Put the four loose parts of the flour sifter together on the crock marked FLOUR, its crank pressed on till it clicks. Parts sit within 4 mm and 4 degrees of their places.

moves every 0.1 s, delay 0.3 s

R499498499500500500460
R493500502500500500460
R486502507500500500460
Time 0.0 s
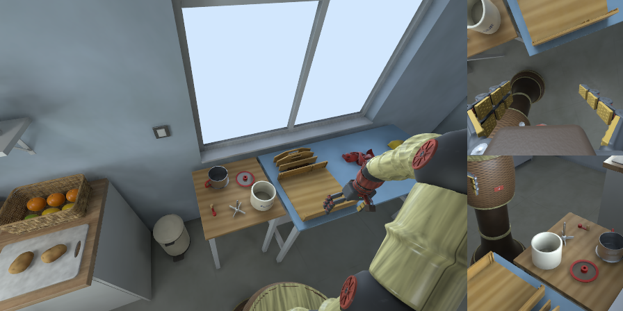C546 R620691350500600500600500501132e579547288

R474505515500501500500
R463507522500503500460
R455509527500506500460
R452509529501508500460
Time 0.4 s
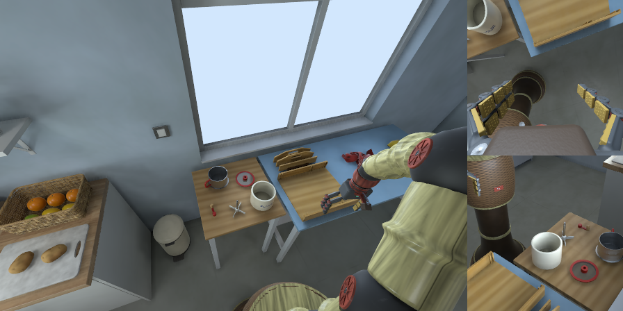C546 R615692353500600500600500500120e577548290

R452509530501510500460
R452510530501510501460
R452510530501510501460
R452510530501511501500
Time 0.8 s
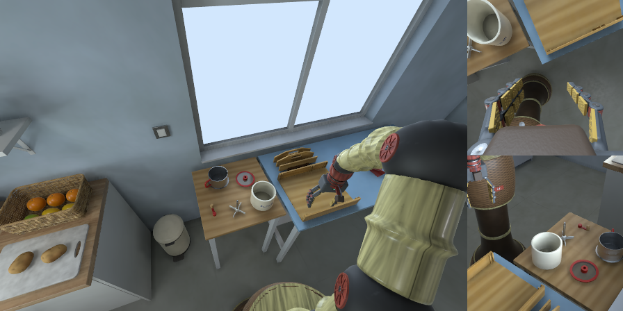C546 R598696364501600499599499490084e571551297

R451510530501511501500
R452511530501511501500
R452511530501510500500
R452511530501510500500
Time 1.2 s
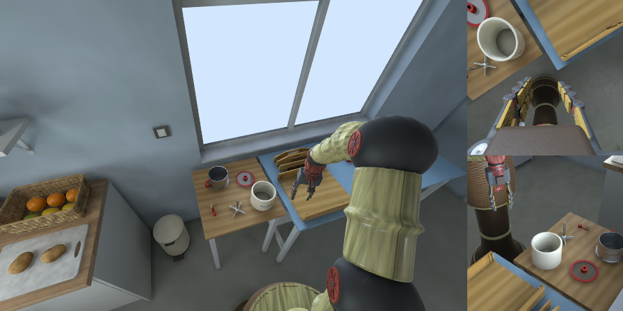C546 R579701377501600499597499475047e563555306

R452511530501511501500
R453511530501511501500
R453511530501511501500
R453511530501510501500
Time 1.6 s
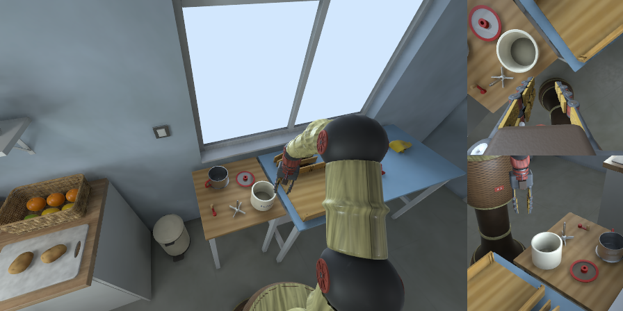C546 R560706389501600499592499461044e555561316

R454512530501510501500
R454512530501511501500
R454512530501511501500
R454513530501511501500
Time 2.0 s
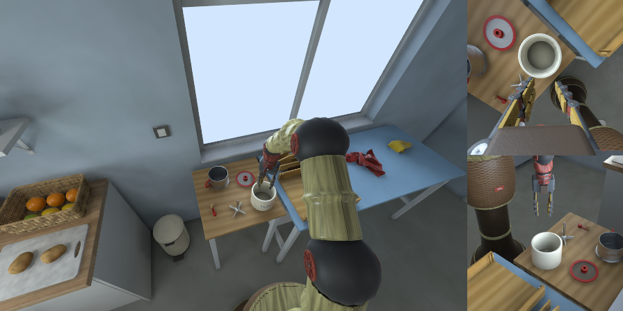C546 R541712401501600499586499448044e545570324

R455513530501510501500
R455514530501510501500
R455514529501510501500
R455516529501511501500
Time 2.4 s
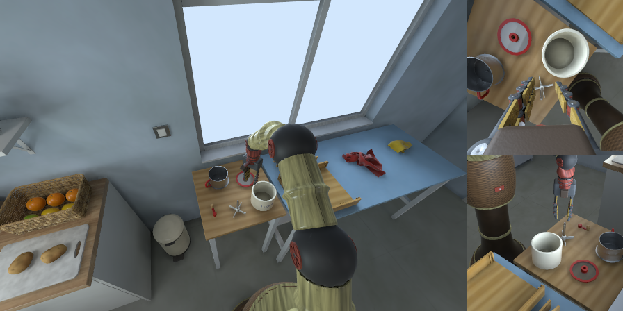C546 R522717413501600499577499436044e536581333

R456517528502509500500
R458518526502507500500
R467517521
R479516514501502501500
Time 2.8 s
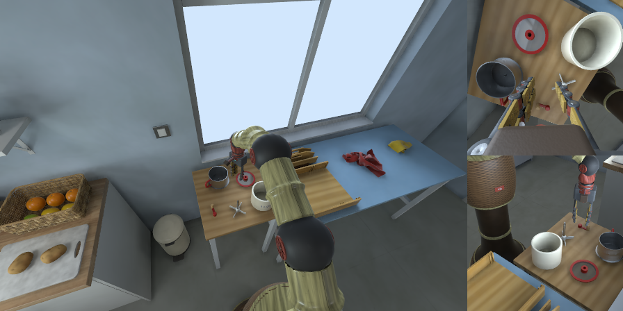C546 R504724425501600499567498426044e526596340

R491510507
hold
hold
R502497498
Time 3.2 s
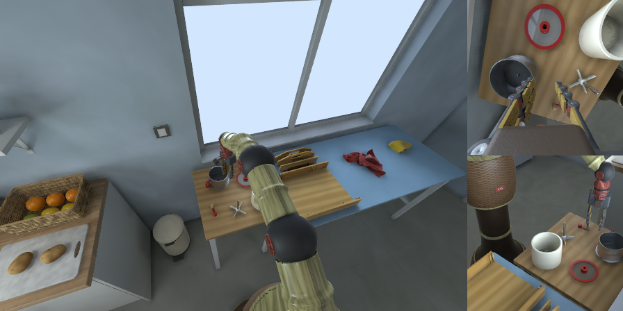C546 R494732431501600499564498423044e521608343

R501499498
hold
hold
R502497499
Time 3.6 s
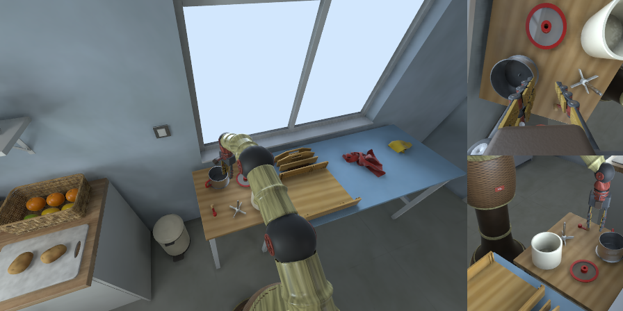C546 R493731431501600500564500423044e520608344

R502496498
hold
hold
hold
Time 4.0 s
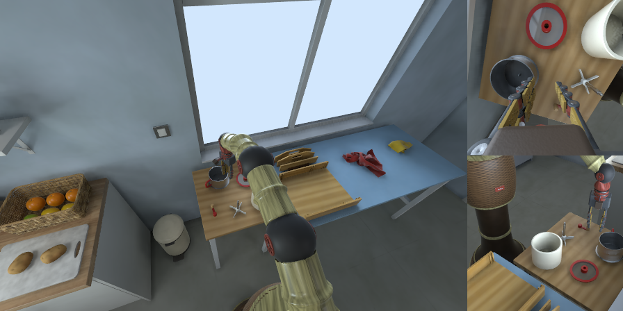C546 R494731431501600500564500423044e521608344

R501500499
R498504501
R494511504
R488521507
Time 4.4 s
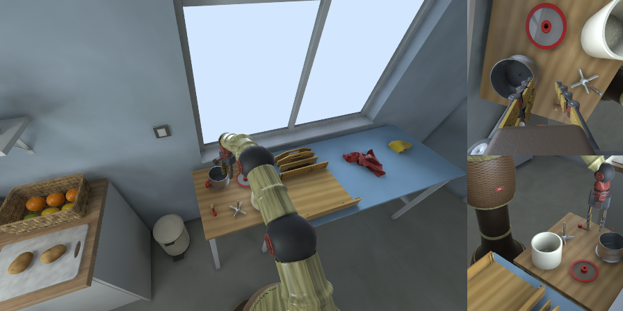C546 R494731431501600500564500423044e521608344

R486529510
R487537509
R490540506
R495537502
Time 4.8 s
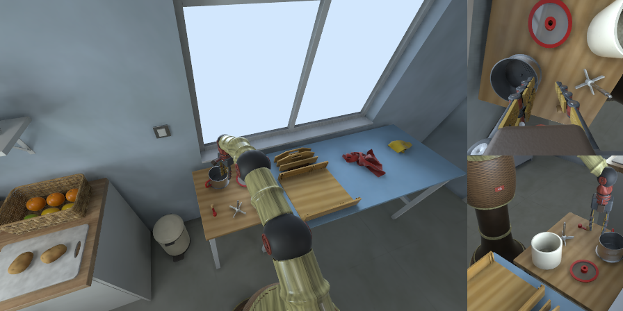C546 R489740435501600499564499423044e518619347

R499529499
R501520498
R501515497
R501507498
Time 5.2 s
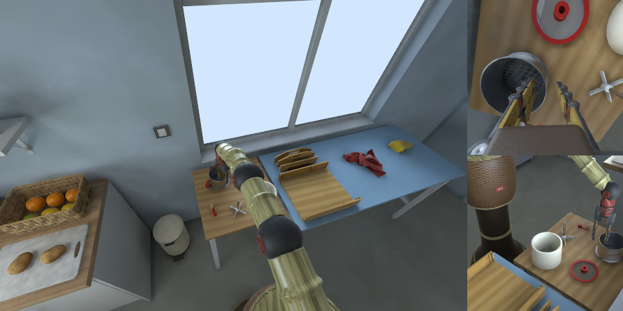C546 R487755436501600499564499423044e516635348

hold
R501497499
R502498498500500501460
R502498498500500501460
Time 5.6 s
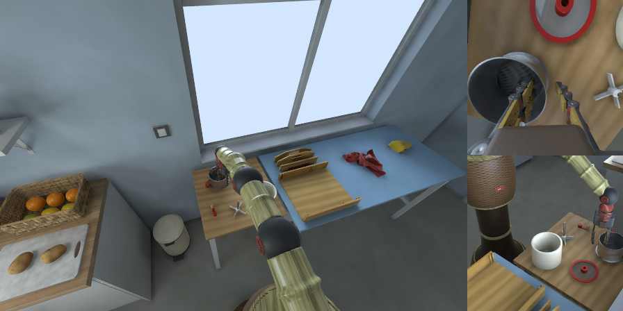C546 R486759436501600500564499423044e516638348

R501498498500500500460
hold
hold
R502497498500500500460
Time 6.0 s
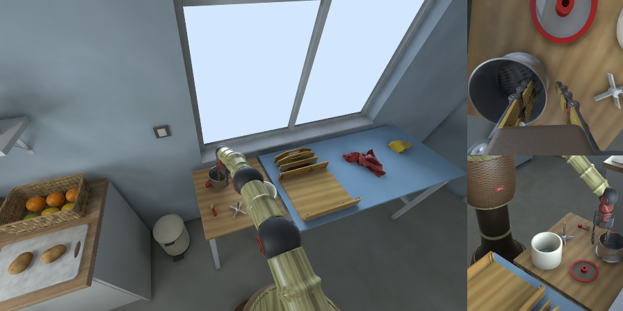C546 R486759436500600500564500423044e516639348

hold
hold
R501498498
hold
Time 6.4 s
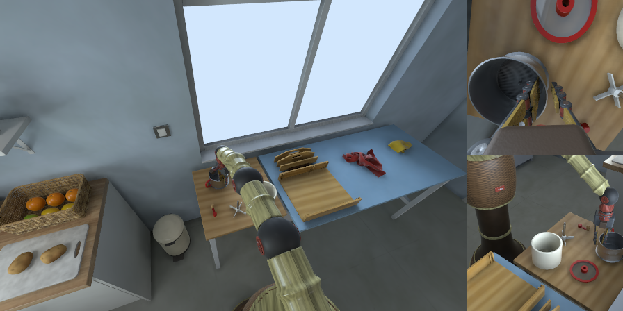C546 R487759437501600500564499423015e516639348

hold
hold
hold
hold
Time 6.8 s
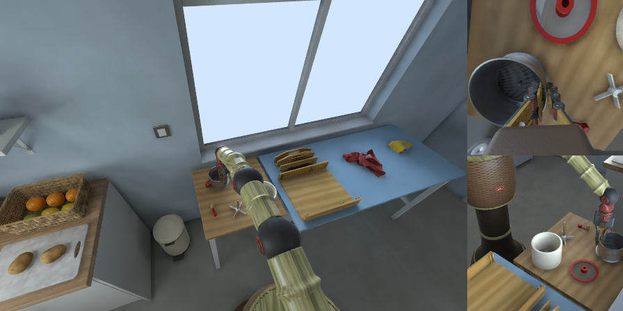C546 R486759437501600499564499423006e516639348

R501487497
R502475497
R506457496
R512446493
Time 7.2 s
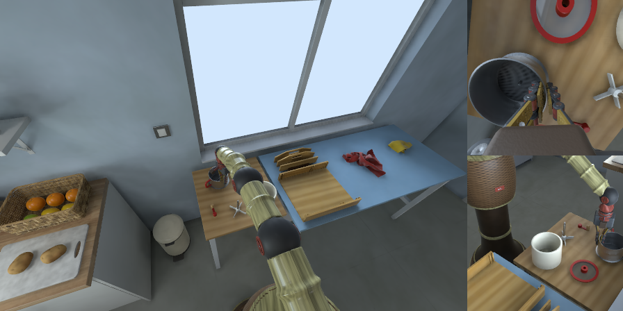C546 R486759436501600499564499423006e516638348

R522442488
R531447483
R540456479
R545463477
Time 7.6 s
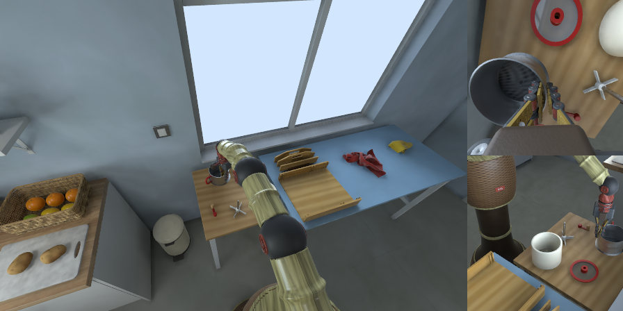C546 R491741434501600500564500424006e519618346

R549471474
R552476473
R554481472
R554484472
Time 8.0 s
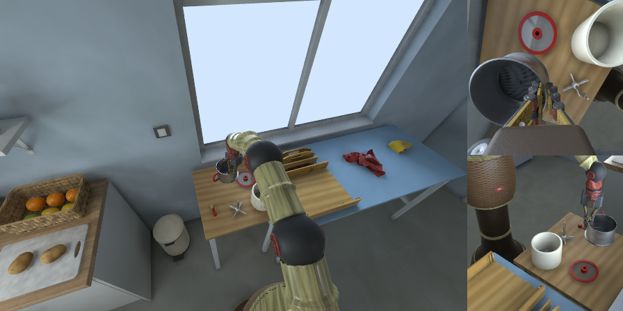C546 R507727425500600500564500424006e528597340

R555488471
R555489471
R555490471
R554491470
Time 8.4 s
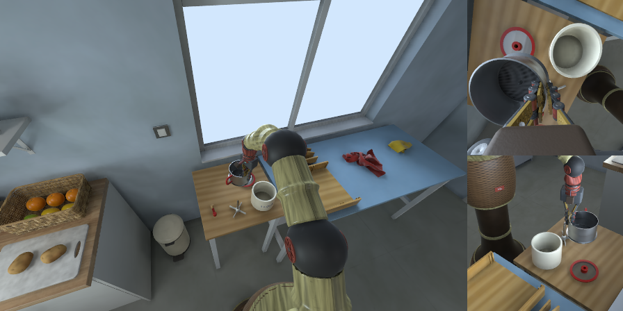C546 R527721415500600500564500424006e539583334

R553493471
R550496473
R539501480
R526506486
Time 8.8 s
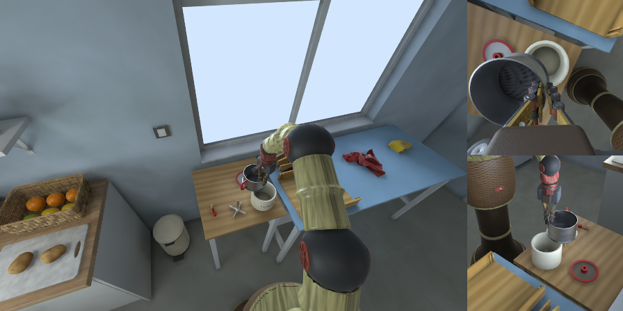C546 R548718404500600500564500423006e550575328

R512504493
hold
hold
hold
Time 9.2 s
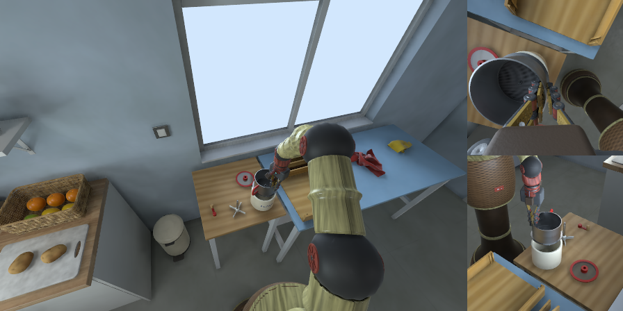C546 R560720398500600499564499423006e555574326

hold
R501498499
R501500499501500501500
R500506500
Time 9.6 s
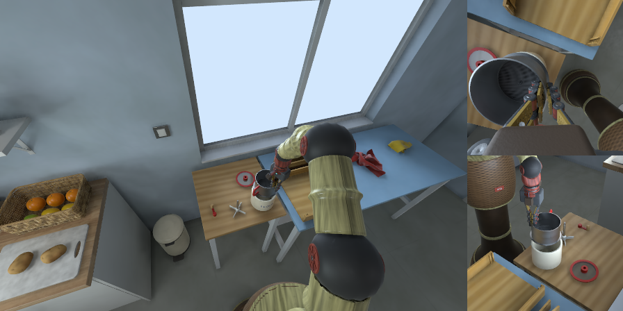C546 R560720398501600499564499423006e555574326

R499513500501500501500
R499518500502500501500
R499518500502500502500
R500514499
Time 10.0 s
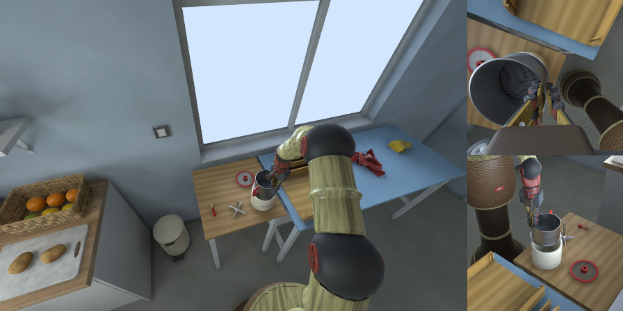C546 R560723398500600500564500423006e555576327

R501510499
R501507499
R500507498
R500503499
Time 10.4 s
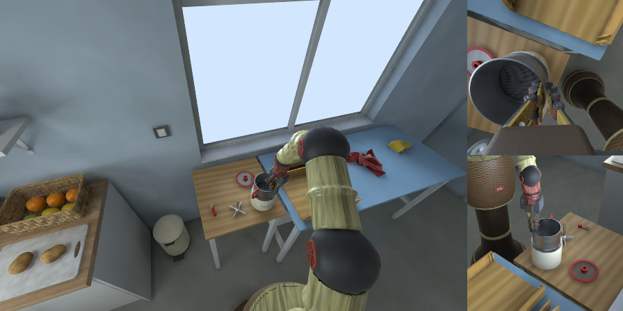C546 R559730398499600501564501424006e556579329

hold
hold
R501499499500500500538
hold
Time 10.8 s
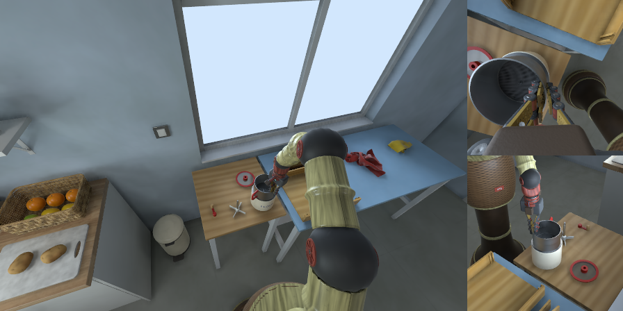C546 R559732398499600501564502423006e556581331

hold
hold
hold
hold
hold
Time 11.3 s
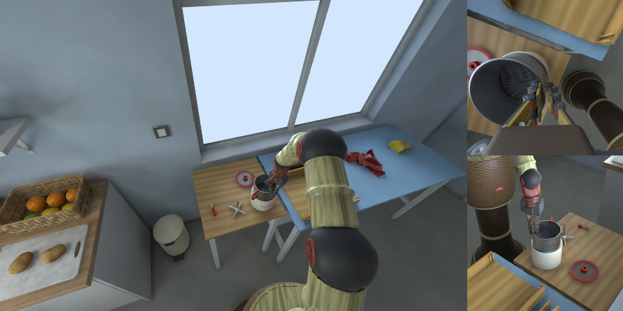C546 R559733398499600501564501423015e556581331

hold
hold
hold
hold
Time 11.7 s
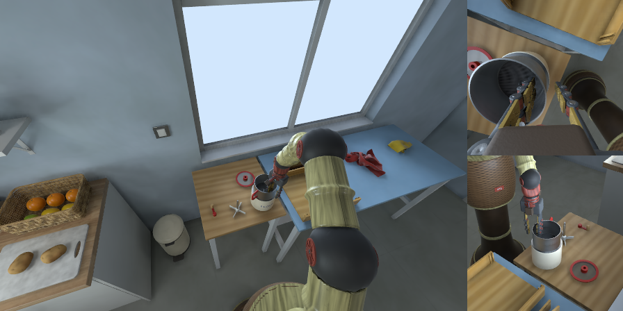C546 R559733398499600501564501423044e556581331

hold
R500489499
R500478499
R500462499
R497455497500499500500
R484457497500495500500
R468468496500490500500
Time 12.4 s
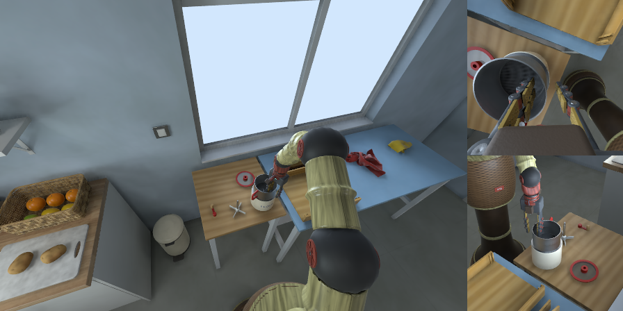C546 R559727398499600501564502423044e556576327

R458482495499485500500
R455489495499482499500
R456494495499481500500
R456496495500481500500
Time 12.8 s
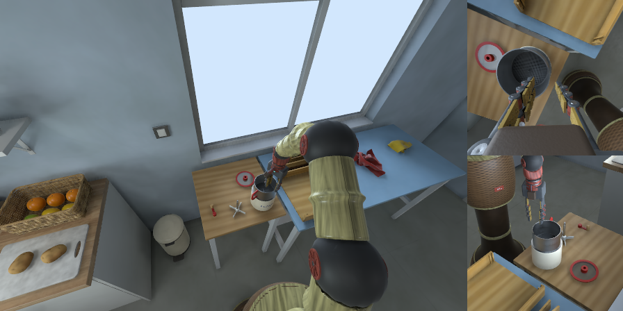C546 R551713398499600502571502430044e550568322

R457499494500481500500
R458502493500481500500
R459508494500481501500
R461514495500481501500
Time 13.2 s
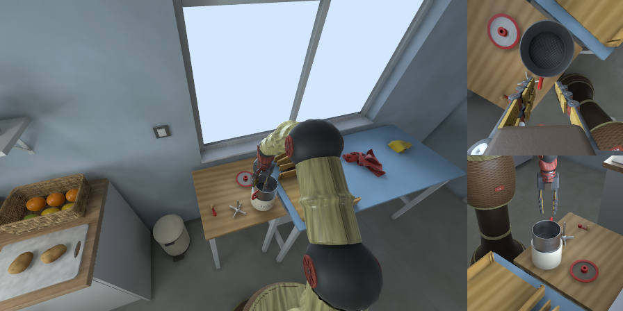C546 R533711396500600501587500451044e541567320

R466523496500481501500
R472530496500481500500
R480537496500483500500
R487538497500485500500
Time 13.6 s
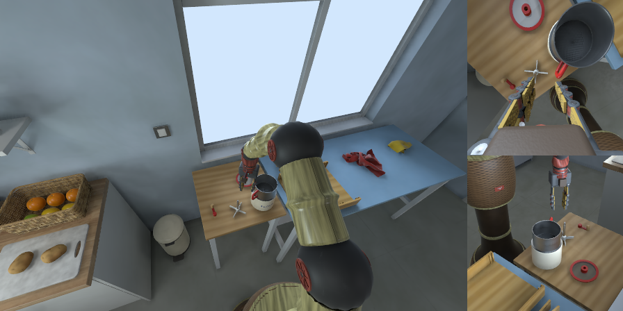C546 R517715394500600500597500475044e532571322

R494532497500490501500
R499523498
R501511499501499501500
hold
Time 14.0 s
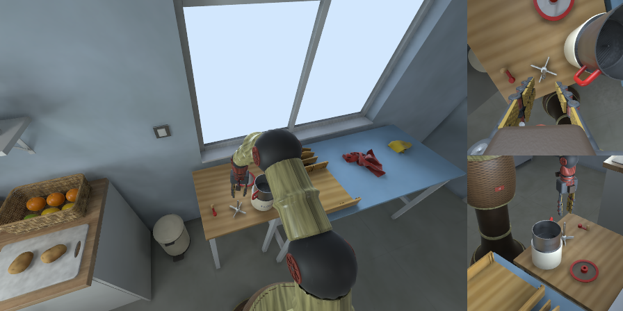C546 R509730393501600499600499498044e528581328

R501498499
R501498498500500500500
hold
R501504499
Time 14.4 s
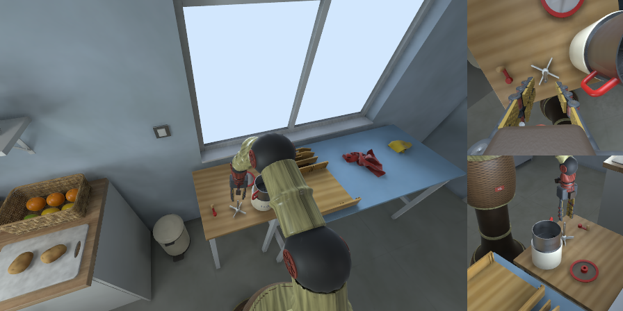C546 R509735393500600500600500500044e527583329

R502514499
R502525499
R501533500
R501533499
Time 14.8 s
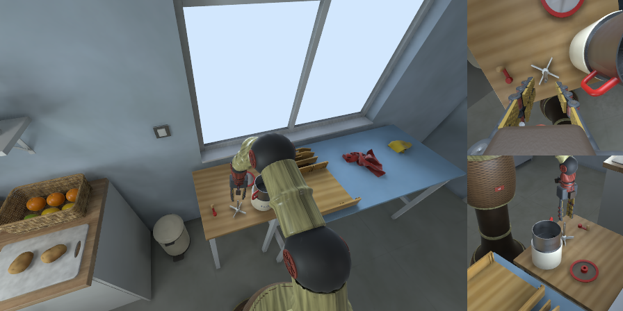C546 R509736393500600500600500501044e527585330

R501527499
R501515499
hold
hold
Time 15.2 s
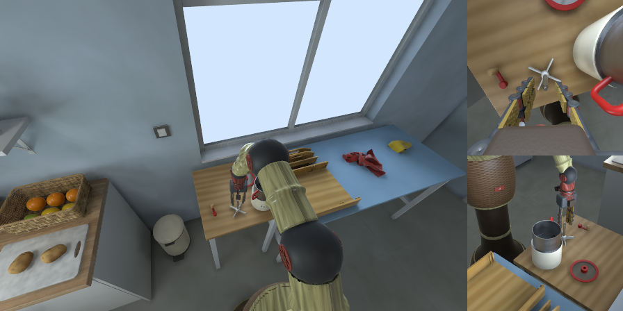C546 R509750393500600499600500500044e526595335

hold
R501499499500500500460
R501499499500500500460
R501499499500500500460
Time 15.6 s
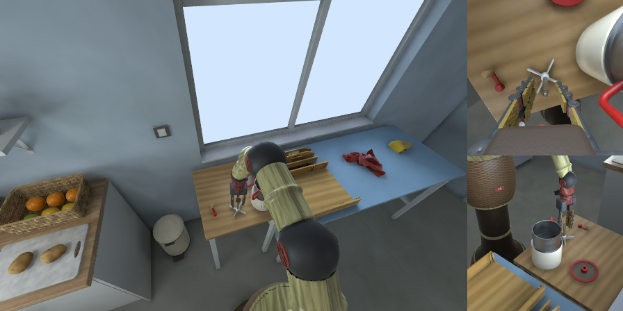C546 R509752393500600500600500500044e525596335

R501498499
R501498499500500500460
hold
hold
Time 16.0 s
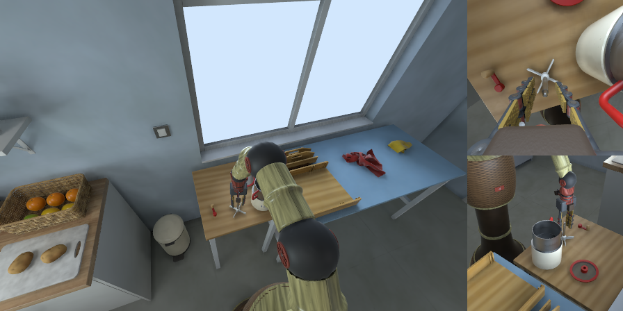C546 R509753393500600500600500500038e525596335

hold
hold
hold
hold
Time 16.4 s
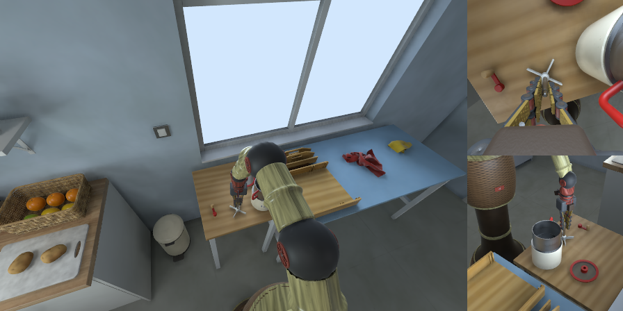C546 R509753393500600500600500500011e525596335

hold
hold
hold
hold
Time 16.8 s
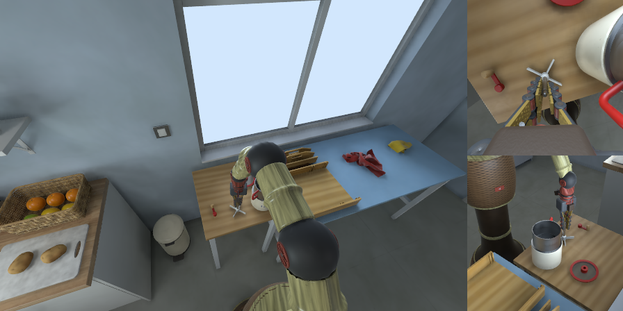C546 R509753393500600500600500500010e525596335

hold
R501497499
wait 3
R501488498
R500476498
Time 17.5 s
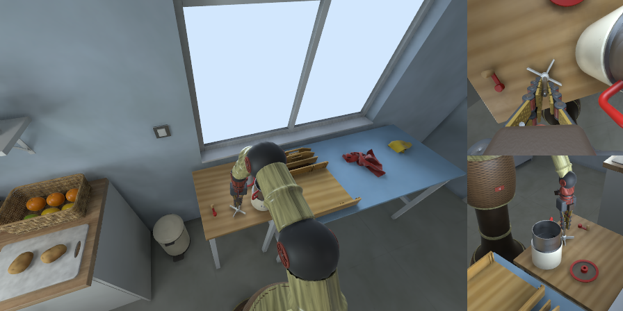C546 R509752393500600500600500500010e525596335

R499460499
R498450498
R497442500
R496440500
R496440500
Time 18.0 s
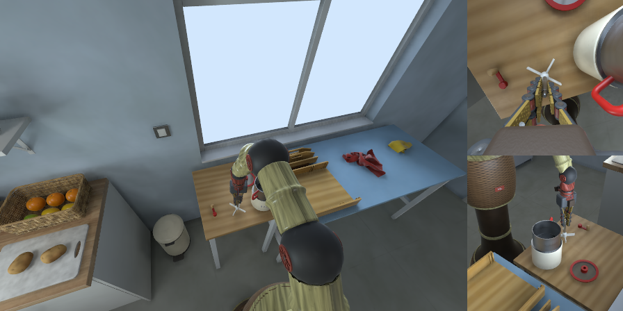C546 R509742392500600500600500500012e526586330

R496440499
R500439501
R506440503
R517444507
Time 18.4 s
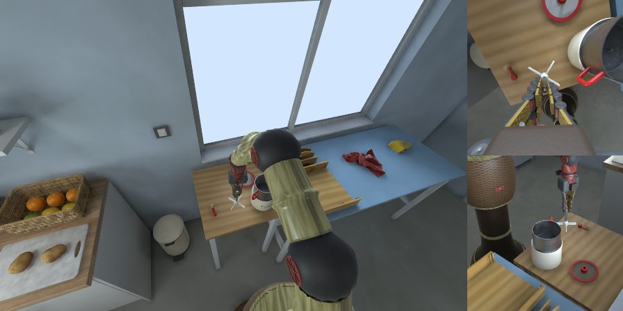C546 R507719393500600500600500500011e528572321

R529451511
R542466515
R550480519
R555494519
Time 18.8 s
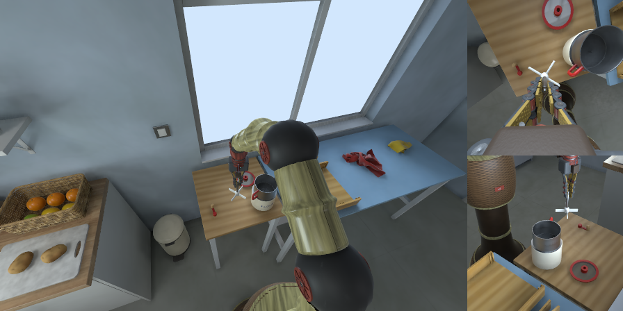C546 R510697395500600500600500500010e534561314

R556501520
R554504518
R550504516
R539502513
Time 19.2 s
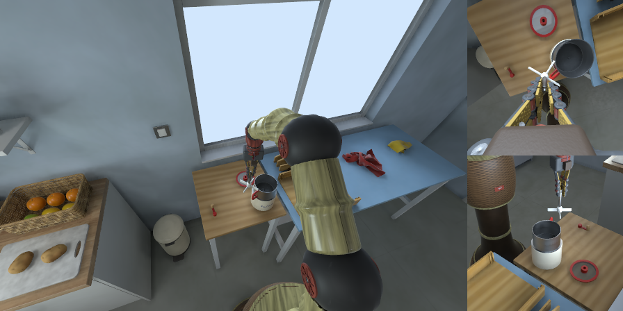C546 R529690403499600499600501500010e543562317

R528501508
R514499503
R506498500
hold
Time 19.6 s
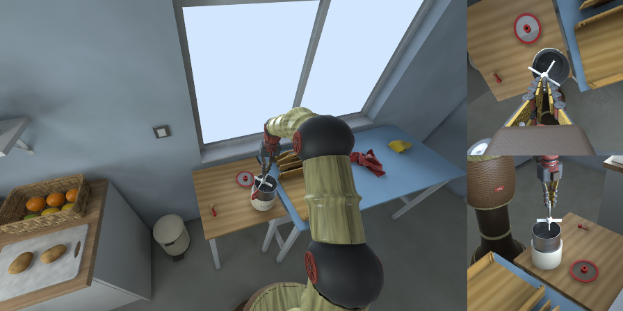C546 R547693409500600499600500500010e549565321

hold
R500499499
hold
hold
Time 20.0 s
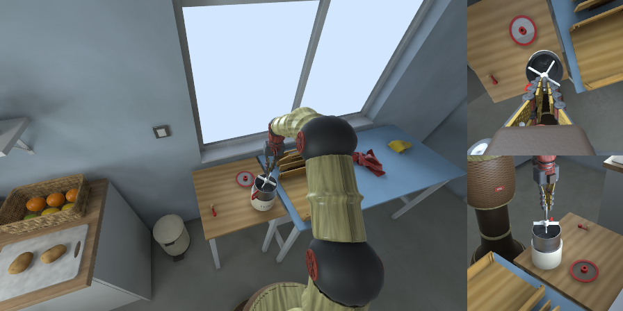C546 R549693410500600500600500500010e550566321

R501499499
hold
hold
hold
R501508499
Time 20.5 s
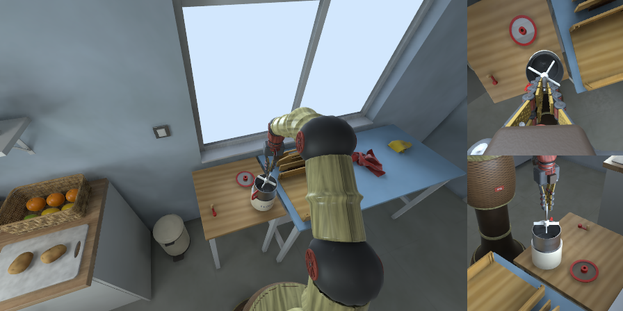C546 R549693410500600500600500500010e550566321

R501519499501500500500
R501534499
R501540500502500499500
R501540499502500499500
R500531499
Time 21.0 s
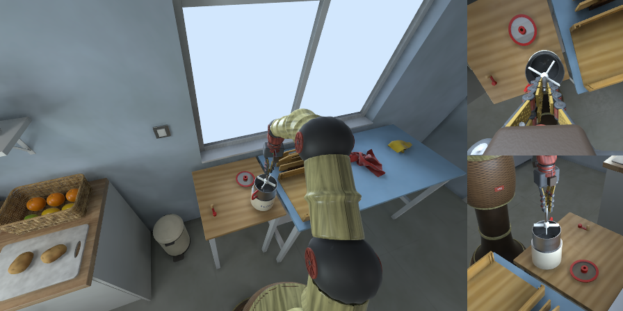C546 R549698410500600500600500500010e550569324

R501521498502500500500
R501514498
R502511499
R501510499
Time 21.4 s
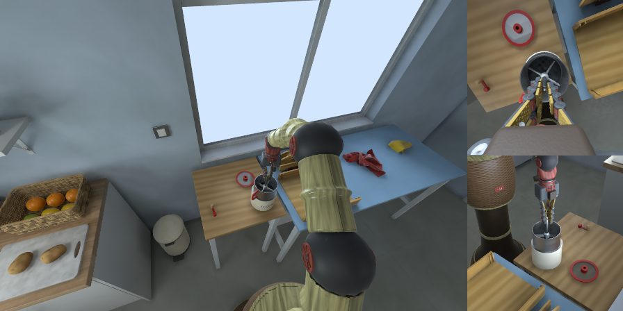C546 R549714410501600502600499500010e550576328

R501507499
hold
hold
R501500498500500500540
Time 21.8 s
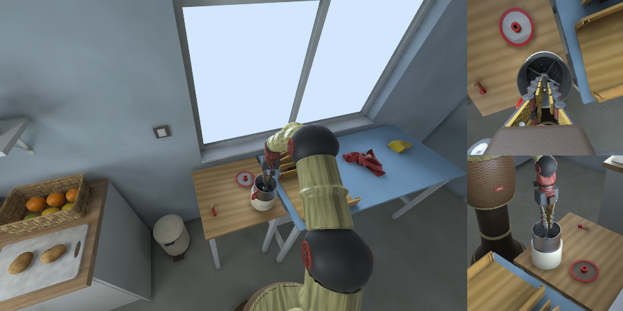C546 R549719411501600503600499500010e550578330

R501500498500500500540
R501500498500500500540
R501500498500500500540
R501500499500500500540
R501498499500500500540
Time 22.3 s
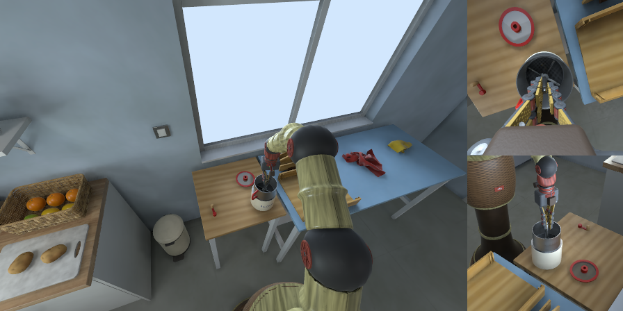C546 R549719411501600503600499500011e550578330

R501498498500500500533
R501497498
hold
hold
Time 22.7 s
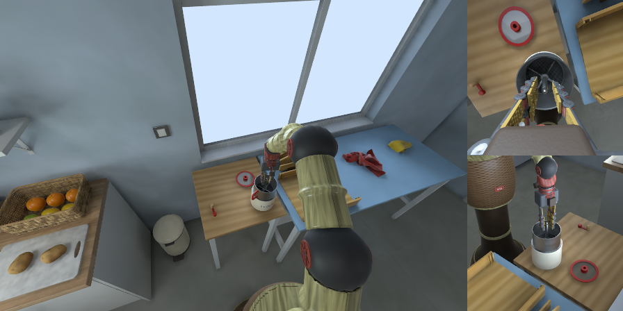C546 R549719410501600502600499500040e550579330

hold
hold
hold
hold
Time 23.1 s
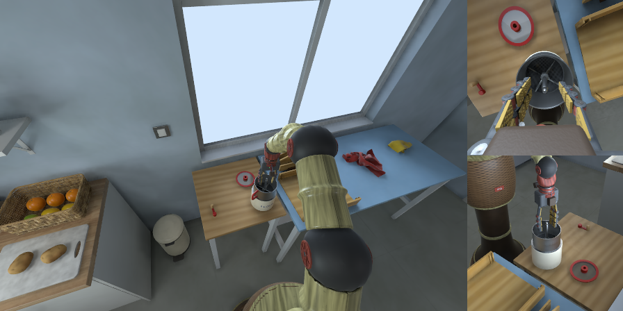C546 R549719410501600502600499500060e550578330

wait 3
R501498499
hold
hold
R501489499
R501478499
R501463499
R500459500
R491470516500499500500
R482492531499498500500
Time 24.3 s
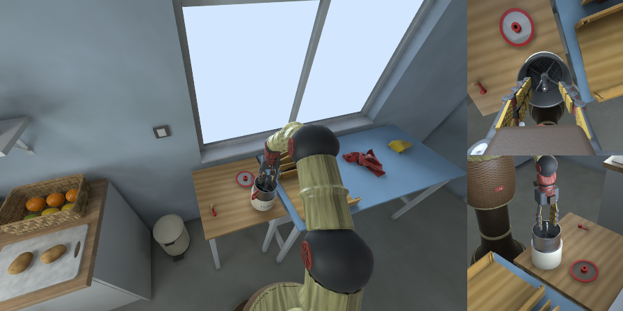C546 R549714410501600503600499500060e550574327

R476514541499497500500
R476524543499496500500
R476528540500496501500
R478528537501496501500
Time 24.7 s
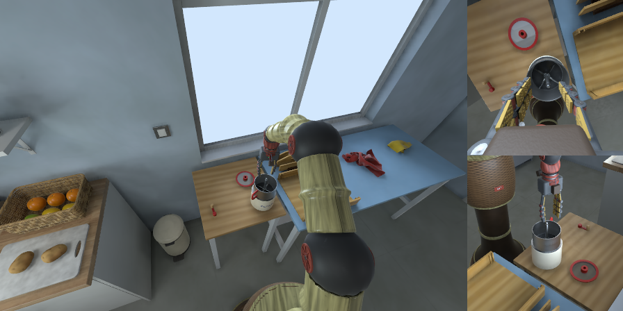C546 R544705420501600502600499502060e546579333

R479530534501496501500
R480533533501496501500
R481538531501496501500
R482542529501496500500
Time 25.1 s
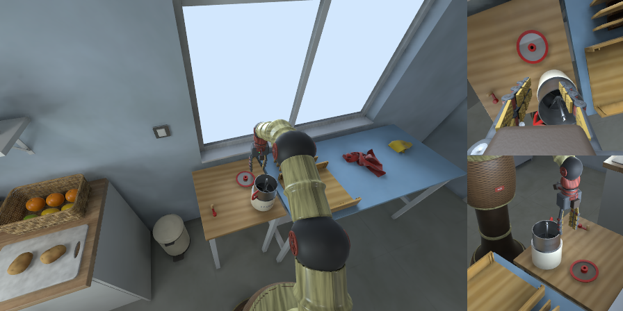C546 R535717434501600501600499508060e542597343

R485545524500496500500
R489545519501496501500
R493542512501497501500
R496537507501498501500
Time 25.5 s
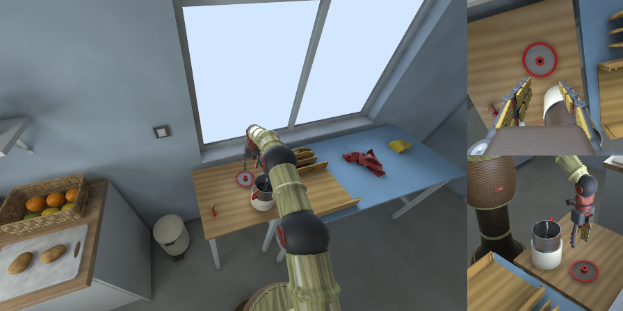C546 R527733447501600500599499513060e538623352

R497532503501498501500
R499526500
R500519497
R501510494
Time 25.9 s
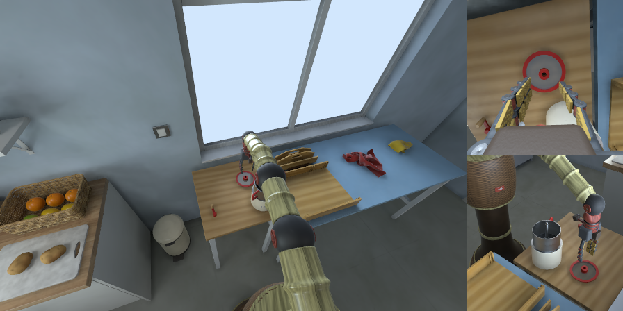C546 R524749453500600499599500517060e537649353

hold
hold
hold
R502499492
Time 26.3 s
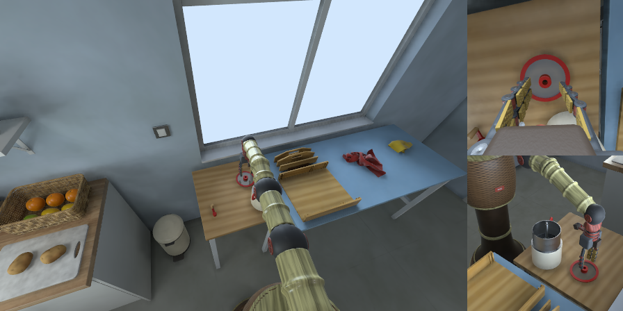C546 R524757454500600499598500518060e537662352

R502505492e500511500
R502514491e500518500
R502520491e500524500
R502518492e500528499
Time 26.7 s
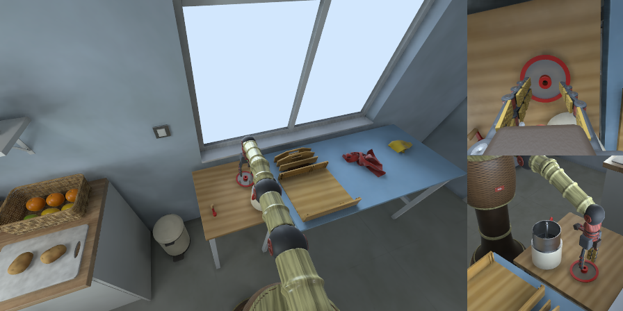C546 R523757455500600500598500518060e537664352

R502512493e500523499
R502504492e500515499
hold
hold
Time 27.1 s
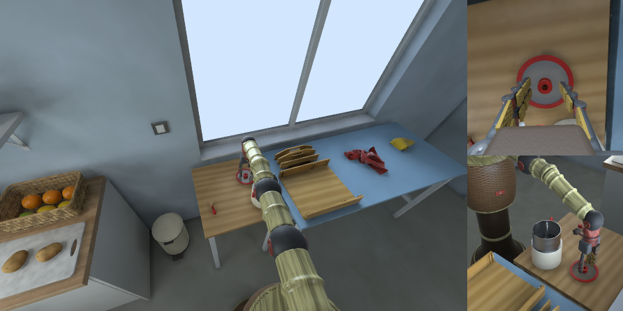C546 R524757454500600499598500518060e537662352

hold
hold
hold
R501499490e499489501
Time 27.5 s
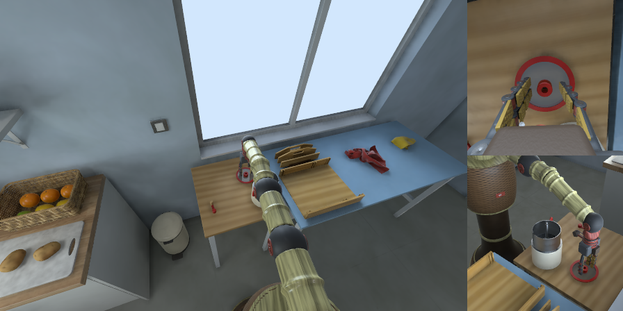C546 R524757455500600500598500518060e537661353

R501500487501500500460e498473505
R501498487501500500460e499478504
R502496491500500500460e500504499
hold
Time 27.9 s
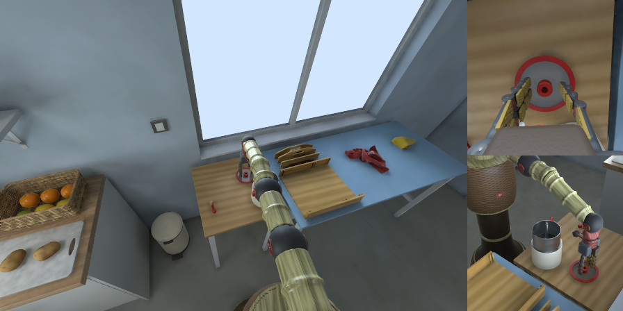C546 R524758454500600500598500518060e537653354

R502499496500500500500
R501497496500500500460
R501497495500500500460
R501497494500500500463
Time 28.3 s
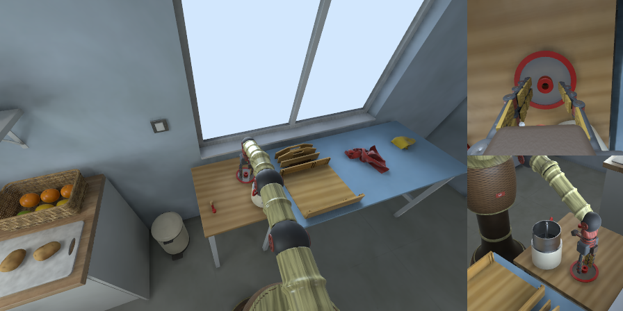C546 R524757452500600500598500518049e537649354

R501498495
hold
hold
hold
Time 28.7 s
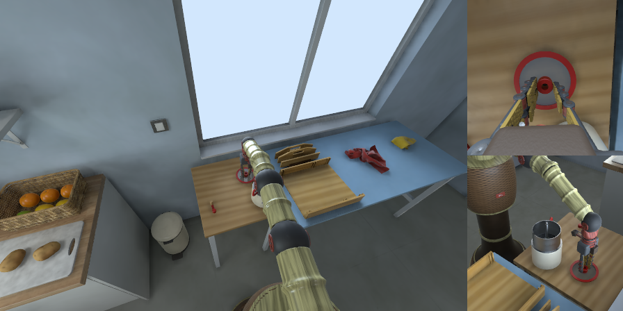C546 R524757452500600500598500518032e537649354

hold
hold
hold
R501488495
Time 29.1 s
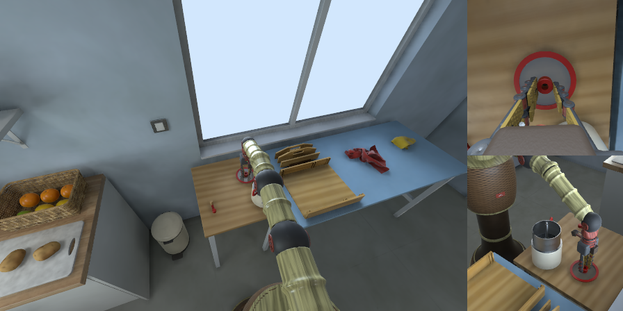C546 R524757452500600500598500518031e537650354

R501476495
R501458496501500500500
R502447495
R503440493
R504439492
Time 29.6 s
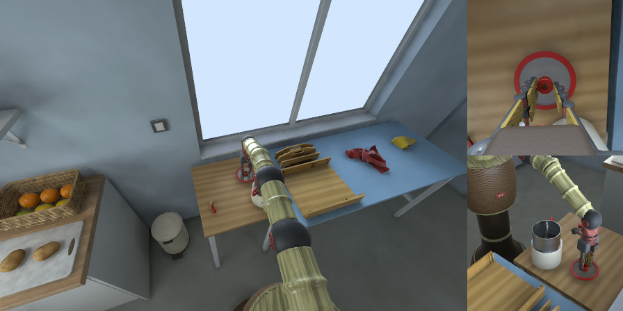C546 R524750451500600500598500518031e537639354

R506440491
R507441489
R509442485
R511443481
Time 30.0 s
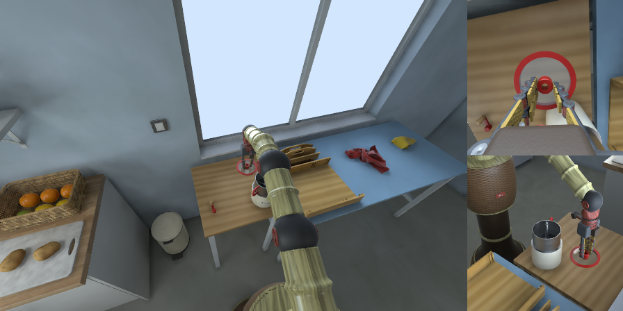C546 R525727450500600501598500518031e537616352

R515445476
R518448472
R522455465
R525463460
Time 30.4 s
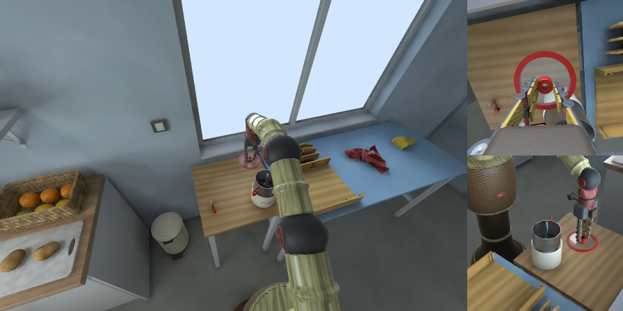C546 R528705443500600501598500518031e540594344

R527473455
R529482452
R529491452e514470478
R528498455
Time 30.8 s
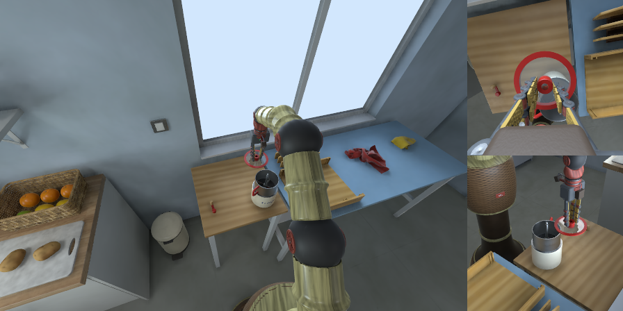C546 R537691429500600502598500518031e544574332

R523501464
R516504474
R509501487
hold
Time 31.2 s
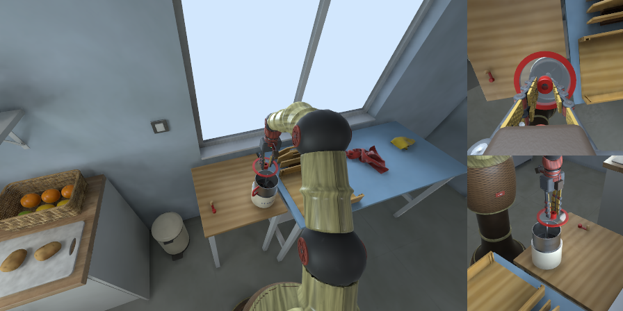C546 R547690412500600501598500518031e549562323

hold
R500498498
hold
R501503498
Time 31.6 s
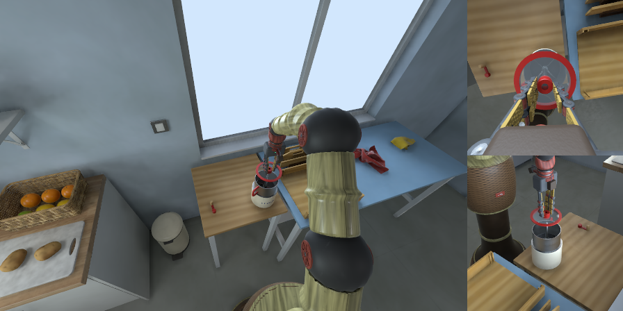C546 R549691409500600500598500518031e550561321

R501512500
R501519500
R501519500
R501516499
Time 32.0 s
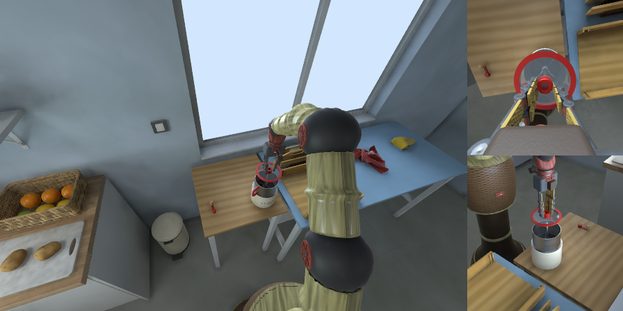C546 R549693409500600500598500518031e550562323

R501515498
R501514498
R501515499
R501515499
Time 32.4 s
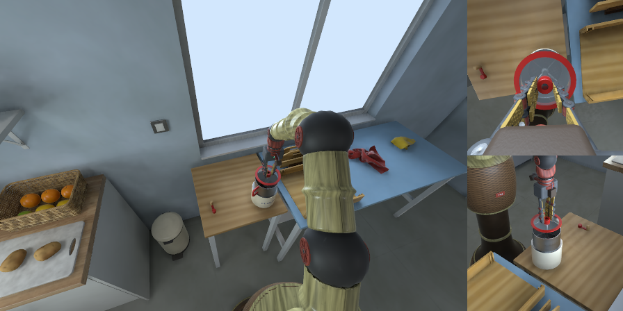C546 R549701409500600500598500518031e550566325

R501515499
R501511499
hold
hold
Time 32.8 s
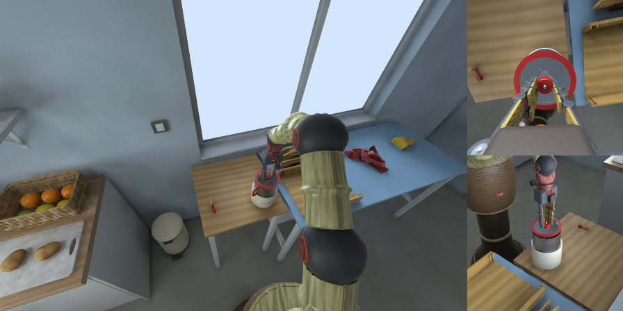C546 R549708409500600500598500518031e550569328

hold
hold
R501499498499500500522
hold
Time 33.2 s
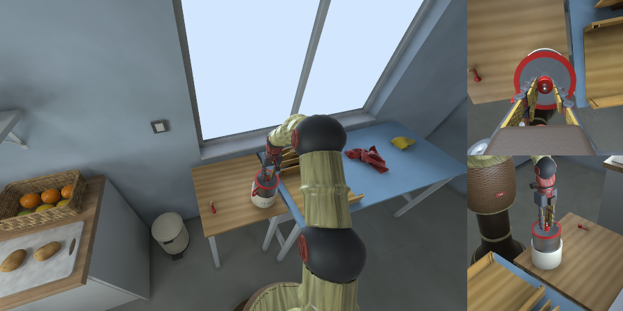C546 R549709409500600501598500518031e550570328

hold
hold
hold
hold
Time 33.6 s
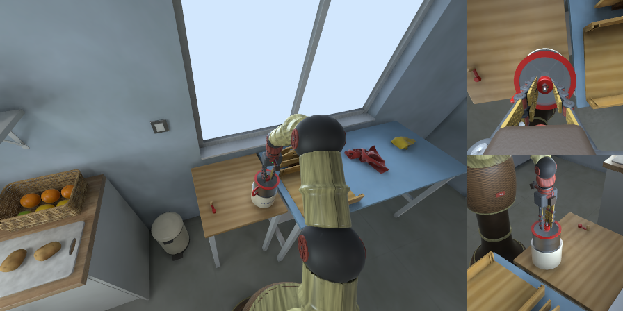C546 R549709409500600500598500518031e550570329

hold
hold
hold
hold
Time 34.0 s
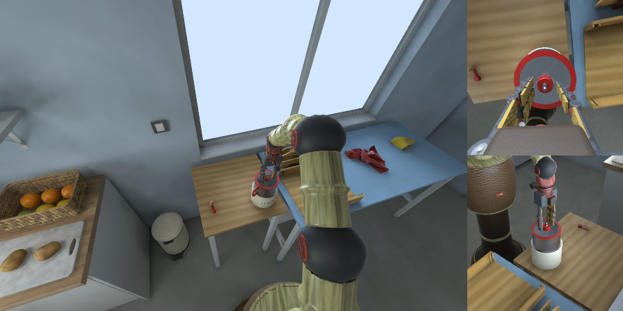C546 R549709409500600500598500518054e550570329

R501488499
R500475498
R499459498
R494452496
R477463492500499500500
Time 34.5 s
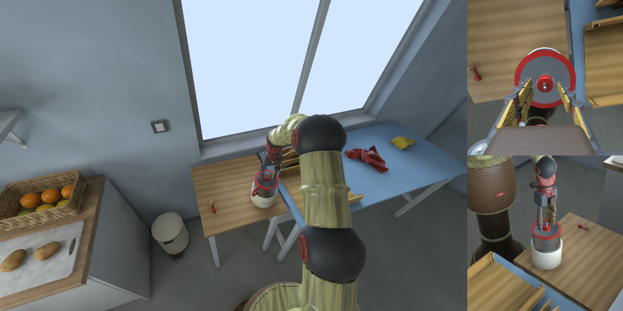C546 R549706408500600500598500518054e550568327

R460484487500498500500
R450509483499497500500
R449522484500496500500
R451530485500496501500
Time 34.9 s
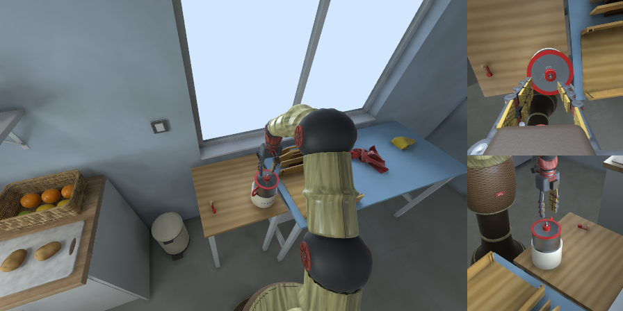C546 R540692406500600500598500519054e545561321

R454532484500496501500
R456534484500497501500
R457535484500496501500
R457536484500496501500
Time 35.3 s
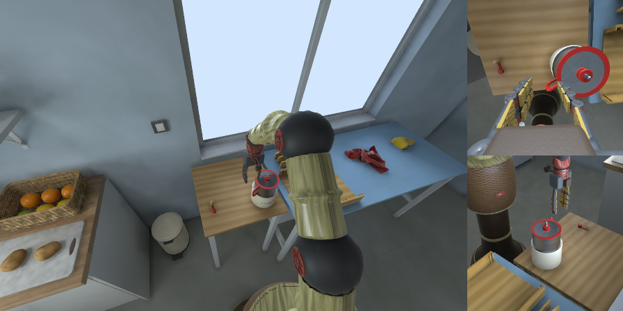C546 R521703400500600500597500524054e536564322

R457536485501496501500
R458538485501497501500
R459539485500497501500
R459538486500496501500
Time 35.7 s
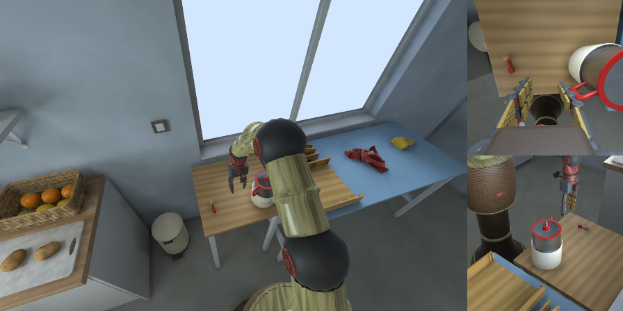C546 R503718394500600500596500529054e525572325

R459538486501496501500
R461538486501497501500
R463535487501497501500
R471528490
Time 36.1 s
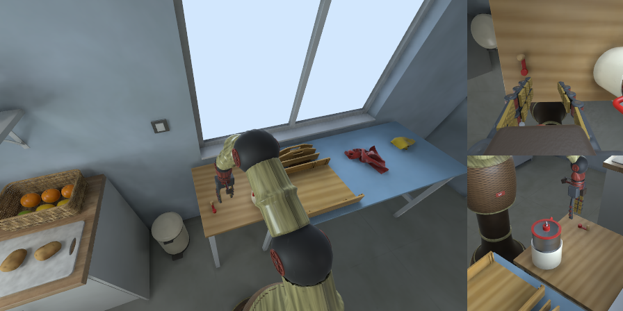C546 R487734389501600500594500534054e514582328

R481519493
R492508496500500501500
R498501498
hold
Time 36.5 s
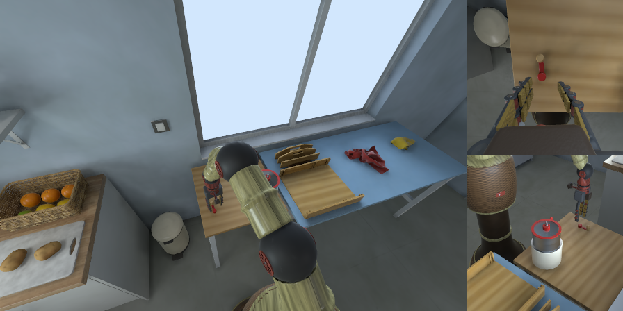C546 R475747385501600500593499536054e505592330

R501498499
hold
R501503499
R501510500
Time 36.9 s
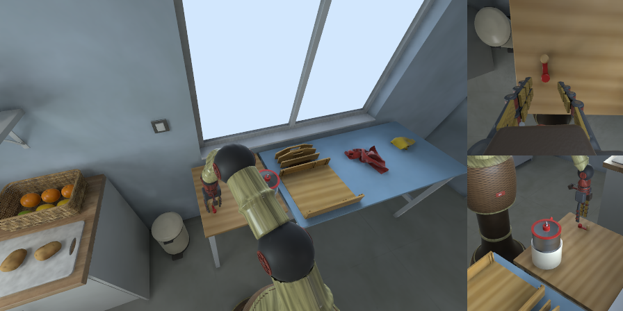C546 R474748385500600500593500536054e504593330

R501519500
R501525500
R501525499
R501520499
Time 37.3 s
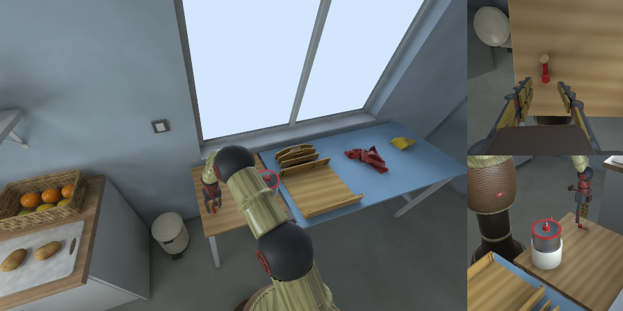C546 R474752385500600500593500536054e504596332

R500511499
R501504498
hold
hold
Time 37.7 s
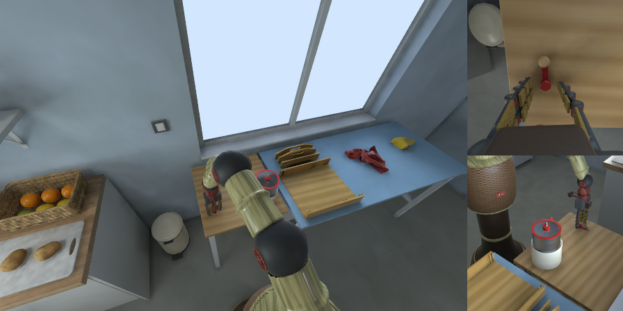C546 R474761385500600500593500536054e503603334

R501498499500500500460
R501498499500500500460
R501498499500500500460
hold
R501498499500500500460
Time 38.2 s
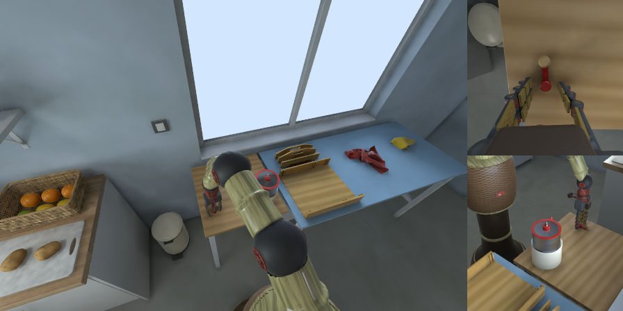C546 R474761385500600500593500536054e502604334

R501498499501500500460
R501498499501500500461
hold
hold
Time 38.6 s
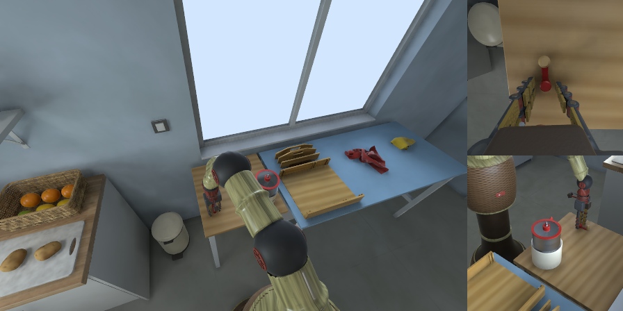C546 R474761385500600500593500536034e502603334

hold
hold
hold
hold
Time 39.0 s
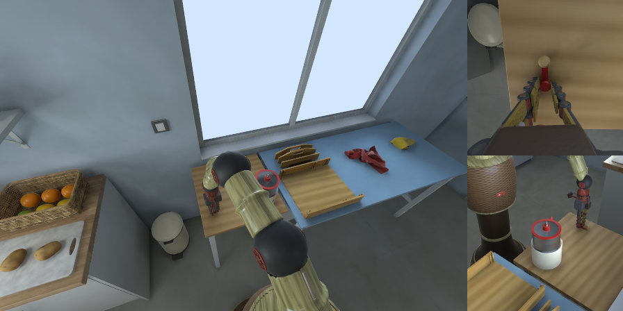C546 R474761385500600501593500536022e502603334

hold
R501488499
R503477500
R512464504
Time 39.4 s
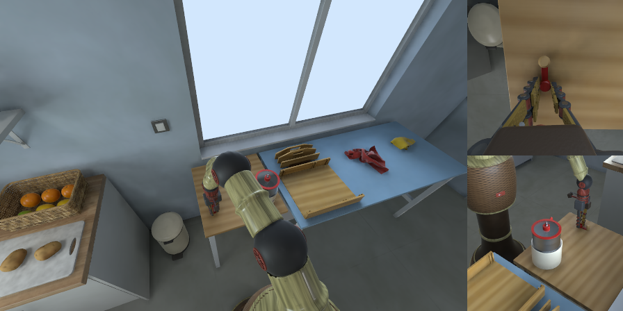C546 R474761385500600501593500536022e502603334

R524458506
R534454510
R538455511
R540457511
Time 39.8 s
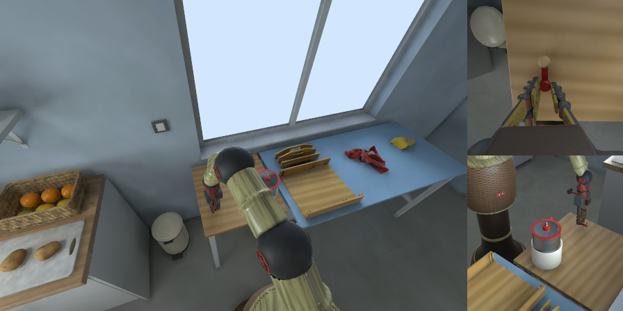C546 R479750386500600501593500536022e507594331

R541458512
R541458512
R542459512
R543459512
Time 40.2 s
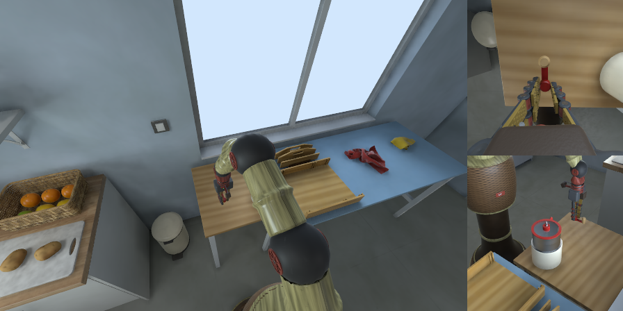C546 R493733391499600501593500536022e518581329

R544460512
R543460512
R543460513501500499500
R544461513
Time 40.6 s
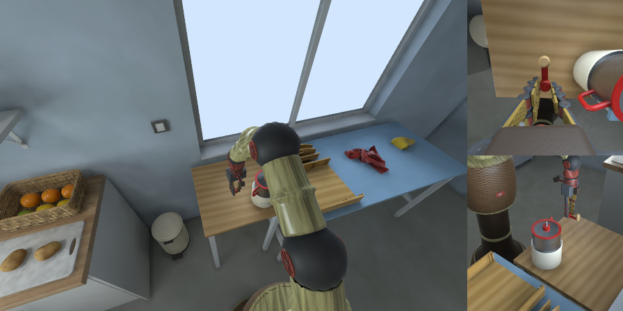C546 R510717396499600501593500536022e529571325

R545461513
R545462513
R545464514
R545468513
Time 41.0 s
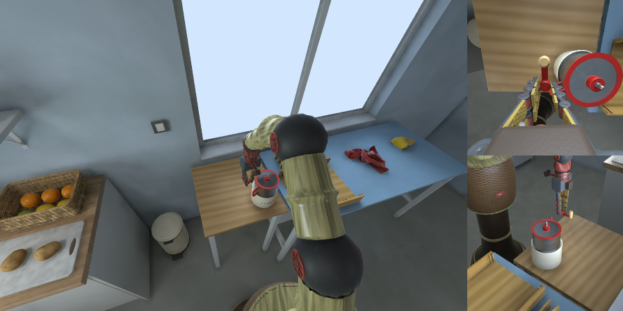C546 R526702402500600502593499536022e539564321

R544474512
R534487509
R522500505
R510505502
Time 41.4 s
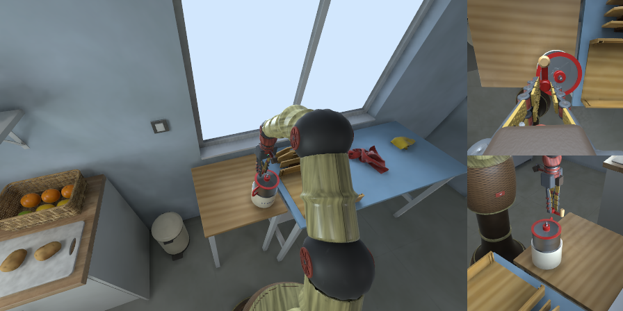C546 R544689408500600502593500536022e548560319

hold
hold
hold
hold
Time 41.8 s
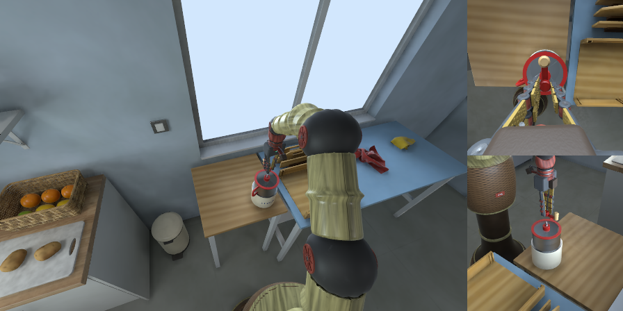C546 R549690409500600501593499536022e550561320

R501509499
R501519500
R501525499
R501520500
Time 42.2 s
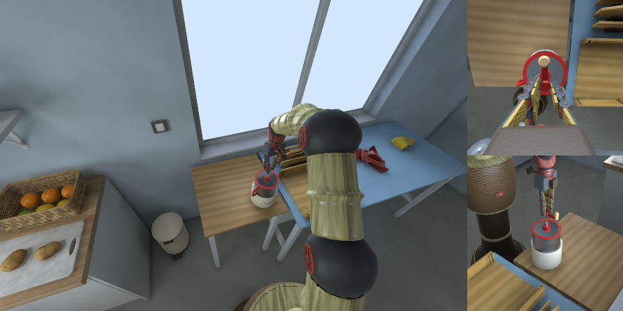C546 R549691410500600502593499536022e550562321

R501515498
R501511497
R501509498
R501508499
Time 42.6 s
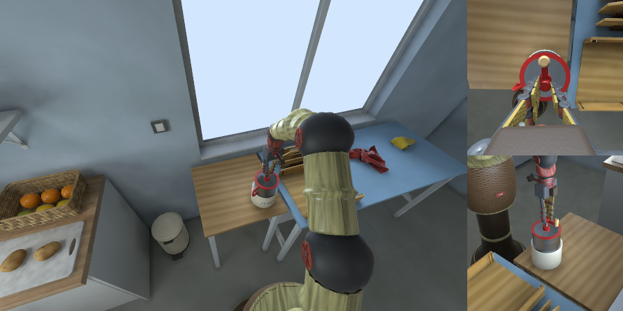C546 R549700409500600501593499536022e550566324

R501505499
hold
hold
R501505498
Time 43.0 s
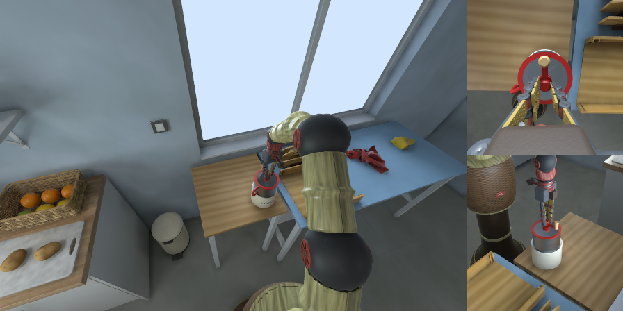C546 R549703410500600502593499536022e550568326

R501507498
R501509498
R501512498
R501514498
R501515498
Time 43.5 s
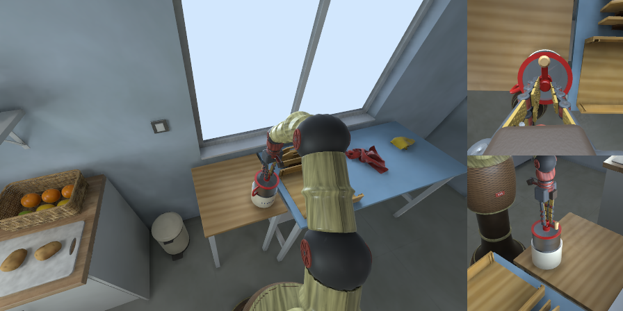C546 R549703410500600502593499536022e550568327

R501515498
R501515498
hold
hold
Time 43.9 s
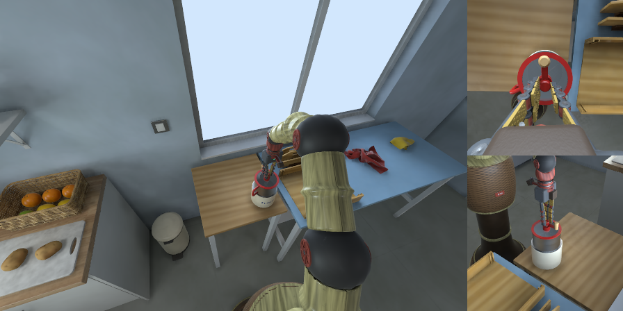C546 R549704412500600503593499536022e550569329

hold
R501507497
R501500497
R501494497
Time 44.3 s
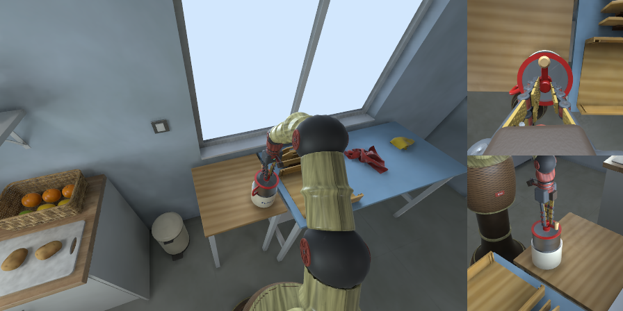C546 R549704412500600502593499536022e550569329

R501489497
R501489496
R501491496
hold
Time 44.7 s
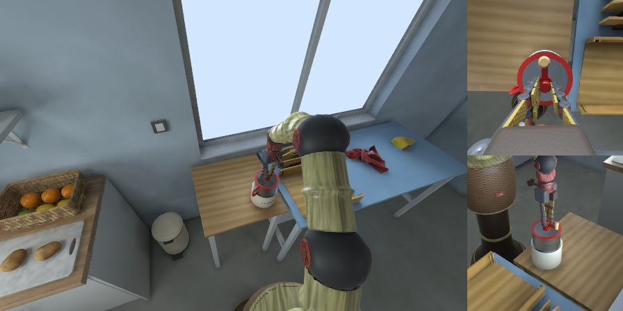C546 R549703409500600501593499536022e550568325

hold
hold
R501502499
R501504499
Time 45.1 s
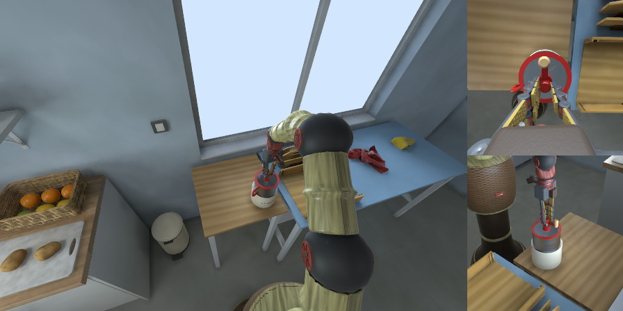C546 R549701409500600502593499536022e550566325

R501505499
R501504498500500500528
hold
hold
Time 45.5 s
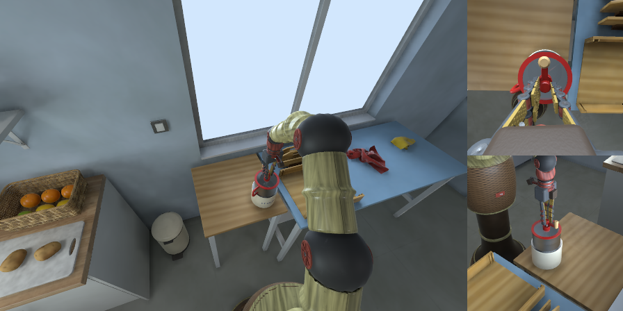C546 R549703409500600502593499536022e550567325

hold
hold
R501498500
hold
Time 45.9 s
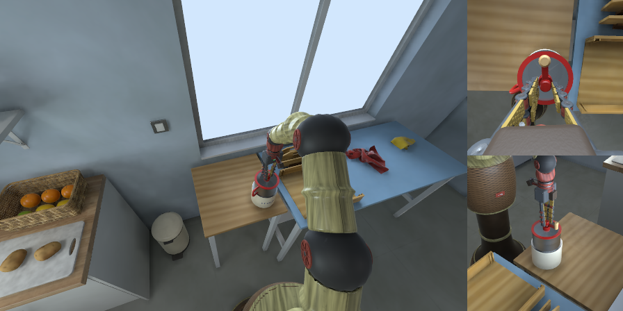C546 R549704409500600502593499536035e550568326

hold
R501497499500500500540
R501491499500500500540
R501482499500500500540
R501469498500500500540
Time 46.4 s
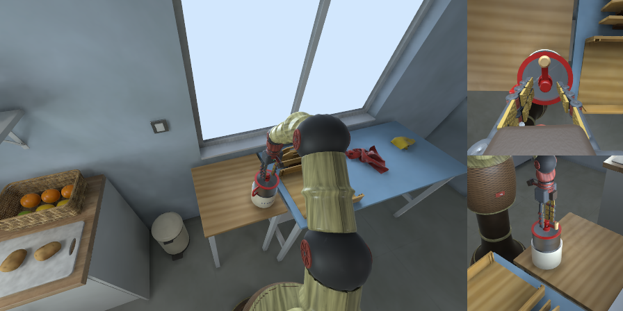C546 R549704409500600502593499536050e550568326

R501460496500500500540
R501454491500500500540
R501453485500500500540
R501458478500500500540
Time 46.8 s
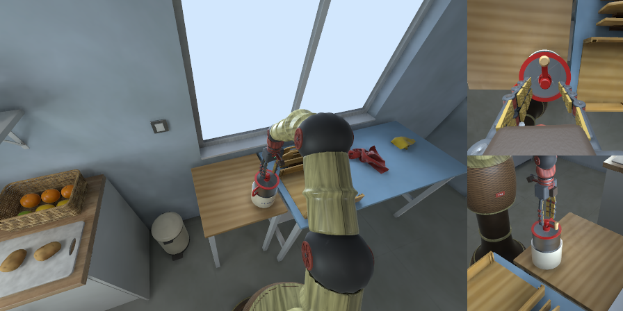C546 R549696409501600502593499536066e550563321

R501466473500500500540
R501477475499500500535
R502485482
R502493491
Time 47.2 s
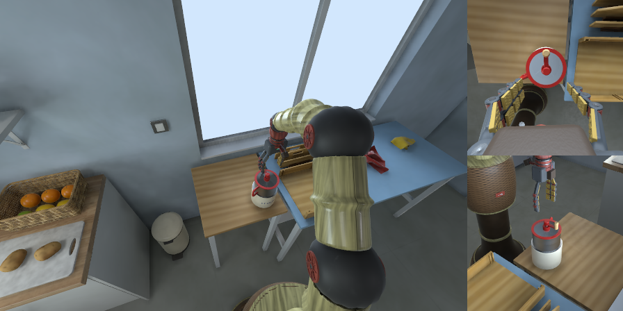C546 R549679403501600502593498536101e550552310

hold
hold
R501499498
hold
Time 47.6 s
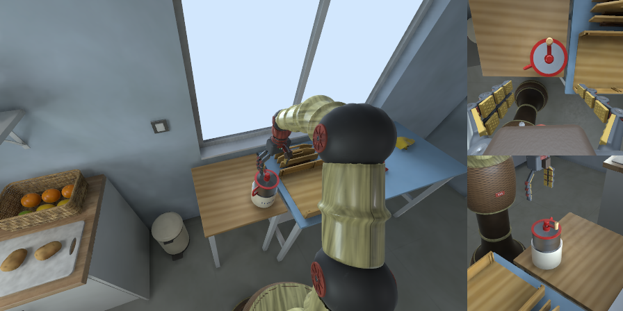C546 R549674398501600502593499536132e550550306

R501498496
hold
hold
hold
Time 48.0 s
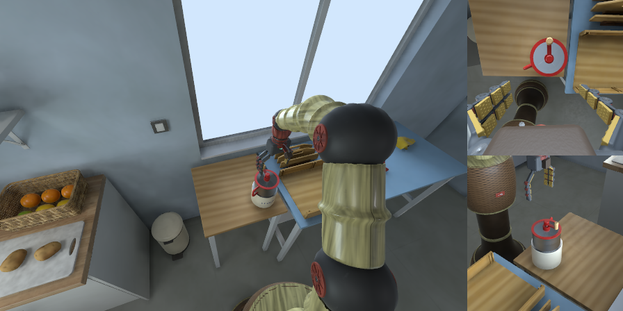C546 R549674397501600501593499536132e550549305

hold
hold
hold
hold
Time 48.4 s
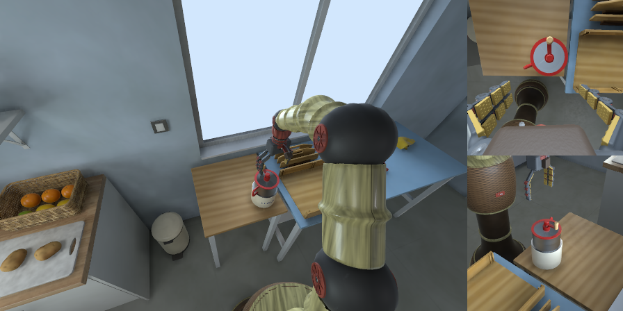C546 R549674397501600501593499536132e550549306

hold
hold
hold
hold
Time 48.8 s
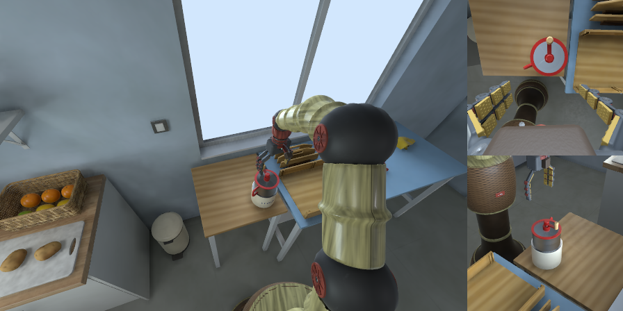C546 R549674397501600501593499536132e550549305

hold
hold
hold
hold
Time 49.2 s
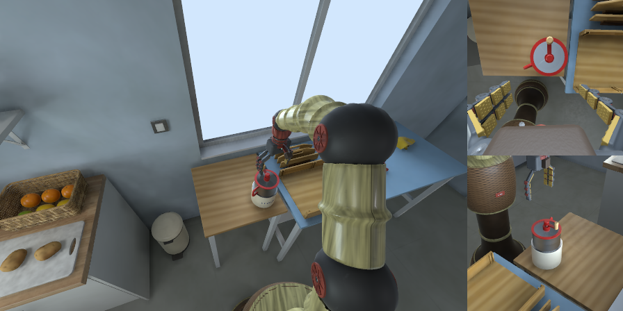C546 R549674397501600501593499536131e550549305

done
